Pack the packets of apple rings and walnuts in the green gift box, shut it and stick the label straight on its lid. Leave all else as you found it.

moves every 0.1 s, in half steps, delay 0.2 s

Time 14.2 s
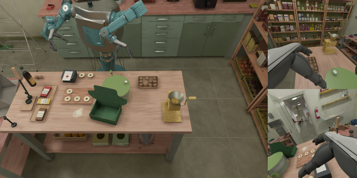C553 R352740536572551454445502416096t515488623i521606624m504606625e295771611 L472749505507575434401500489096t515512623i521394624m504394625e502680548

hold
R500494500 L500494500e498488504
R502478502e508484501 L500478502e491466511
R502460504e512468503 L502460502e488444519
R500450504e512458503 L502450502e488436521
R500448500e512456501 L500448502e488438519
R500454498e512458503 L498454500500500500500e487442515
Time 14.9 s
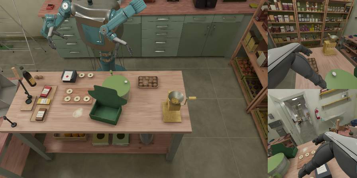C553 R352732537572551454445501416096t515488623i521606624m504606625e297765612 L472741505507575434401500489096t515512623i521394624m504394625e500670552

R498466498e511466511 L500464498e485448507
R498482498e511480513 L500482498e486462499
L500496498e490482497
R500502498
hold
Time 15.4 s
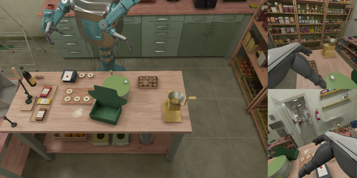C553 R352725536572551454446502416096t515488623i521606624m504606625e300758614 L472734505507575434401500489096t515512623i521394624m504394625e496659553

hold
hold
hold
L500502502502498504500
L504508504501492512500e509502507
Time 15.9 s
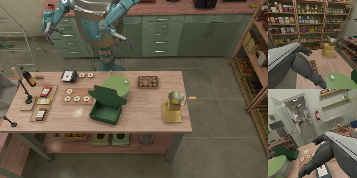C553 R352725536572551454445502416096t515488623i521606624m504606625e300758613 L472734505507575434401500489096t515512623i521394624m504394625e496659553

L505516510500482524500e517502513
L505524516499472538500e529506518
L502530520500462552500e542512523
L494534526501454564500e550516528
L482538529502444574500e556524531
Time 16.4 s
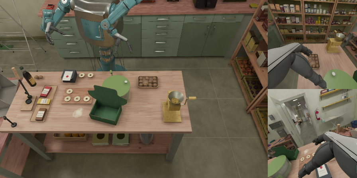C553 R352725536572551454446502416096t515488623i521606624m504606625e300758613 L472740509498576435412468466096t515512623i521394624m504394625e503661557

L464536529505434585500e562532533
L444528528510426597500e565542535
L424512522516420606500e567552536
L405494514521420612500e566566529
L387474505529430617500e563584517
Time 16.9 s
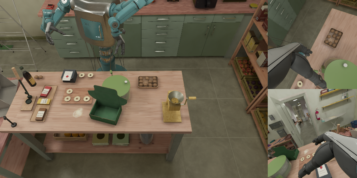C553 R352725536572551454445502416096t515488623i521606624m504606625e300758613 L460746515480572433486430430096t515512623i521394624m504394625e518670565

L378452494530444621500e556598506
L383428481530452621500e546608496
L398410468535452619500e533616485
L417404455541452614500e518614473
L434410445550454606500
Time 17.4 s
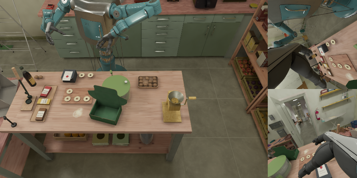C553 R352725536572551454445502416096t515488623i521606624m504606625e300758613 L429731513448552432576493436096t515512623i521394624m504394625e531694566

L449424438557456595500
L455448438562460581500
L454474444565466567500
L447496456566472553500
L442518467567478540500
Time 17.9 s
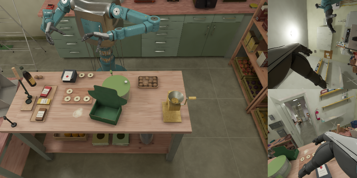C553 R352725536572551454445502416096t515488623i521606624m504606625e300758613 L415714498438541433563577489096t515512623i521394624m504394625e527720553

L437534483564482525500e439542439
L436544499559488513500e438526445
L437546513552492504500e444518451
L442546521544494498500e445510455
L452544526537498493500e451504464
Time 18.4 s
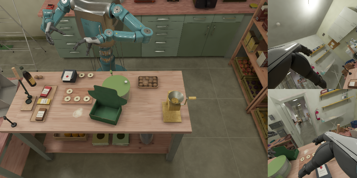C553 R352725536572551454445502416096t515488623i521606624m504606625e300758613 L399723495436561453544579543096t515512623i521394624m504394625e511730538

L460538527531500490500e460500471
L470530524523500492500e468496477
L480520518515500493500
L489512511508500495500
hold
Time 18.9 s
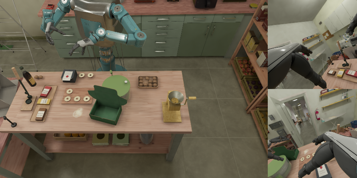C553 R352725536572551454445502416096t515488623i521606624m504606625e300758613 L390733502442576470548562562096t515512623i521394624m504394625e501730531

hold
hold
B499501500
B498505499
B495511498
B492518497
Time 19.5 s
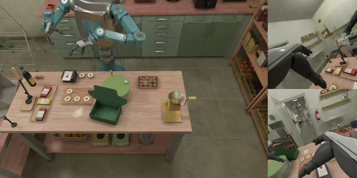C553 R352725536572551454445502416096t515488623i521606624m504606625e301758613 L389734503443577471549560563096t515512623i521394624m504394625e501730531

B489524497
B487529496
B485534495
B483539494
B481543493
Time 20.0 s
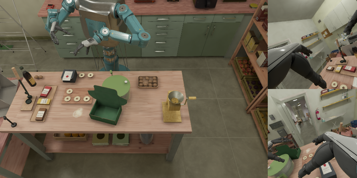C553 R365725537572551453444502417096t515488623i521606624m504606625e316758615 L401734503442577472550560562096t515512623i521394624m504394625e515730530

B479547493
B477552492
B475555491
B474558491
B473560491
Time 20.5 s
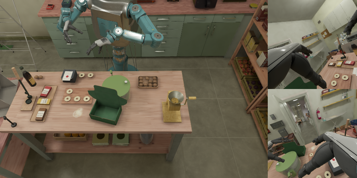C553 R390725539570551451442502419096t515488623i521606624m504606625e345758618 L426734504442577473552560561096t515512623i521394624m504394625e541730527

B472562491
B472564490
B472565490
B471565490
L500500500 B471565490
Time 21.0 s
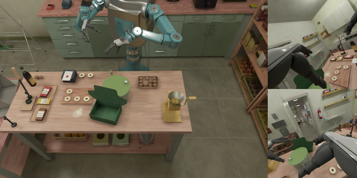C553 R425725540569551448439502421096t515488623i521606624m504606625e383758621 L459734504441577476554560559096t515512623i521394624m504394625e576730522

R500500500 B471564490
B472563491
B473561491
B474559491
B475556491
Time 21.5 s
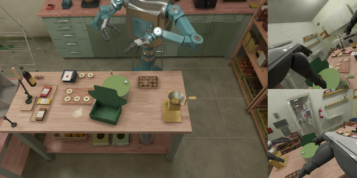C553 R461725540567551446436502423096t515488623i521606624m504606625e421758622 L494734502440577478556560557096t515512623i521394624m504394625e610730516

B477552492
B478549493
B480545493
B482540494
B484535495
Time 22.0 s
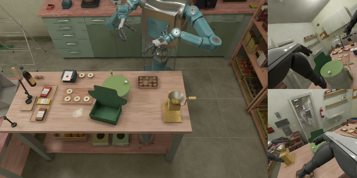C553 R490725538565551444434502425096t515488623i521606624m504606625e452758622 L522734500439577480558560555096t515512623i521394624m504394625e638730511

B486530495
B489525496
B492519497
B494513498
B496508499
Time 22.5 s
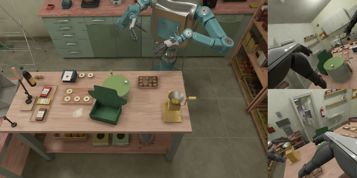C553 R508725537564551442432502426096t515488623i521606624m504606625e469758622 L539734498439577481559560554096t515512623i521394624m504394625e653730507

B499503499
B499503496
B498508492
B496515487
B494520481
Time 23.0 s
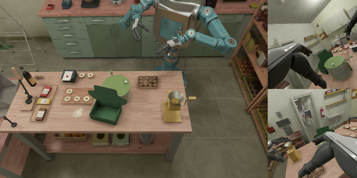C553 R510725537563551442432502427096t515488623i521606624m504606625e473758623 L540734498439577482559560553096t515512623i521394624m504394625e655730505

B493525476
B492529472
B491534468
B490538463
B489542459
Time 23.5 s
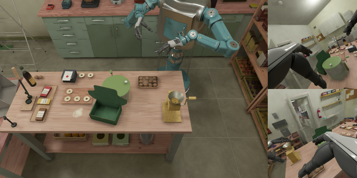C553 R516725540558551437425502433096t515488623i521606624m504606625e488758629 L543734498437577487564560548096t515512623i521394624m504394625e658730495

B488546455
B488551451
B487554448
B486557445
B486560442
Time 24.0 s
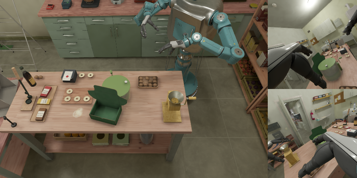C553 R528725544546551427415502447096t515488623i521606624m504606625e516758637 L547734498436577498571560536096t515512623i521394624m504394625e659730474

B485563440
B485565438
B485567436
B484568434
B484569433
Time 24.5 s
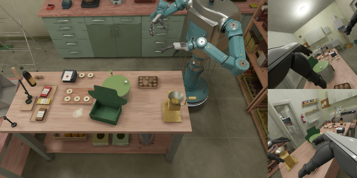C553 R544725546528551419405502468096t515488623i521606624m504606625e555758639 L553734497437577513577560519096t515512623i521394624m504394625e656730447

B484570432
B484571432
B484571432
B484570432
B484569433
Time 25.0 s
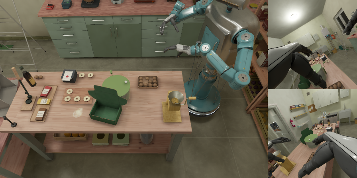C553 R563725544506551414400502494096t515488623i521606624m504606625e597758631 L558734494443577529580560498096t515512623i521394624m504394625e645730419

B484568434
B484567436
B484565438
B485563440
B486560442
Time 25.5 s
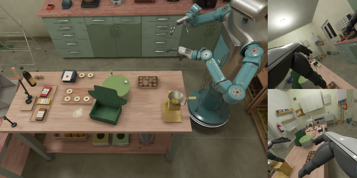C553 R580725537484551416402502519096t515488623i521606624m504606625e635758613 L562734491452577542577560478096t515512623i521394624m504394625e628730396

B487557445
B487554448
B487550451
B488546455
B489542459
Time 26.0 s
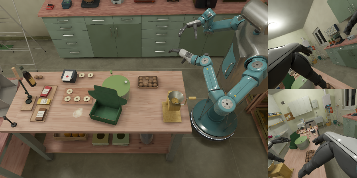C553 R592725528466551421408502540096t515488623i521606624m504606625e661758591 L565734486462577552570560462096t515512623i521394624m504394625e609730380

B490538463
B491534467
B492529472
B494524477
B495519481
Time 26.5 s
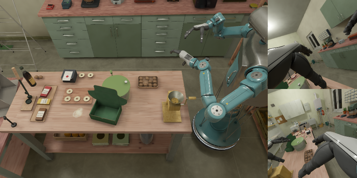C553 R599725521455551427415502553096t515488623i521606624m504606625e676758574 L567734483470577557564560452096t515512623i521394624m504394625e595730372

B496514486
B497509491
hold
B498503497
B496506492
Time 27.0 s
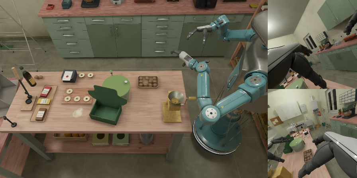C553 R602725518451551429418502558096t515488623i521606624m504606625e681758567 L567734482473577558561560449096t515512623i521394624m504394625e591730370

B492511485
B488516478
B484521472
B481526465
B479530459
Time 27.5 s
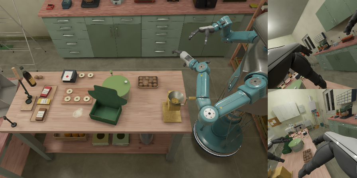C553 R607725516447551432422502562096t515488623i521606624m504606625e690758560 L570734483476577560558560445096t515512623i521394624m504394625e587730369

B476534454
B473538449
B471542444
B469546439
B467549435
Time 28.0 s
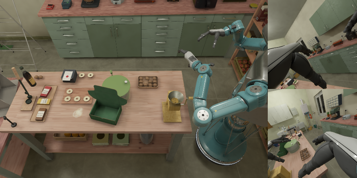C553 R622725508436551442434502575096t515488623i521606624m504606625e713758535 L580734481487577563548560436096t515512623i521394624m504394625e577730367

B465551431
B463554428
B462556425
B462558423
B461559422
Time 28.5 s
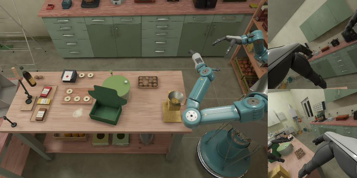C553 R643725491423551461456502590096t515488623i521606624m504606625e738758492 L595734476504577564529560426096t515512623i521394624m504394625e561730367

B461559422
B461559421
B461560421
B461559422
B461558423
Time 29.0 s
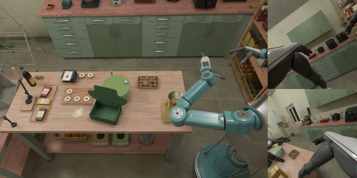C553 R660725466415551486485502599096t515488623i521606624m504606625e750758438 L610734466523577560505560420096t515512623i521394624m504394625e544730372

B462556425
B463554428
B465552431
B467549434
B469546438
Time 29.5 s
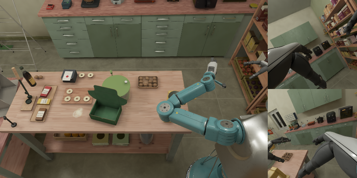C553 R668725438415551511514502599096t515488623i521606624m504606625e747758386 L620734453539577551482560422096t515512623i521394624m504394625e530730381

B471542443
B473538448
B475534454
B478531459
B481526465
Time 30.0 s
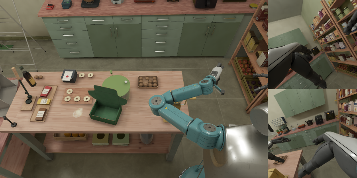C553 R668725416419551530535502593096t515488623i521606624m504606625e735758349 L625734441550577541466560428096t515512623i521394624m504394625e522730391

B485521471
B488516477
B491511484
B495507491
hold
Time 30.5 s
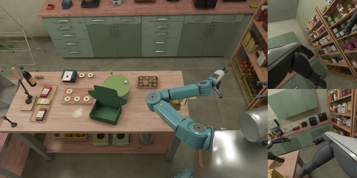C553 R667725405423551539546502589096t515488623i521606624m504606625e726758332 L627734434554577534457560433096t515512623i521394624m504394625e519730396

hold
hold
hold
hold
hold
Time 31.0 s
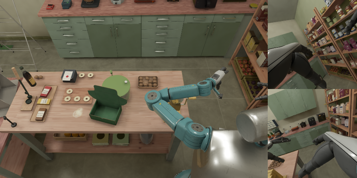C553 R667725404424551540547502588096t515488623i521606624m504606625e726758332 L627734434554577534457560433096t515512623i521394624m504394625e519730396

hold
hold
B499502500
B497508499
B495515498
B492522497
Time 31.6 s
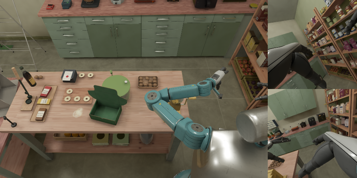C553 R666725404424551540547502588096t515488623i521606624m504606625e724758332 L626734434554577534457560433096t515512623i521394624m504394625e517730396

B489529496
B487535495
B485541494
B483546493
B482551492
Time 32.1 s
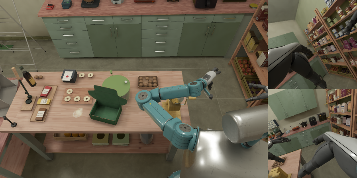C553 R649725402424551541548502587096t515488623i521606624m504606625e707758329 L610734433555577533455560434096t515512623i521394624m504394625e501730397

B480555492
B479559492
B478562491
B477564491
B476565491
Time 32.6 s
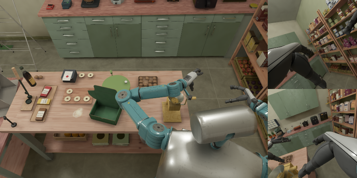C553 R619725400426551543551502586096t515488623i521606624m504606625e674758325 L580734432556577531453560435096t515512623i521394624m504394625e471730400

B476565491
B476565490
B477565490
B477563491
B478560492
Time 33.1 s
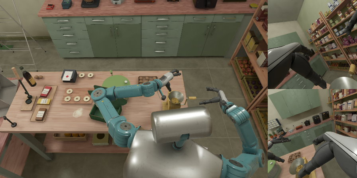C553 R583725399427551546554502584096t515488623i521606624m504606625e636758322 L546734432557577529451560437096t515512623i521394624m504394625e435730404

B479557492
B481554492
B482549493
B484544494
B486538494
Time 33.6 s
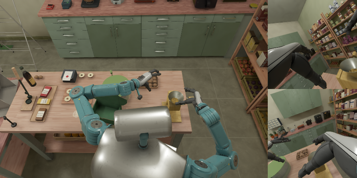C553 R553725399429551548557502582096t515488623i521606624m504606625e604758321 L517734434558577527449560439096t515512623i521394624m504394625e405730409

B488532495
B491526496
B493520497
B495513498
hold
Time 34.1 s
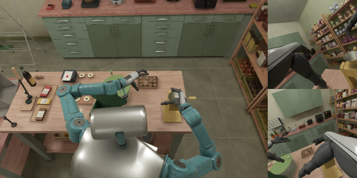C553 R537725400430551549558502581096t515488623i521606624m504606625e586758320 L501734435559577526448560440096t515512623i521394624m504394625e389730412

B498504500
B494509499
B489517497
B484526496
B480533495
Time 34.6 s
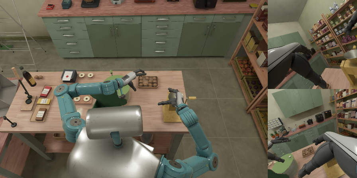C553 R532725399430551550559502581096t515488623i521606624m504606625e580758319 L497734434559577526448560440096t515512623i521394624m504394625e384730412

B476539494
B473545493
B470550492
B468553492
B467556491
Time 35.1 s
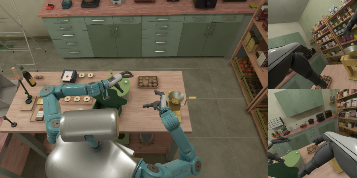C553 R508725395431551552561502579096t515488623i521606624m504606625e554758314 L473734431559577525446560441096t515512623i521394624m504394625e360730412

B466557491
B465557491
B465557491
B466556491
B468553492
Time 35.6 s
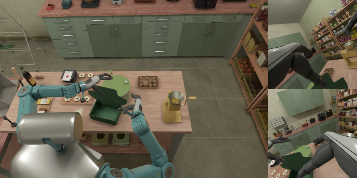C553 R474725390433551554563502577096t515488623i521606624m504606625e517758308 L441734428560577522444560443096t515512623i521394624m504394625e327730412

B471548492
B474543493
B477538494
B481532495
B485525496
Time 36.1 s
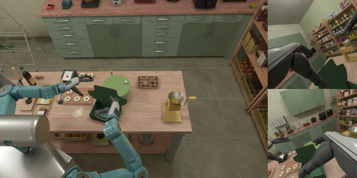C553 R446725388435551556566502575096t515488623i521606624m504606625e487758304 L414734426561577521443560445096t515512623i521394624m504394625e300730414

B489517497
B494509499
hold
hold
R527518512500502502500t500502501i500498501m500498500 L508526501509508511500t500498501i500502501m500502500 B500500500
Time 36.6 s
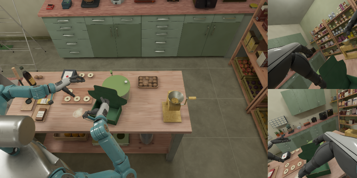C553 R436725387435551556566502575096t515488623i521606624m504606625e477758303 L405734425561577520442561445096t515512623i521394624m504394625e291730414

R548538522502506504500t500507501i500493501m500492500 L510550501518518522500t500493501i500507501m500508500
R566554533504510506500t500511501i500489501m500488500 L512560503522522524500t500489501i500511501m500512500
R577562540504514506500t500512500i500487500m500488500 L512560503522522524500t500487500i500513500m500512500
R581568545504518506500t500512500i500489500m500488500 L512562501522522526500t500488500i500511500m500512500
R579570544506520504500t500512500i500489500m500488500 L510562501522522526500t500488500i500511500m500512500
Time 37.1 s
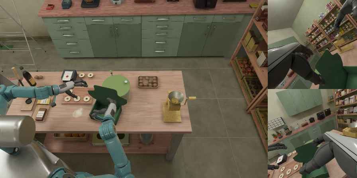C553 R450735394437548561571503571081t515499624i521594626m504595625e475763296 L407746426551582524426557463081t515501624i521406626m504405625e292731415

R577570542506522504500t500507500i500490500m500488500 L510560503522520526500t500486500i500512500m500512500
R579570540505524506500t500506500i500495500m500495500 L512562503522520526500t500487500i500512500m500512500
R579570538506526504500t500505500i500496500m500496500 L512562501522522526500t500489500i500512500m500512500e525492510
R579570537506528504500t500501500i500499500m500499500 L512562501520522526500t500491500i500511500m500512500e527490510
R577570540506528504500t500506500i500495500m500497500 L512562501522520524500t500492500i500505500m500505500e529494508
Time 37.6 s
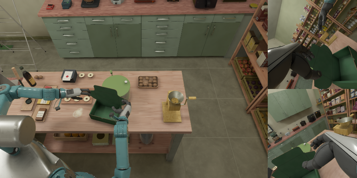C553 R473755406450541576584504553055t515512624i521581625m504581625e469770293 L410764427535587534409540493041t515481624i521426626m504425625e297730416

R575568546506528502500t500501500i500499500m500499500 L514562499522520524500t500498500i500504500m500504500e533498509
R566568555506530502500t500505500i500497500m500498500 L512564501522522526500t500497500m500502500e536500507
R557566567506530502500t500499500i500501500m500501500 L510564501522522526500t500497499i500505499m500503499e538500507
R542562578504528500500m500501500 L510564499522520526500t500499500i500501500m500501500
R527556582504526500500m500501500e457490587 L508562499520520524500t500499500
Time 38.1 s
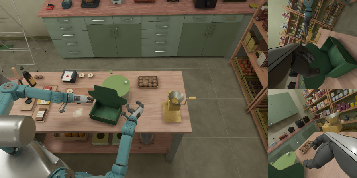C553 R491772419468536587594504533049t515515624i521578626m504579625e459775303 L412779427524586545403520515029t515475624i521432625m504431625e306729418

R512540571504520500500i500501500e466482574 L506554498518518522500
R504524552502514500500 L502542498515514517500
R500510528 L500524498507508511500
L500508500
R500498502 L500500500500500500500
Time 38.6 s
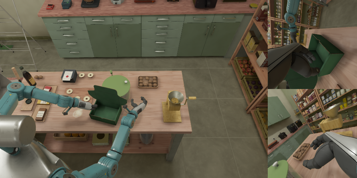C553 R495782434481535592598504519052t515513624i521580625m504580625e451772319 L413791427517582555405500530028t515475624i521432626m504431625e314730419

hold
hold
hold
L502526504
L503552510
L503558508
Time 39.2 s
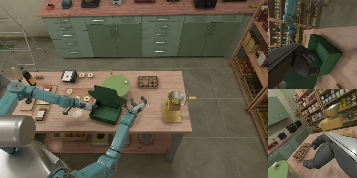C553 R495782434481535592598504519052t515513624i521580625m504580625e451771319 L413792428517582555405500530028t515474624i521432626m504431625e314731419

L502548504t500498500i500503500m500503500
L500534500t500496500i500505500m500505500
L500520500t500496500i500506500m500505500
Lt500496500i500506500m500505500
L500502500t500496500i500506500m500505500
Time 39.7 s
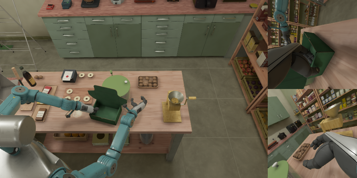C553 R495781434481535592598504519052t515513624i521580625m504580625e451772319 L414804429517582555405500530022t515472624i521436626m504435625e316738417

Lt500496500i500506500m500505500
Lt500496500i500506500m500505500
Lt499496500i500506500m500505500
Lt499496500i500506500m500505500
Lt500501500i500502499m500506500
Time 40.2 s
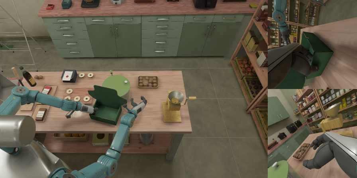C553 R495781434481535592598504519052t515513624i521580625m504580625e451772319 L414805429517582555405500530009t516467624i521444626m504442626e316738417

Lt500498499i500504498m500501499
Lt501490497i499508497m500502498
Lt502480494i499509496m500503497
Lt503475491i499511495m500505497
L493500491500498500500t503476491i499510495m500504498
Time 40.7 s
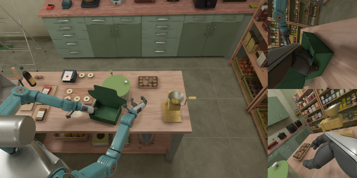C553 R495782434481535592598504519052t515513624i521580625m504580625e451772319 L414805429517582555405500530005t515468625i521449626m504447624e316738417

L480498474500494500500i499510495
L471496462500492500500t502478492i499511495
L467498457500490500500i500511495
L465500457500488500500
L465500457500488500500e477516490
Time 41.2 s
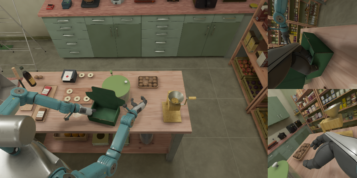C553 R495781434481535592598504519052t515513624i521580625m504580625e451771319 L409804423515582555403500526003t515467625i520449626m504448624e311742415

L471500464500490500500t501489497i499505498m500502499
L480502474t499500500i499500500m500501500
L489504487500498500500t500501500i499499501m500499500
L496502496t500501500i500498501m500498500
Lt500501500i500497501m500497500
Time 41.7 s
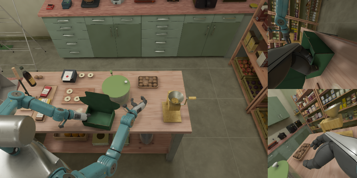C553 R495781434481535592598504519052t515513624i521580625m504580625e451771319 L402805414510582556402500518005t514469625i521449626m504448624e306745413

Lt500502499i499497500m500497500
Lt501507499i499488500m500491501
Lt501509499i500485500m500488501
Lt501505500i501485500m500489501
Lt500501500i501493498
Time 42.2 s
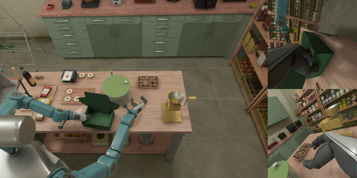C553 R495781434481535592598504519052t515513624i521580625m504580625e451771319 L401805414510582556402500517017t515473624i520442627m504441624e306745413

Lt500498500
R498500500t500501500m500499500 L500496500t500499500i500499499m500498500
R485500493500498500500 L500474500i500498500m500498500
R471498486500494500500 L500450500500498500500t500502500i500497500m500497500
R459498481500492500500 L496442498500492494500t500508500i500492500m500492500
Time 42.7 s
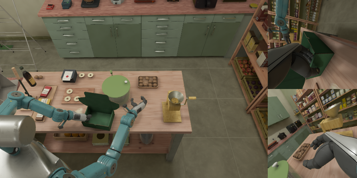C553 R495781434481535592598504519051t515514624i521580625m504580625e450772319 L401804414510582556402500517029t515476624i521431625m504431625e306744414

R453500480500490500500 L492450499501484488500t500513500i500487500m500487500
R455500482500492500500 L484464501499478482500t500515500i500485500m500485500
R465500485500492500500e504510474 L477474506498472478500t500511500
R475500488e514504477 L469484510498468476500
R485500491500496500500e513502483 L463490515500468476500
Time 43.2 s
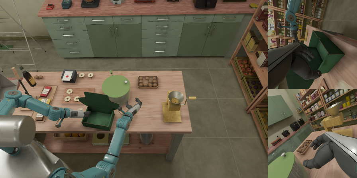C553 R484781430475534590597504525051t515514624i521580625m504580625e449777311 L399791414511581557401510505058t515489624i521416625m504416625e301744413

Re507500493 L456496519500470476500
L452498522498470476500
R500500500 L448502526498468476500e454506478
L445506530498468476500e456502478
L443508534498468476500
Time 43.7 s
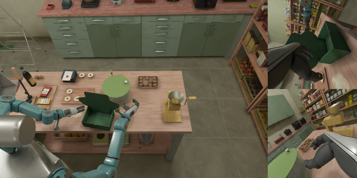C553 R481781428472535590596504528051t515514624i521580625m504580625e450777309 L388789419512580559408532476065t515493624i521413625m504413625e289748407

L439508533500470476500
L437510535500470476500
L437510537498468476500
L437510539498468476500
L435510539498468476500
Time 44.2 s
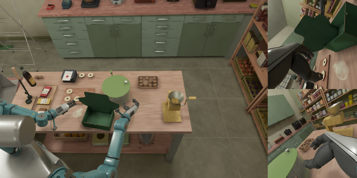C553 R481781428472535590596504528051t515514624i521580625m504580625e450777309 L372791428513578561428550452065t515493624i521413625m504413625e277747400

L434512541498468476500e473484488
L434510541498470476500
L436508541498470476500
L436508541498468474500
L436510541498468474500
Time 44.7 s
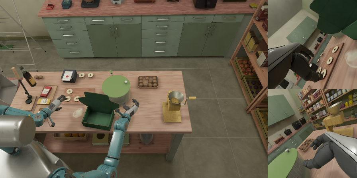C553 R481781428472535590596504528051t515514624i521580625m504580625e450777309 L355794439513577563457562434065t515493624i521413625m504413625e270743396

L438508541498468476500
L441506539498470476500
L443506540498470476500
L445506538496468476500
L449504536496468476500
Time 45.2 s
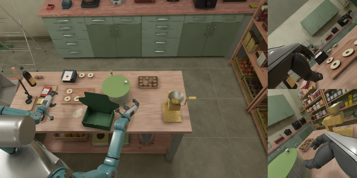C553 R481781428472535590596504528051t515514624i521580625m504580625e450777309 L339796450513575565492566425065t515493624i521413625m504413625e267741394

L451502534498470476500e500492504
L451502534498470476500
L453500534498468476500
L457502531496468476500
L462500529496470476500
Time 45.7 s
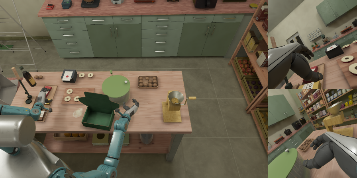C553 R481781428472535590596504528051t515514624i521580625m504580625e450777309 L325797460512574566528561426065t515493624i521413625m504413625e266740394

L464500529498470476500
L466500527498468476500
L470500524498468476500
L474500522498470476500
L476502522496470474500
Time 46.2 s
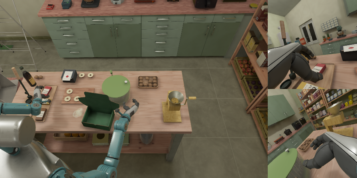C553 R481781428472535590596504528051t515514624i521580625m504580625e450777309 L315797468509574567561549438065t515493624i521413625m504413625e267741395

L480502520496470474500
L483502517498470476500
L487504513498470476500
L489504513498470476500
L493506511498472478500e517508511
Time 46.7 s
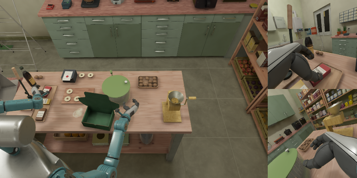C553 R481781428472535590596504528051t515514624i521580625m504580625e450777309 L310797473508573567585530457065t515493624i521413625m504413625e270744396

L495506508497476482500
L498506504497482486500
L500504502499488490500
L500502502
hold
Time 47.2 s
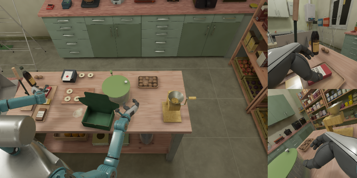C553 R481781428472535590596504528051t515514624i521580625m504580625e450777309 L308799475506574567596513476065t515493624i521413625m504413625e274746398

L500500500
hold
hold
L501524510
L502548520
L502558520
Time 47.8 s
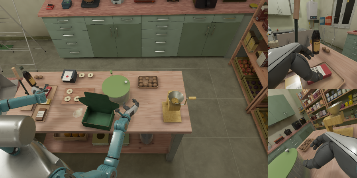C553 R481781428472534590596504528051t515514624i521580625m504580625e450777309 L308801476506573568597512478065t515493624i521413625m504413625e275747398

L501550516t500496500i500503500m500503500
L499540508t500494500i500506500m500505500
L500528504t500494500
L500514502t500495500i500505500m500505500
Lt500496500i500505500m500505500
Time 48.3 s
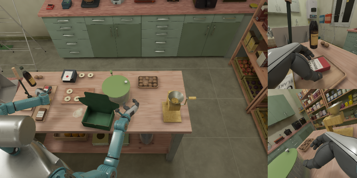C553 R481781428472535590596504528051t515514624i521580625m504580625e450777309 L309812480506573568597512478055t515488624i521418625m504418625e280754398

Lt500496500i500505500
Lt500496500i500505500m500504500
Lt499500500i500501500m500499500
Lt500496500i500502500m500501500
Lt500492499i499505500m500502500
Lt500490498i499507499
Lt500491499m500503499
L500488500t500490499i500509499m500505499
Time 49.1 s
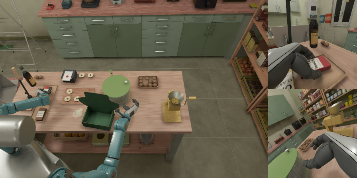C553 R481781428472535590596504528051t515514624i521580625m504580625e450777309 L309813480506573568597512478046t515484624i521422626m504422625e281754398

L500462498
L509440489500504500500i500508499
L526434474498514500500t501489499i499507499e468460501
L548444458498526500500
L565458443498534500500
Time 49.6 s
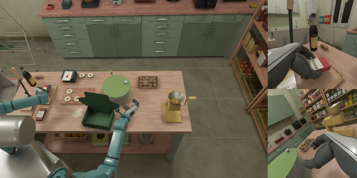C553 R481781428472534590596504528051t515514624i521580625m504580625e450777309 L311803477509574567596512473045t515484624i521424625m504424625e276749398

L574474432498538500500
L578488428498540500500
L580496426498540500500
L580500424498540500500e498502498
L582500426498540500500
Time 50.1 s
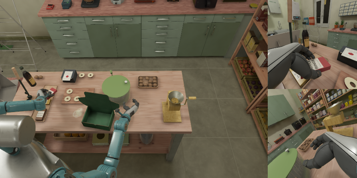C553 R481781428472535590596504528051t515514624i521580625m504580625e450777309 L333796457533575557579512440045t515484624i521424625m504424625e271745395

L582498428498540500500
L584496429498538500500
L586494431498538500500
L588492435500540500500e524520506
L589488437500540502500e529520510
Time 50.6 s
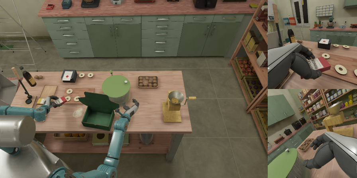C553 R481781428472535590596504528051t515514624i521580625m504580625e450777309 L354795439549576543556511418045t515484624i521424625m504424625e274750395

L591484441500540502500e535522511
L595482445500540502500e541524511
L598482452500540500500e549524516
L602482456500540500500e555520518
L603486462500540502500e561516521
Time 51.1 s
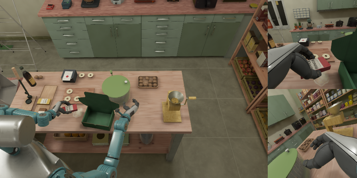C553 R481781428473535590596504528051t515514624i521580625m504580625e450777309 L379791423560577523523512403045t515484624i521424625m504424625e284756398

L607488468500540502500e566512521
L608494475500538502500e570510522
L610498483500538502500e574504522
L597502490500534500500e567500517
L575506496500524500500e549498512
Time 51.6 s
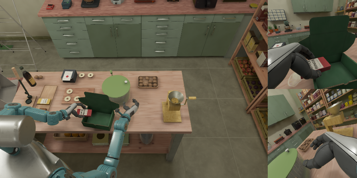C553 R481781428473535590596504528051t515514624i521580625m504580625e450777309 L407789414562578502487512402045t515484624i521424625m504424625e303759404

L550506500500516500500e536496507
L538506501500512500500e526496506
L524506500500508500500
L512502501
hold
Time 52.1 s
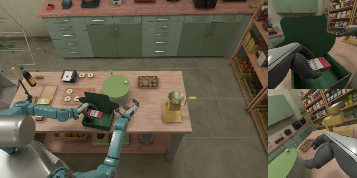C553 R481781428472535590596504528051t515514624i521580625m504580625e450777309 L421791412562578492472512405045t515484624i521424625m504424625e312759406

hold
hold
L504532502
L508562503
L512576503
L512572503e512524481
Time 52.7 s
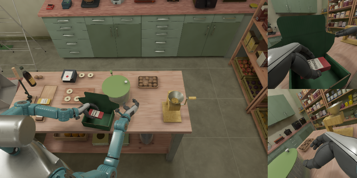C553 R481781428472535590596504528051t515514624i521580625m504580625e450777309 L422795413562578492472512405045t515484624i521424625m504424625e313761404

L508562503
L504546502t500492499i500505499m500502500
L502532500t500497500i500502500m500501500
L500518500t500501500i500499500m500499500
L500508500t500501500i500499500m500499500
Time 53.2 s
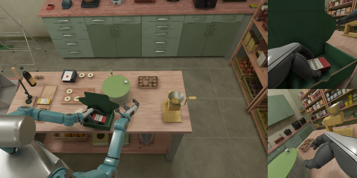C553 R481781428472535590596504528051t515514624i521580625m504580625e450777309 L424811413562578492472512405046t515484624i521424625m504423625e316767399

Lt500502500i500498500m500498500
Lt500502500i500498500m500497500
L500500500t500505500i500494500m500495500
Lt500504500i500495500
Lm500497500
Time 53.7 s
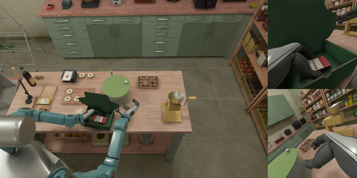C553 R481781428472535590596504528051t515514624i521580625m504580625e450777309 L424812413562578492472512405051t515487625i521421625m504420625e316767399

hold
L498488498
L496468496m500499500
L494442496t500499500e490476521
L488422495e486468527
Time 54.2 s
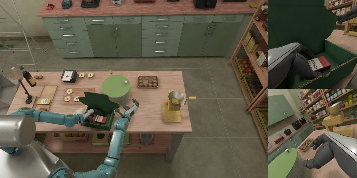C553 R481781428472535590596504528051t515514624i521580625m504580625e450777309 L424811413562578492472512405059t515490625i521417625m504417625e315766399

L481418492500494500500t500503500i500496500m500496500e486474521
L473426488502484500500e493490509
L465442489504472500500i500497500e500504498
L456460492506464502500m500499500
L446476498506462502500
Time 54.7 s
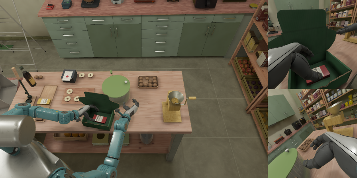C553 R481781428472535590596504528051t515514624i521580625m504580625e450777309 L419792411562578498479513403064t515492625i521413625m504413625e313762403

L437488505506460500500
L429498510506460500500
L423506514506460500500e477512482
L418512517506458500500e471510484
L414516519504458500500e467510483
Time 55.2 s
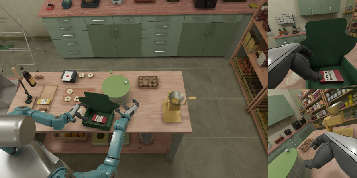C553 R481781428472535590596504528051t515514624i521580625m504580625e450777309 L403787413558578523513518403065t515493625i521413625m504413625e309766399

L412518521504460500500e463510483
L412516523504460498500e463506483
L412516521502460498500e462512473
L414516519502460498500e460526453
L414514517502460498500e461534439
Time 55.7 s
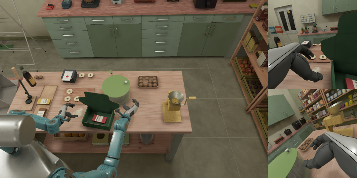C553 R481781428472535590596504528051t515514624i521580625m504580625e450777309 L380791420546576545548521415065t515493625i521413625m504413625e299769394

L413510515502460498500e465534433
L413508513502460496500e470532429
L415506509502460496500e476528426
L415504507502460496500e482526424
L415504503500460496500e488526421
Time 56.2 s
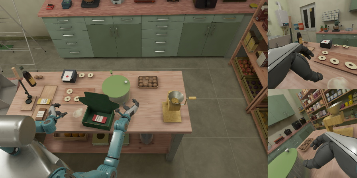C553 R481781428472535590596504528051t515514624i521580625m504580625e450777309 L356794424530575559575520437065t515493625i521413625m504413625e289777376

L412506499500460496500e493524415
L410508495500460494500e499520412
L406512490500460494500e503518408
L405516486500460494500e510514404
L413518487500466496500e513508413
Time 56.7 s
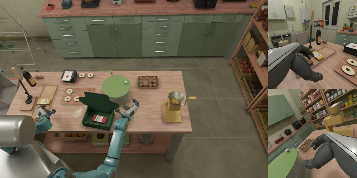C553 R481781428472534590596504528051t515514624i521580625m504580625e450777309 L332795425510574566594515469065t515493625i521413625m504413625e287782353

L431518488502474496500e516504431
L456512492502484498500e514502457
L482506497
L498502500500498500500
hold
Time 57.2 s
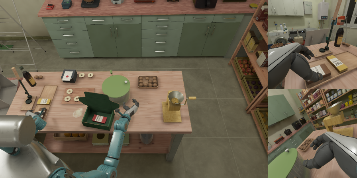C553 R481781428472535590596504528051t515514624i521580625m504580625e450777309 L313799422497574568599512491065t515493625i521413625m504413625e289783338

L502500500
L502504502
L501524512500500496500e519506486
L500546520499500492500e528508482
L498554520
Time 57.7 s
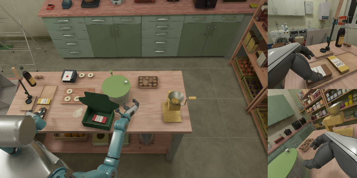C553 R481781428472535590596504528051t515514624i521580625m504580625e450777309 L313800422497574568599512492065t515493625i521413625m504413625e291784337

L499548516500500496500t500498500i500502500m500503500
L499538510t500496500i500505500m500505500
L502526504m500505500
R500500500 L502512502t500496500i500505500m500505500
L500504500t500496500i500505500m500505500
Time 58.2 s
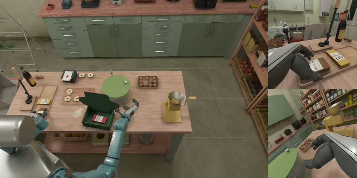C553 R481781428472535590596504528051t515514624i521580625m504580625e450777309 L313812427499574567599508492058t515490625i521417625m504417625e294785336

Li500505500m500505500
Lt499496500i500505500m500505500
Lt499496500i500505500m500505500
Lt499496500i500505500m500505500
Lt499501500i500505500m500505500
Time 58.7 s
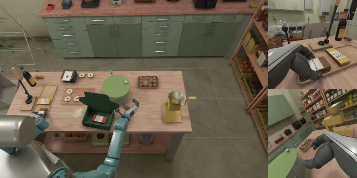C553 R481781428472535590596504528051t515514624i521580625m504580625e450777309 L313813427500574567599507492050t516488625i521423626m504423625e294785335

Lt499497500i500501500m500500499
Lt499492499i500503499m500500499
L500488500t500487499i500505499m500501499
L500462498m500503500e495500508
L512440501500504502500t500488499i500508499m500505500e497500514
L534436507500516504500m500506499e500502524
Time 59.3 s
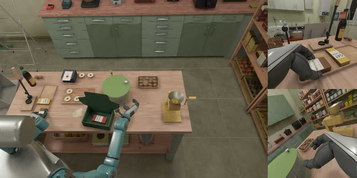C553 R481781428472535590596504528051t515514624i521580625m504580625e450777309 L313811426500574567599508492046t516486624i521426625m504425625e294785336

L557444511500526504500e506504529
L581456513500534504500t501489499i499507499e513508533
L596466508500538506500e520508532
L604474498500540506500e524506528
L607482493500540504500e524506524
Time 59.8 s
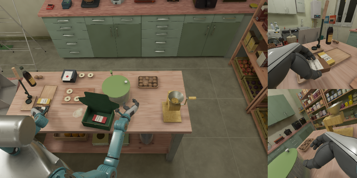C553 R481781428473535590596504528051t515514624i521580625m504580625e450777309 L330796428513575565594512469043t516485625i521430625m503425626e296786343

L605486486498540502500e526506520
L604490484498540502500e525506518
L602490480500540502500e525504518
L598490478500540502500e523504518
L594490478498540502500e522502520
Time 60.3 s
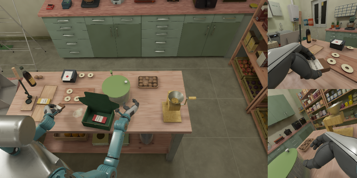C553 R481781428473535590596504528051t515514624i521580625m504580625e450777309 L356793425530576557579514440043t516485625i521430625m503425626e304788349

L590490479498540502500e522500522
L588490479498540500500e522500522
L586490481498540500500e522500526
L584490483498540500500e522498528
L584492485498542500500t499490498i500502499m501507498e522498532
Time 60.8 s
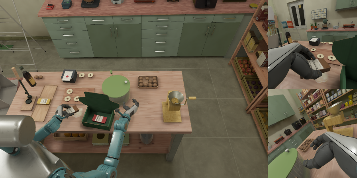C553 R481781428473535590596504528051t515514624i521580625m504580625e450777309 L381790418547577542552514416043t516485625i521430625m503425626e310788355

L583494487498542500500e521494540
L583498491498540500500e520490552
L585500495498540500500e519484564
L582504499498538500500e521482558
L576508502498534500500e524484546
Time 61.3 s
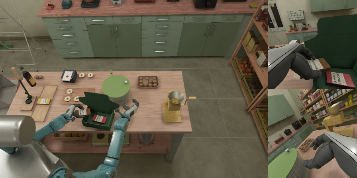C553 R481781428473535590596504528051t515514624i521580625m504580625e450777309 L404789414558578521518513403043t516485624i521430625m504425626e316786367

L562510503498526500500e524488532
L546508506498520498500
L530506504500512498500
hold
hold
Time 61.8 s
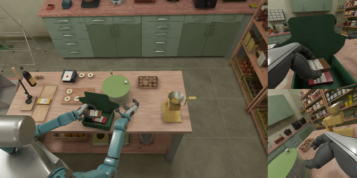C553 R481781428472535590596504528051t515514624i521580625m504580625e450777309 L421791414562578505493512401043t516485624i521430625m504425626e322783375

hold
hold
L508526503499500488500
L518552505498502478500
L519564508498502472500
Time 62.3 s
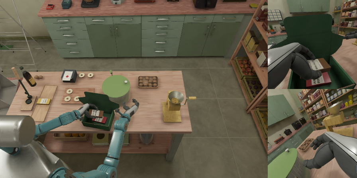C553 R481781428472535590596504528051t515514624i521580625m504580625e450777309 L423792414565576505492512401043t516485624i521430625m504425626e321783374

L517560507498500474500
L512550503497500482500
L506538500t500493499i499502500m501505498e499504490
L502526500t500498500i500501500m500502500e500502496
L500516500t500501500i500499500m500499500e500500498
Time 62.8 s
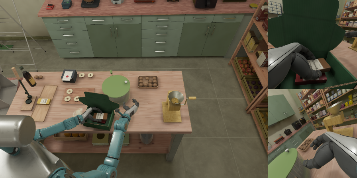C553 R481781428472535590596504528051t515514624i521580625m504580625e450777309 L427806415577563502494512401043t516485624i521430625m504425626e319786367

Lt500501500i500498500m500499500
Lt500502500i500497500m500498500
Lt500502500i500497500m500498500
Lt500505500i500492500m500493500
Lt500504500i500488500m500492499
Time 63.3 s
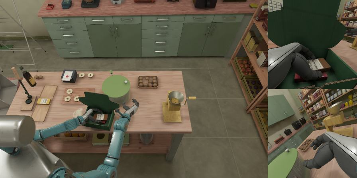C553 R481781428472535590596504528051t515514624i521580625m504580625e450777309 L427808415577563503494512401048t516488624i522427625m504422626e319786367

Lt500501500i499488500m500495499
Li499494500
Li500500501m501500500
R498500502 L500492500t499500500
R496502504 L498472498
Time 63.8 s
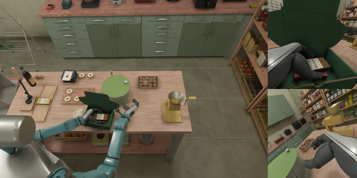C553 R481781428472535590596504528051t515514624i521580625m504580625e450777309 L427808415577564503494512401059t516490624i521415625m504416625e319786367

R496502504 L495448494500498500500t500496500i500504500m500504500
L483428491502496498500t500493500i500503500m500502500
L467420491502490496500t500498500i500500499m500501500e484502495
R500500500 L444426494501476492500t500497500i500502500m500501500e478508474
L426440500499466488500t500489499i499509499m500505499e472512452
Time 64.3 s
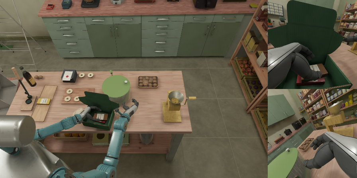C553 R480781429472534590596504528051t515514624i521580625m504580625e450777310 L423794414578563506498513401052t515486624i521419625m504418625e317786367

L411460509501462484500t500500501i500501500m499500500e463510441
L402478520501462484500t500503500i500499500m500501500e455506442
L399492532501464484500e450502448
L400498542501464484500t500503500e456498454
L403500552501462484500e467498463
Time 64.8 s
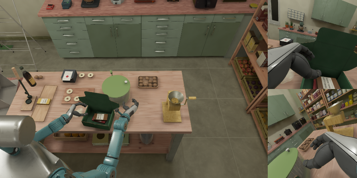C553 R480781429472534590596504528051t515514624i521580625m504580625e450777310 L400784418579552531530511405050t515485624i521421625m504420625e306788354

L415500561499462484500e486498475
L432500573499462484500e509502491
L453498583499464484500e527504514
L479496591499464482500e538502555
L501496590499466484500e546498576
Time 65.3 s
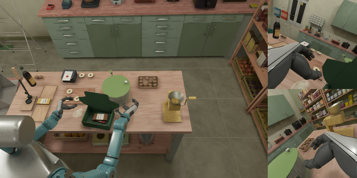C553 R480781429472534590596504528051t515514624i521580625m504580625e450777310 L380783437572541557561503421051t515486624i521421625m504420625e304788350

L518496576499472488500e550494572
L522496552501482492500e540490557
L514496525500492496500e518492532
hold
hold
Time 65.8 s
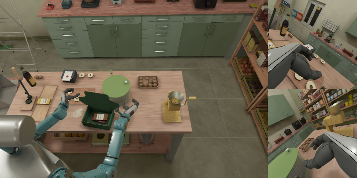C553 R480781429473535590596504528051t515514624i521580625m504580625e450777310 L382782454562534571576496435051t515486624i521421625m504420625e314786366

hold
R488500499 L510500495
R478500498500502500500e490506495 L519500491
R476500498e495506494 L521500490e512500503
R480500494e499504492 L517500487e503498508
R485500487e501506484 L507500483e494498505
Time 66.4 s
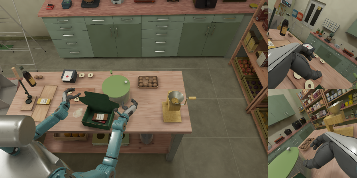C553 R477781428473535590596504527051t515514624i521580625m504580625e448778309 L385782453562534570576496435051t515486624i521421625m504420625e316786366

R488498479e506506476 L502500476e488500499
R486500471e511508467 L501502466e489504489
R481500466t500499500e505510464 L503500460
R475500466 L509500459
R468500469t500495500 L515500459t500503500e503502490
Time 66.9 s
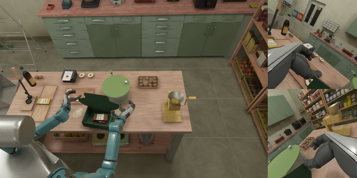C553 R474781423474535590596504527048t515517624i521580625m504580625e449780302 L386782446562534570576496435049t515485624i521421625m504420625e314787365

R464502473t500493501 L521500460e504500504
R457500481500496500500t500488501 L529500464t500504500e518502501
R454498492496486496500t500486501e497504488 L531500468502492502500t500504499e537504489
R456492502495474490500t500488500 L530500472502488504500
R461490509493466487500 L528500478502486506500
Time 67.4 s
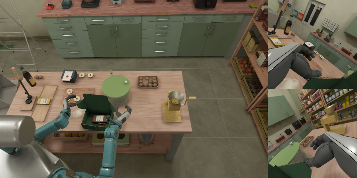C553 R466781416472535589596504529048t515517625i521580625m504580625e447783296 L390782436563534570575496435050t515486625i521421625m504420625e316787363

R469492510493466487500 L524500482502486504500
R477494512493466487500 L517500489t500504500
R481492513491466487500t502497500 L508500497t500504501
R487492513491466487500
R489494513493466487500t502498500
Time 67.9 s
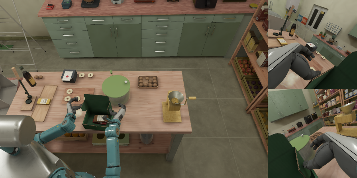C553 R456780418452545575583496556054t514511624i521580625m504580625e463774297 L395782432555535576581499442050t515486624i521421625m504420625e324787360

R491494513493466487500 Lt501503500
R491494513491466487500t502499500
R491494513491466489500t502500500
R489494513491466489500 Lt501502500
R489494513491466487500t502501500
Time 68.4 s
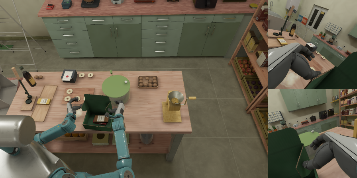C553 R453778420438557554561492579054t515511624i521580625m504580625e478757304 L395782432555535576581499442052t515487624i521421625m504420625e324787360

R487494511491468487500t501502500i500497500m500497500
R485494509493468487500t501502500i500498500m500499500e501468538 Lt501501500
R483494507493468489500t501508500i500495500m500497500
R484496501496478494500t502514499i500492499m500496499
R484498499t502514499i500491499m500495499
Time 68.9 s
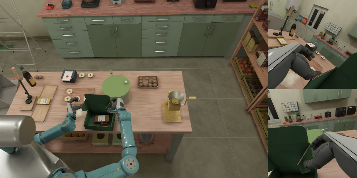C553 R450778422432568529534493594050t514513624i521578626m504578625e480746314 L395782432555535576581499442052t515487624i521421625m504420625e324787360

R488500497t503516497i500489498m500493498 Lt500501500
R492500501t502510498m500493499
R492502501t502510498i500492499
R490500503t501508498i500493499m500496500 Lt500501500
R488500505
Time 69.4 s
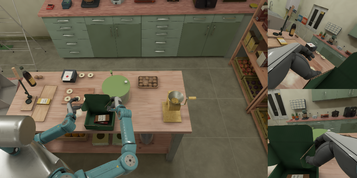C553 R447777422432569524527494596025t515529623i521567624m504570624e480746315 L395782432555535576581499442051t515487624i521421625m504420625e324787360

R485500507t502510497i500491498m500494499 Lt500501500
R487500509t502510498m500493499
R487500509i500492498
R491500509t501509498m500495499
R493500507t500504500i500497500m500496500 L502500500
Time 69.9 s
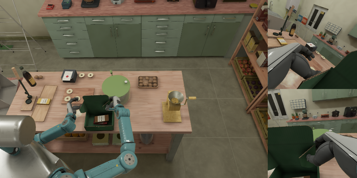C553 R444777424432569524527494596014t515534622i521561624m504565624e478746317 L395782432555535576581499442051t515486624i521421625m504420625e324787360

R495500508t500504499 L510500499
R498502506t500505499m500496500 L516500497
R498502504t500507498i499496499m500495499 L512500497
Rt500505499i500498500m500496499
Rt500507498i500498499m500496498
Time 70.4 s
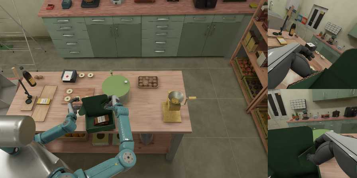C553 R443777426432569524527494596010t515535622i521559624m504563625e477746319 L397782432555535576581499442051t515487624i521421625m504420625e326787360

Rt500508497i500497499m500495498
Rt500510497i500496499
hold
Rt500510497i500495499m501493498
Rm501492498 Lt501500500
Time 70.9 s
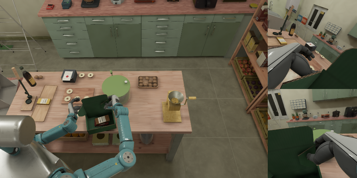C553 R443777426432569524527494596006t515538622i521556623m504562624e477746319 L397782432555535576581499442052t515487624i521421625m504420625e326787360

Rt500509497i499495499 L496500502500498502500
Rt500510497 L486500505500496502500
Ri499495498m500492497 L475500508t500499500
Rt500511496 L471500510500496500500
Rt500512496i500494498m500492497 L473500510500494502500
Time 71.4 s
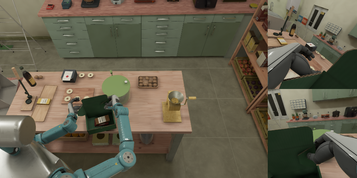C553 R443777426432569524527494596004t515538622i521555624m505560625e477746319 L395782432553535577582500443052t516487624i521421625m504420625e325787360

L473500510500494502500e485500507
Rt501512496 L473498510e481498509
Rm500491497 L473498510502496500500e482500505
L473500510502494502500e486500503
L473500510500494502500
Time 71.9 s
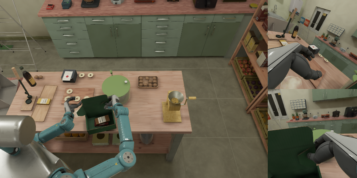C553 R443777426432569524527494596004t515538623i521555624m504560625e477746319 L388781435550536579584500446051t516486625i521421625m504420625e320787361

L473500510
L473500510500496500500
L479500508500496500500
hold
hold
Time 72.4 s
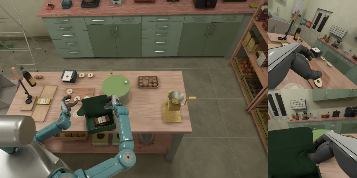C553 R443777426432569524527494596004t515538623i521554624m504559625e477746319 L380781438547536581586501450051t516486625i521421625m504420625e317788361

hold
R500504500498508500500
R500502500498514500500
R502504498498518500500
R502504498500518500500e509494489
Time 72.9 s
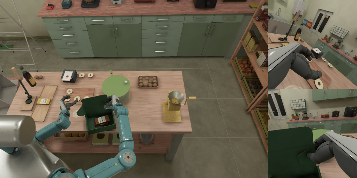C553 R443777426432569526530494595004t515538623i521554624m504560625e478746318 L380781438546536581587501450051t516486625i521421625m504420625e316788361

R502504498500518500500t500513495m500490495
R502504498500518500500
R500504498500518500500
R502504498500516500500
R502504500500510500500
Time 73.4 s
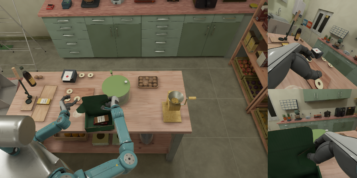C553 R443777426437569536545494589004t514538623i521554624m504559625e479747315 L380781438546536581587501450051t516486625i521421625m504420625e316787361

hold
R500502500498502500500
R500502500
hold
Ri500496499
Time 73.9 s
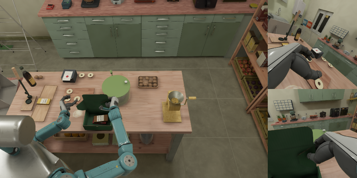C553 R444777426439569539550494587003t514538623i521554624m503559625e479748315 L380781438546536581587501450051t516486625i521421625m504420625e316787361

R500504502500504500500 L504500500500498500500
R500504502500512500500 L512500499500496500500
R498504502500516500500 L516500499
R498504502498518500500e490516499
R500504502498516500500 L506500496
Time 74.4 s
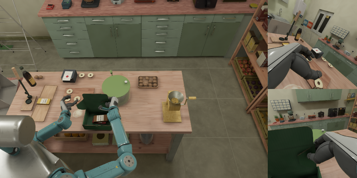C553 R444777426442569543555494583003t514538623i521554624m503559625e477750314 L382781438545536582588501452051t516486625i521421625m504420625e319787361

R500502502500510500500 L509500489500498502500
L516502479500496502500
L520502474500494502500t499500500
L520502474
Rm501489495 L522500478t499501500
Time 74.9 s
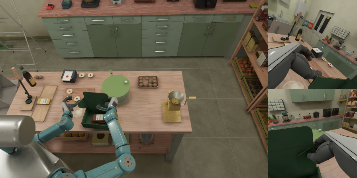C553 R443777426445569547561494579003t514538623i521554624m503559625e476752314 L385781434542536583589502454050t516486625i521421625m504420625e323788359

L524500482e516500497
L525500484e518500501
L525500488
L527500492500502500500
L526502496500506498500t499503499
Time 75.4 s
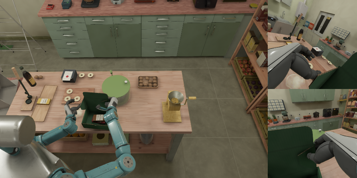C553 R444777426445569547561494579003t514538623i521554624m504559625e476752314 L391781429541536583589502455050t515485625i521421625m504420625e328788357

L524502500500510496500
L518502501500510496500t499504500
hold
Lt500507501
Lt500508500
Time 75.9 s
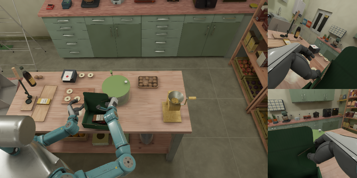C553 R444777426445569547561494579003t514539623i521554624m504559625e476752314 L395781429547535581586500450047t515482624i521421625m504420625e329787357

Lt500509500
R498504500502500500500 L502500500498502502500t500512500i500498500m500498500
R497506490514500499500 L498504500494516504500t500513500i500497500m500497500
R494508475526500498500 L496506498492530503500i500498500m500498500e447504512
R490510469532500497500 L496510496490538505500t500517500i500495500m500496500e429498534
R490512469534500497500t501512496 L498512496487540507500t500514500i500498500m500498500e428492546
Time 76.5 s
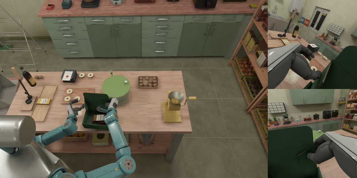C553 R444777424446565554561485578003t514539622i521555624m504559625e476756309 L395782428555539574581500441053t516487624i521418625m504418625e324788358

R492514471534500497500 L500514500487540507500t500518499i500494500m500494500e433488539
R490516471534500497500 L502514500488538505500i500497500m500497500e439486531
R490518471534500497500 L504514500488538505500t501514498i500494500m500494500
R492520473534500497500 L504516502488538505500t501510499i500495500m500495500
R494524473532500497500t500510496i499493497 L506518504488538505500t502509499i500494500m500494500
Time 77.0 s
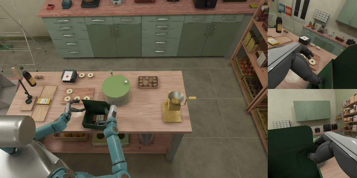C553 R443779417448547571559460570003t515540622i521556625m504559625e467771295 L396786427574549546555495417077t514504623i521412625m504412625e307785368

R494526473532502497500 L506520504490538505500t502505500i500495500m500495501
R494530475534502497500 L506520502492532505500t502504500i500495500m500495501
R496532478532502499500 L502522500492524503500i500495500m500495500
R496534478524502498500 L496524500t503501500i500495500m500495500e479486514
R497534482516502499500 L492524499498504502500t503499500
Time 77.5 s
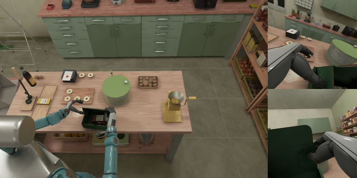C553 R442782411449525582557439554003t515539622i521556624m504559625e448783288 L397792426582555518528489405094t514513623i521403625m504404626e296779377

R499526490 L494516500t503498501m500498500
R500516496502500500500 Lt503497501
R500510500i500495499 Lt502497501
L500500500t502496501
Lt502497501
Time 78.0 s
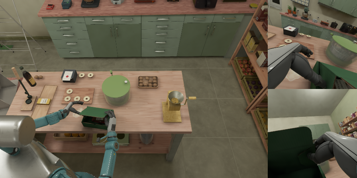C553 R441786408450519584557433549003t514539622i521554624m504559625e443785287 L396795426581556515526489404095t515510624i521400625m504400626e294778377

R500510500 L500500502500502500500t502500500i500498500m500497500
R500512498 L497502508500510500500t502501500
R500516494496496496500t500506498i500498499m501494497 L495502508500510500500t502504499i500496499m500495500
R503518492491486483500t500501500i500501500m500499500 L496504502t502505499
R503522492488476475500t500499500m500501500 L498508496t502505498i500497499m500497500
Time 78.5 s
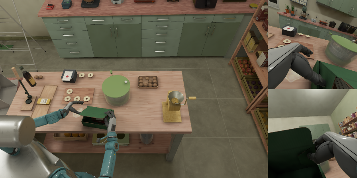C553 R441787407449520584555433549003t514538623i521554624m504559625e444785287 L395795426582556511521489403096t515509624i521397625m504397626e291776379

R499526492488474471500t500498500i500502500m499501500 L499510492t502504498
R495530494488474471500t500500499i499500500 L497510490
R490530495488474471500t501500500i500501500m500499500 L499508492t502501500
R496522500482482480500t502495500i500506500m500503500 L500506494
R504508504470494496500t503491501i500512500m500506500 Lt503500501
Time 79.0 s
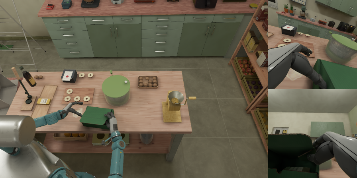C553 R440793405440541569526428565010t513535623i521557625m504563625e461776288 L394797424582556511521489403096t515514622i522394624m504394626e290776377

R515494507463504505500t503491501i500511500 L502492502
R528480506461506507500t503488501i500509500m500506499 L504478506500500500500
R540474505463508507500t503489500 L493464517498500500500t501499500
R550470506467508507500t502488500i500504500m501505499 L475456532494500500500t499499501
R552464498475504506500t500497501m500504500 L474458550486502499500t498499500e476456554
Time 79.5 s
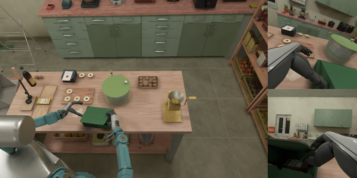C553 R445791406440558554527451583035t516522624i521570625m504573625e479759291 L394793425582556511521488403096t518514623i522394624m504394626e290775379

R555456486484498505500t499502501m500500501 L491466567476504500500
R542446473486492505500m500498501 L514478569466506499500
R519438463483486507500t499503500 L532488557462506499500
R498434456479482506500 L547498538460506499500
R488434453477482506500m500499500e521390494 L563506517460506499500
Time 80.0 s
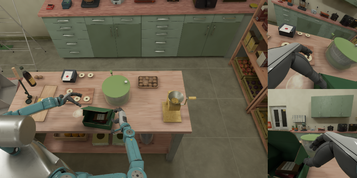C553 R456779400435563542527468591039t516520625i521573625m504574625e492734292 L394786440583556494517466408096t516513623i522394624m504394626e292765394

R482434454475480508500e510398497 L574510498462506499500
R473436458473480508500e502404502 L578512484466506499500
R461440463473478506500 L576514474468506499500
R446448470473476506500 L575514468470506502500
R436460479473476506500 L571516466472504502500
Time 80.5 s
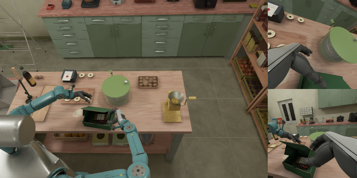C553 R449762388425565515512490599038t515520625i521573625m504573625e495707291 L413788438582549472512437424096t516513623i522394624m504394626e312764400

R429470490473478506500 L565514467476504502500
R422478498475480506500 L551514470480504502500
R417482505475480506500 L536510477484502501500e536498503
R423488508480480504500 L521508486490500501500
R437492509484484503500 L508504497494500500500
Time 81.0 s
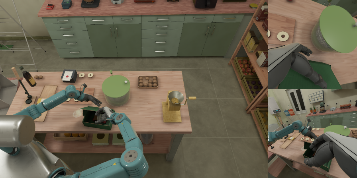C553 R428754384422560482490516598038t515520625i521573625m504573625e489694305 L429791429580543458510421439096t516513623i522394624m504394626e328764400

R451494508488488503500 L502500500
R465496505492492501500
R480498504496496502500
R492498501
R498500500
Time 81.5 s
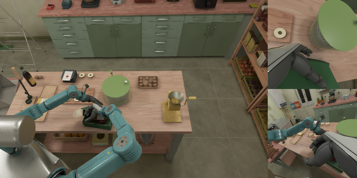C553 R418752386423557471482524595038t515520625i521573625m504573625e484691315 L429792429580542457510420440096t516513623i522394624m504394626e329764401

R500500500500500500500
hold
R502504500 L500502498502500500500
R506526504504500498500 L503502486510500499500
R509546507508500499500 L506502476516502497500
R507544509508502499500 L504502480512502497500
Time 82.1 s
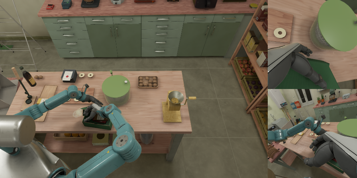C553 R418753386423557471482524595038t515520625i521573625m504573625e484692316 L429792429580542458510421439096t516513623i522394624m504394626e328764400

R504532506506500498500 L501502490502500500500
R500526498512500497500 L500498500490500501500
R499528490520500496500 L502496506484500503500t499500500
R497536484528500496500 L504496506488500503500
R497544482533500495500m499502500 L502498502
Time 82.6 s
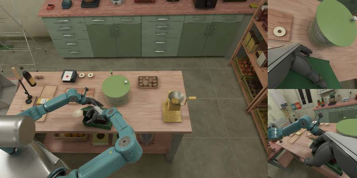C553 R419763387424561477482515597037t515520625i521573625m505572625e487700315 L430792426580543458509422438096t516512623i522394624m504393626e329765400

R499552486531502494500m499503500 L500500500
R501556492526502496500
R500564498524500496500m498505501 Lm497505500
R502570502522500496500m498507501 Lm496507501
R505568508512502497500 L501504492500500500500m496511502
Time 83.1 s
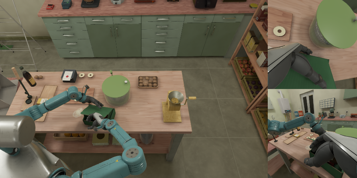C553 R419775383427568495482488598036t515520625i521573625m505569624e491717306 L430791427580542457510421440096t515512623i522394624m508387624e329764400

R507564517m497510502 L499504488502500500500m495514503
R508556525498502500500m497511502 L499504484502500500500i498503501m493518504
R508548527m497513502 L502504480502500500500m493521504
R503528516m497509501 Lm494518503
Rm498506500 L500500494500500500500m495513501
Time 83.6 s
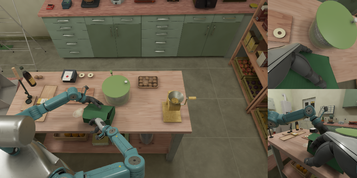C553 R419790386429570502482479596038t515520625i521573625m504573626e489732306 L430792426580544459509424436096t515512623i521394624m506390624e328765399

hold
R502500502m500502500 Lm498507501
Rm500500499
Rm500498500 Lm499504501
Rm501498500 Lm500504500
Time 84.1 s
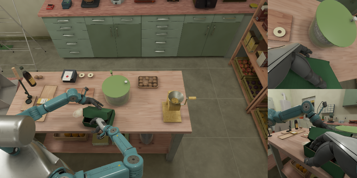C553 R419792387428570501482480596040t515520625i521573625m502579626e488733307 L430792426580544460509424435096t515512623i521395624m501398626e327766399

Rm501498500 Lm500503500
Rm501498500 Lm501502500
Rm500498499 Lm501502500
Rm500498499 Lm501501500
Lm502501500
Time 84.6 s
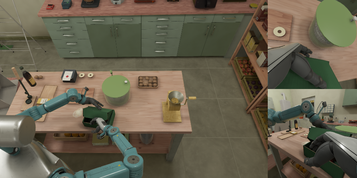C553 R420792387428570501482480596038t515520625i521573625m504574625e489733307 L430792425580544460509424435096t515512623i521395624m501397626e328766399

Lm502500500
Lm502500500
Lm502500500
Lm501501501
R500508500m500500501 L500502498504500500500m501501501
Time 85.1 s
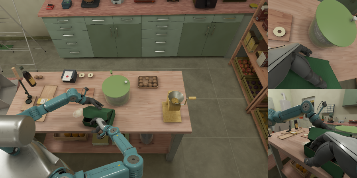C553 R419792387428570501482480596038t515520625i521573625m504573625e488733307 L430792425580544460509424435096t515512623i521395624m504395625e328766399

R498524502 L498504494512500497500
R498534504 L497506490520500496500
R498534504 L497508486529500494500m499502500
R500526502 L497512482534500497500
R500518500m499502500 L500514480536504499500m498502500
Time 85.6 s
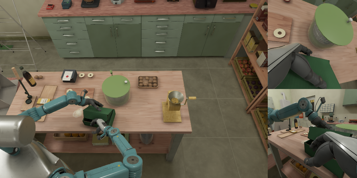C553 R419798387428570501482480596037t515520625i521573625m504572626e487737307 L429793424582547466507434425096t515512623i521395624m506394626e324768397

R500510496 L500514480536506503500
R500506494 L499516482538506505500m498501500
R499502490m500504500 L501518482538506505500t497499500e491512487
R499498486 L501520484536504505500t496499500m498501500
R497494482 L501520486534504507500t495500500
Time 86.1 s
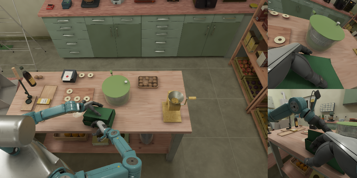C553 R419801385428570501482480596037t515520625i521573625m504571625e486740306 L429796420580557480503463407096t518512623i521395624m504394625e321772393

R496490476m500503500 L501518488532502507500t495500500
R494484471m500501500 L499516490530502504500
R496476472m500499500 L499516492526500500500t496499499m501500500
R498478480m500498500 L498512494520500498500m501499500
R497488490 Lt497500499
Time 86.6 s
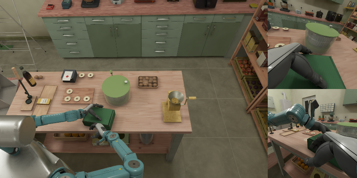C553 R418798379428570501482480596039t515520625i521573625m504575625e489736302 L429800418578563495502489401096t515512623i521395624m503395625e320776388

L500504500
Lt498501499
hold
Lt498500499
Lt495499500
Lt500498500
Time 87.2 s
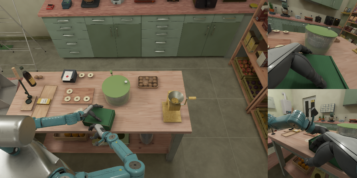C553 R417796378428570501482480596038t515520625i521573625m504574625e490735301 L429801418578562497502493400096t516512622i521395624m504394625e320777387

Lt494497500
Lt495496500
R502500500t500503500i500499501m500497500 L498496502
R507496507502502500500t500509500i500493501m500491500 L493474509t498497500
R515494515i500492500 L486448519504500502500t498497502i500506501m500503500e492480527
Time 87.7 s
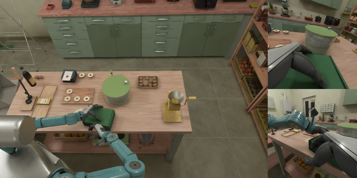C553 R417796378428570501482480596037t515521625i521573625m504573625e490735301 L429801418578562497502493400096t515510622i521395624m504394625e320777387

R518492522504502500500t500510498i500494499m500497499 L467444531510500505500t501495503i500512501m500508500e477474536
R522490524506504500500t500501500i500497500m500498500 L446460546515498511500t501491502i500514501m500512500e459474533
R524492526506506498500t500502500i500498500m500499500 L427476558521496518500t501489501i500512500m500512500e448474528
R524490526506504498500t501513496i500490497m500494498 L418484566526496520500t501491500i500511500m500512500e440470525
R522490526508504499500t500501500i500498500m500498500 L414490567528496520500t501492499i500511500m500512500e436470521
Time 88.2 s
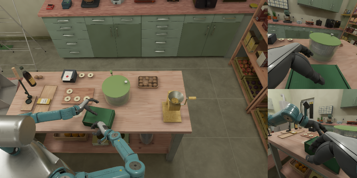C553 R423794383429570506485477596020t515530624i521565626m504565625e490736301 L418790428573568505504504400077t515499625i521410626m504405625e312771394

R522490526508504499500t500504499i500497499m500498500 L414492567530496523500t500492499i500511500m500512500e439470515
R524490526506506498500t501510497i499493498m500496499 L414494567532494523500t500491500i500512500m500512500e439470511
R524492526506504498500t500499500i500500501m501500500 L412494565532494521500t500489500i500512500m500512500e441470505
R522492528506504498500t500505498i500497499m500498499 L411498563530494521500t500489500i500511500m500512500e440472501
R520492528506504498500t499490503i501506502m500502501 L411500563531494519500t500490500i500506500m500510500e444472497
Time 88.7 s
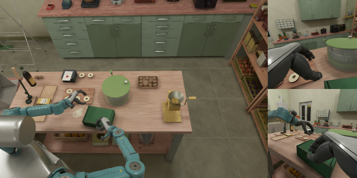C553 R429792391430570513489471595002t516541621i521556623m504560624e489737301 L395788447558576529505532405046t515486625i521427626m504424626e295763398

R520492530506506498500 L411502563531494519500t500490500i500503500m500506500e446472494
R522494530506504498500m500501501 L411502563531494517500t500495499i500505499m500503499e450474492
R522494530506504498500t500497501 L411504563529494516500t502482495i500513496m500507497e455476490
R520496530504504498500 L412506565529494514500t500497500i501500500m500501500e463480489
R520494532504504498500 L414510567531494515500t500494499i500502499m500502500e473486490
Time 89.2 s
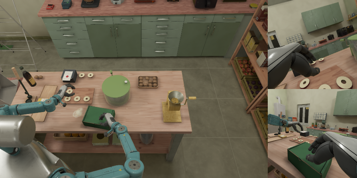C553 R435790399431570520492466594015t515532624i521562625m504562625e488738304 L370788464544573552502558418020t515472623i521439624m504435624e281755397

R520496532504504498500 L416516569531494515500t499506502i500493502m500497501
R520496532 L428520570529494512500i500496501
R518496532504502498500 L445524566527494512500
R520496532504502498500 L464524551523496510500
R520496530502502498500 L479518538518498505500
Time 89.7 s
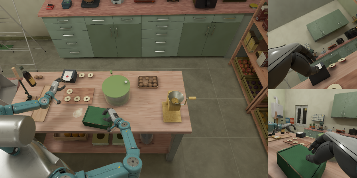C553 R440788407433570524494463593016t515531624i521562625m504562625e486739309 L350792484533561572497577436022t515471624i521435625m504434625e278756395

R522494530502502498500 L490508521
R520494530502504498500
R516496523 L500500500500498500500
R511498517
R505500508
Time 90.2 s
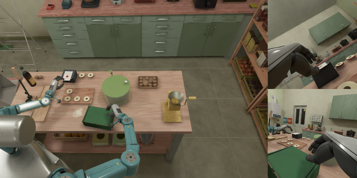C553 R445787415434571526495461592016t515531624i521562625m504562625e483739314 L347794489530556577496582443023t515472624i521435625m504434625e282758395

hold
R500500500
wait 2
L503516516
L505530533
L507530539
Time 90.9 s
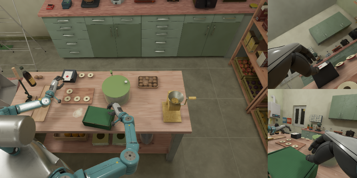C553 R446787416434571527495461592016t515531624i521562625m504562625e483739315 L347795489530556577496582443023t515472624i521435625m504434625e283759395

R500500500 L505522537
R500500500502500500500 L504512530
R500500500 L504504526
L504500524
L504498522t500497500i500503500m500502500
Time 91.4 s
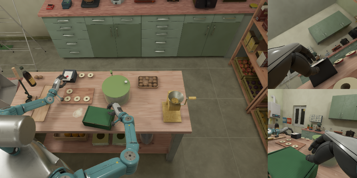C553 R446787416434571527495460592016t515531624i521562625m504562625e483740315 L349801498530556577496582443023t515472624i521435625m504434625e293762398

L503494510t500495500i500505500m500504500
L500490496i500505500
L499488492t500496500i500505500m500504500
L498492494t500496500i500505500m500504500
Li500505500m500504500
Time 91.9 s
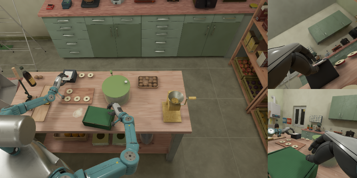C553 R446787416434570527495460592016t515531624i521562625m504562625e483740315 L349799501530556577496582443014t515468624i521439625m504438625e294761399

R500500500 L500498500t500496500i500506500m500504500
Lt500496500i500506500m500504500
Lt500496500m500504500
Lt500496500i500503499m500504500
Lt500496500m500505500
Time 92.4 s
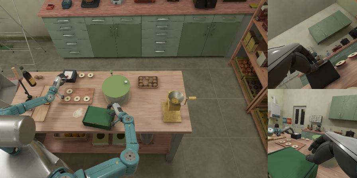C553 R446787416434570527495460592016t515531624i521562625m504562625e483740315 L349798501530556577496582443002t515462624i521447626m504444625e293761399

Lm500502500
L500496500t500495498i499505498m500500499
L500484502t501491496i499509497m501501498
L500472504t501487495i499511496m501503498
L500464504i499509497e483482509
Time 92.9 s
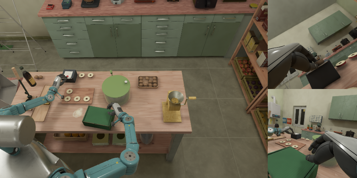C553 R446787416434571527495460592016t515531624i521562625m504562625e483740315 L349798501530556577496582442000t515461625i521448625m504447625e293760399

L500460504
L502450506
L502444504
L502440502t502489496
L517448483502502500500
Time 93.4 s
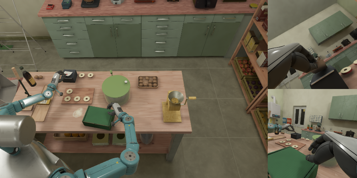C553 R446787416434570527495460592016t515531624i521562625m504562625e483740315 L350787502530556577496582442000t515459624i520449625m505447624e288755401

L544464451502504502500
L564480425504504502500e493502493
L571488415504504502500e502508494
L573494414502504502500
L573498414502504502500
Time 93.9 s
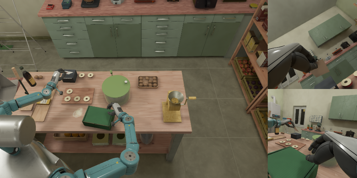C553 R446787416434570527495460592016t515531624i521562625m504562625e483740315 L359777491531555578494583444000t515460624i520449625m505447624e284754400

L575498412502504502500
L575498414e531530492
L573498414500504500500e537530493
L573496414500506500500e541532491
L573496414e547534488
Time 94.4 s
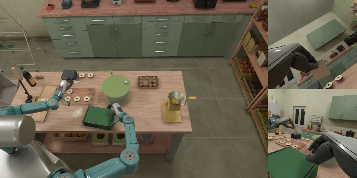C553 R446787416434570527495460592016t515531624i521562625m504562625e483740315 L381776465533554577491583445000t515460624i520449625m505447624e292762397

L573496414498504500500
L573494414496504500500
L573496414496506500500
L573496414496506500500e566530479
L573498412496504500500e570528476
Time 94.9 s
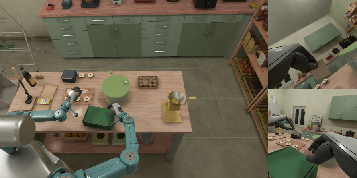C553 R446787416434570527495460592016t515531624i521562625m504562625e483740315 L398775444535556575489582444000t515460624i520449625m505447624e306772392

L571502411496504500500e575526468
L571510413494504498500e573526462
L564514423494504498500e565520461
L551514436e553514466
L538512451498502500500
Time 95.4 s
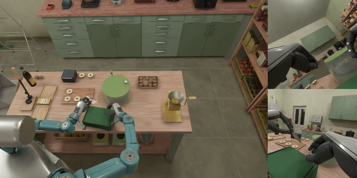C553 R446787416434570527495460592016t515531624i521562625m504562625e483740315 L417776421539558571487580441000t515460624i520449625m505447624e325778384

L527512464496502500500
L518508479
L509504491
hold
hold
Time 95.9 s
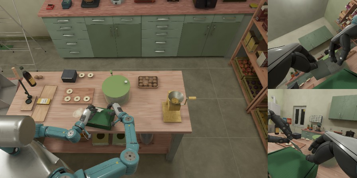C553 R446787416434570527495460592016t515531624i521562625m504562625e483740315 L425778410540560569487579440000t515460624i520449625m505447624e331780378

hold
L500516504495494492500
L499530508491488483500
L500534500493490485500
L497530490497494492500
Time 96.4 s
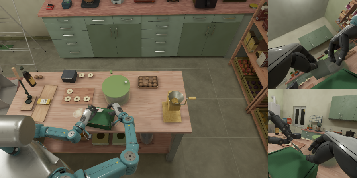C553 R446787416434571527495460592016t515531624i521562625m504562625e483740315 L425781411540560569491577437000t515460624i520449625m505447624e332781376

L495528482
L495526482
L497524486
L499522490
L499520492
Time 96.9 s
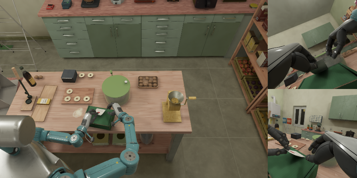C553 R446787416434571527495460592016t515531624i521562625m504562625e483740315 L424788408541560569498576435000t515460624i520449625m505447624e332783372

L498518494e498500502
L498512496
hold
hold
hold
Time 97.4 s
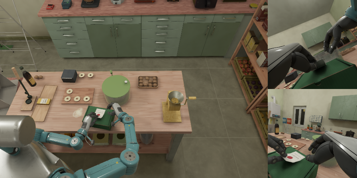C553 R446787416434570527495460592016t515531624i521562625m504562625e483740315 L424793406541559569498576435000t515460624i520449625m505447624e332783371

R468510520 L500506500
R437522537 L500512498
R429530540 L500516498
R441530533 L498514498
R458532521 L500508498
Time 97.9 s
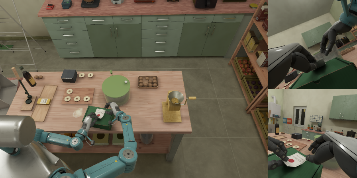C553 R437790421434570527495460592016t515531624i521562625m504562625e477743321 L424794406541560569498576435000t515460624i520449625m505447624e332783371

R473534510
R488528503
R496520500
hold
R500508500t496496501
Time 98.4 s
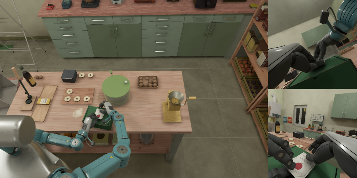C553 R429797425434570527495460592013t518534624i521562625m504562625e472748325 L424796405541559569498576435000t515459624i520449625m505447624e332783370

R498486500t494494501
R498468496t493493501 L500500500
R496470476t496495501
R491490457t500499500
R493518461t502501500
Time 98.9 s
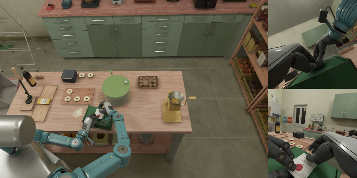C553 R429793423435571527495460592017t513530624i521562625m504562625e475745323 L424796406541560569498576435000t515459624i520449625m505447624e332783370

R496534480t502502500
R498530494
R500520498
R498514500
Rt495495501 Lt502492498i500506498
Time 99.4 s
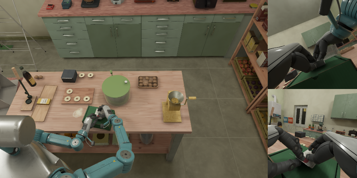C553 R428797418434570527495460592011t518536623i521562625m504562625e476748318 L424796405541560569498576435000t515460624i520449625m505447624e332783370

Rt494493502 Lt501497499i500502499m500501499
R498510500t493491502 Lt500501500i500499500m500499500
Rt492490502 Lt500501500m500498500
Rt492489502 L500500500t500502500i500498500m500498500
Rt491488502 Lt500502500i500497500m500497500
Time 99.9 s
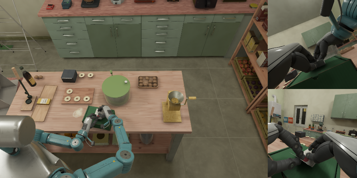C553 R428797418434570527495460592010t519537623i521562625m504562625e476748319 L424796405541560569498576435000t515461624i521448626m505446624e332783370

Rt490488502 Lt500506500i500492500m500494501
Rt490487502 Lt500507500i500492500
Rt490486502 Lt501507500
Rt489485502
Rt489485502 Lt501503499
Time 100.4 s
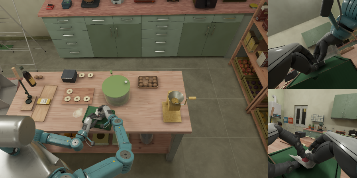C553 R428797418434570527495460592011t518536623i521562625m504562625e476748319 L424796405541559569498576435012t514468624i521441625m505440625e332783370

Rt488484502 L500496496
Rt488484502 L499492492t501501500
Rt488483502 L497490484t501499500
Rt487484501 L498492480
L498494478t502497500
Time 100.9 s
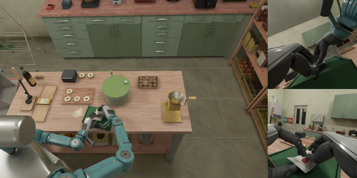C553 R428797418434570527496460592014t517533624i521562625m504562625e476748319 L423795405541559569498576436018t514472624i521439625m505439625e331784370

Rt485487500 L496494476t502496500
L494492469
Rt483491500 L492492469t503496499
Rt482492499 L496494478t502497499
Rt481493499 L498500496498500500500t500499500
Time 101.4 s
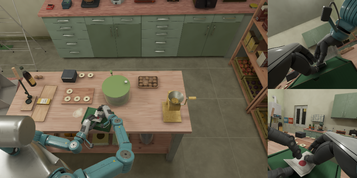C553 R427796417433570527496461592019t519527625i521562625m504562625e476747319 L422794399541559569498577436015t515469625i521439625m505439625e330785367

Rt481493499 Lt499500500
Rt480494499
Rt480495498 L502502502
R506510502500504496500t480495498 L486496503t499506500i500494500m499494500
R506492502500506496500t480496498 L459486505t500509500i500491500m499491500
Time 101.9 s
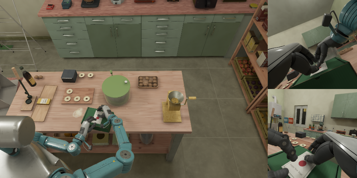C553 R427796417433570526495461592019t518528625i521562625m504562625e477747319 L421793397541560569498576435013t516468624i521439625m505439625e330785367

R504478498500506498500t483494499 L440476517496500498500t500508500e442498525
R499472492 L437470537488500495500m500495500e435492537
R492478475t500498501 L439466555483502493500e433486541
R484496449t513504501 L441468563481502490500e433480539
R483514442t516506501 L441468565481500490500e435476539
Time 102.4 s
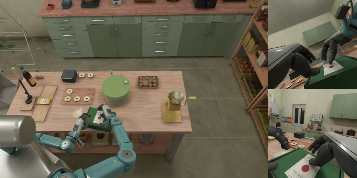C553 R427792416435571529498461592022t498525623i521562625m504562625e481743316 L409788403543563565500572431030t515476624i521431625m504430625e316784374

R489528459 L441466563481500490500e435470539
R495534484t506503500 L441468565481500490500e435466539
R498530496500500500500 L440468567481500490500e435460539
R498520500t501501500 L441468565481500490500e433454537
L443468566481502490500e433448535
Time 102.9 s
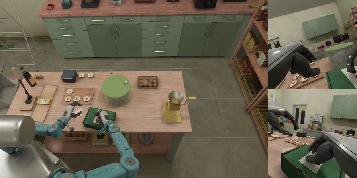C553 R424797406435570529498461592015t515532624i521562625m504562625e482748309 L394780420549570552505558419031t515476624i521430625m504430625e298775384

R498510500 L443470566481502490500e431442533
Rt496495501 L440470567481500490500e431436529
Rt495494501 L454474552485500493500
Rt495493502 L478488526
Rt494492502 L496498506498500500500
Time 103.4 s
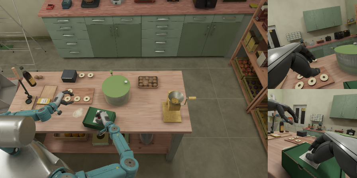C553 R425798406435570529498461592011t518536623i521562625m504562625e481749309 L379771436556573539508542410031t515476624i521430625m504430625e281760392

Rt494491502
Rt493490502
hold
Rt492489502
L502502502
Rt492488502 L502504502
hold
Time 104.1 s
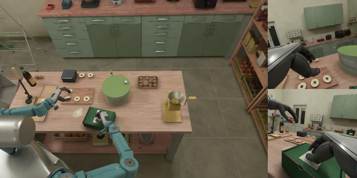C553 R424797406435570529498461592012t517535624i521562625m504562625e481748309 L378770438557573538508540409031t515476624i521430625m504430625e280759393

Rt491487501 L500502502
hold
Rt491486501
R502508500
R502488498t491486502
R500470496t495493502i500497500m500498500
R490470479494508502500t501504500i500495500m500495500
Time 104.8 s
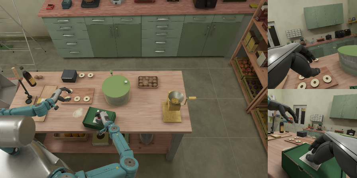C553 R424796406435570529498461592018t513529624i521562625m504562625e482747309 L378771438557573538508540409031t515476624i521430625m504430625e280760392

R479480462485518507500t505512499
R470496445479526510500t504511499i500496500m500496500e520470482
R469506439477528510500t503510497i499495498m500499499
R467508435477528512500t501502500i500499500m500499500
R467512437475528512500t501504499i500497499m500498500
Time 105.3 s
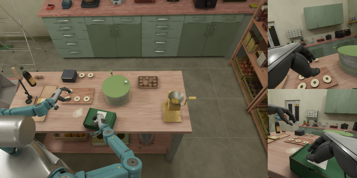C553 R419792396436570531516473595004t515537624i521556625m504557625e487739305 L378771438557573538508540409031t515476624i521430625m504430625e280759392

R474524450477526510500t501510497i500493498m500496499
R481536466481522509500t500499500i500501500m500500501
R489550487483520507500t499497501i500503501e485530507
R496556502486516505500m500502501e481530514
R501550510490512503500t500498501e483526513
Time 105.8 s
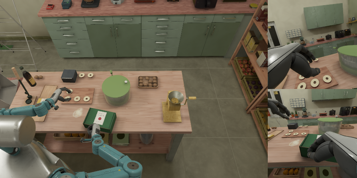C553 R413800385436570532539494592000t515540623i521554625m504555625e486744303 L378771438557573538508540409031t515476624i521430625m504430625e280760392

R503538514494508504500e485518511
R505520518
R504506522
R506502525
R508500527
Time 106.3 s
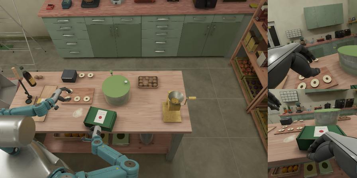C553 R413808389437570532545500589003t515538624i521555625m504556625e482748306 L378771438557573538508540409031t515476624i521430625m504430625e280759392

R508500525
R506500523
R503500514
hold
hold
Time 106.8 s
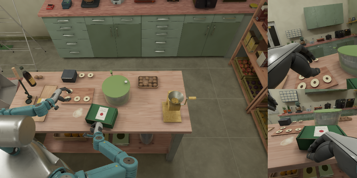C553 R415808395437571532545500589003t515538624i521555625m504556625e481748310 L378771438557573538508540409031t515476624i521430625m504430625e280759392

hold
R504486476t500494500i500506500m500506500
R508472456t500497500i500503500m500503500
R520462453500504500500t500492500i500508500m500508500e531470462
R533458463t500489500i500511500m500511500
R544452471500506500500t500485500i500515500m500515500
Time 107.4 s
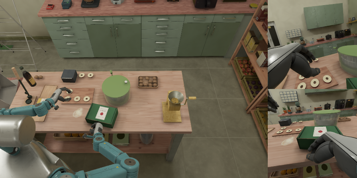C553 R416804389437571532545500589010t515534624i521559625m504559625e485744304 L378771438557573538508540409031t515476624i521430625m504430625e280759392

R552450476498508500500
R556450478498508500500
R556450478500508500500
R556450480500508502500
R556450480500508500500e516450449
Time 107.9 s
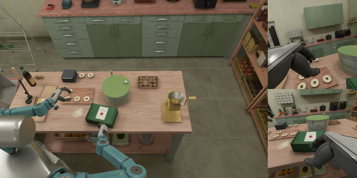C553 R429792382440571536551500586041t515519624i521575625m504575625e492733291 L378771438557573538508540409031t515476624i521430625m504430625e280760392

R556450480500508500500e512450449
R552454480500508500500e508456450
R533472487
hold
R500498500
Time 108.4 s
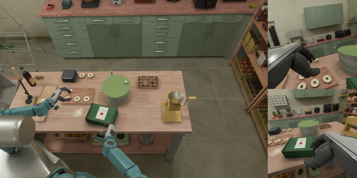C553 R443779377442571541558500582042t515519624i521575625m504575625e495722279 L378771438557573537508540409031t515476624i521430625m504430625e280759392

hold
hold
hold
hold
hold
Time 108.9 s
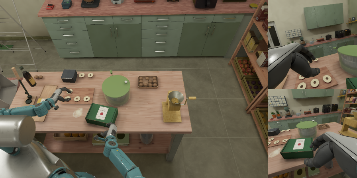C553 R444778376442571541558500582042t515518624i521575625m504575625e495722279 L378771438557573538508540409031t515476624i521430625m504430625e280759392

hold
hold
hold
hold
hold
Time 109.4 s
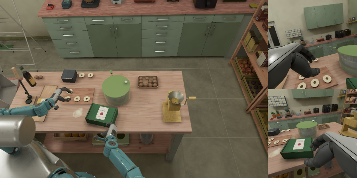C553 R444778376442571541558500582042t515518624i521575625m504575625e495722279 L378771438557573538508540409031t515476624i521430625m504430625e280759392

done
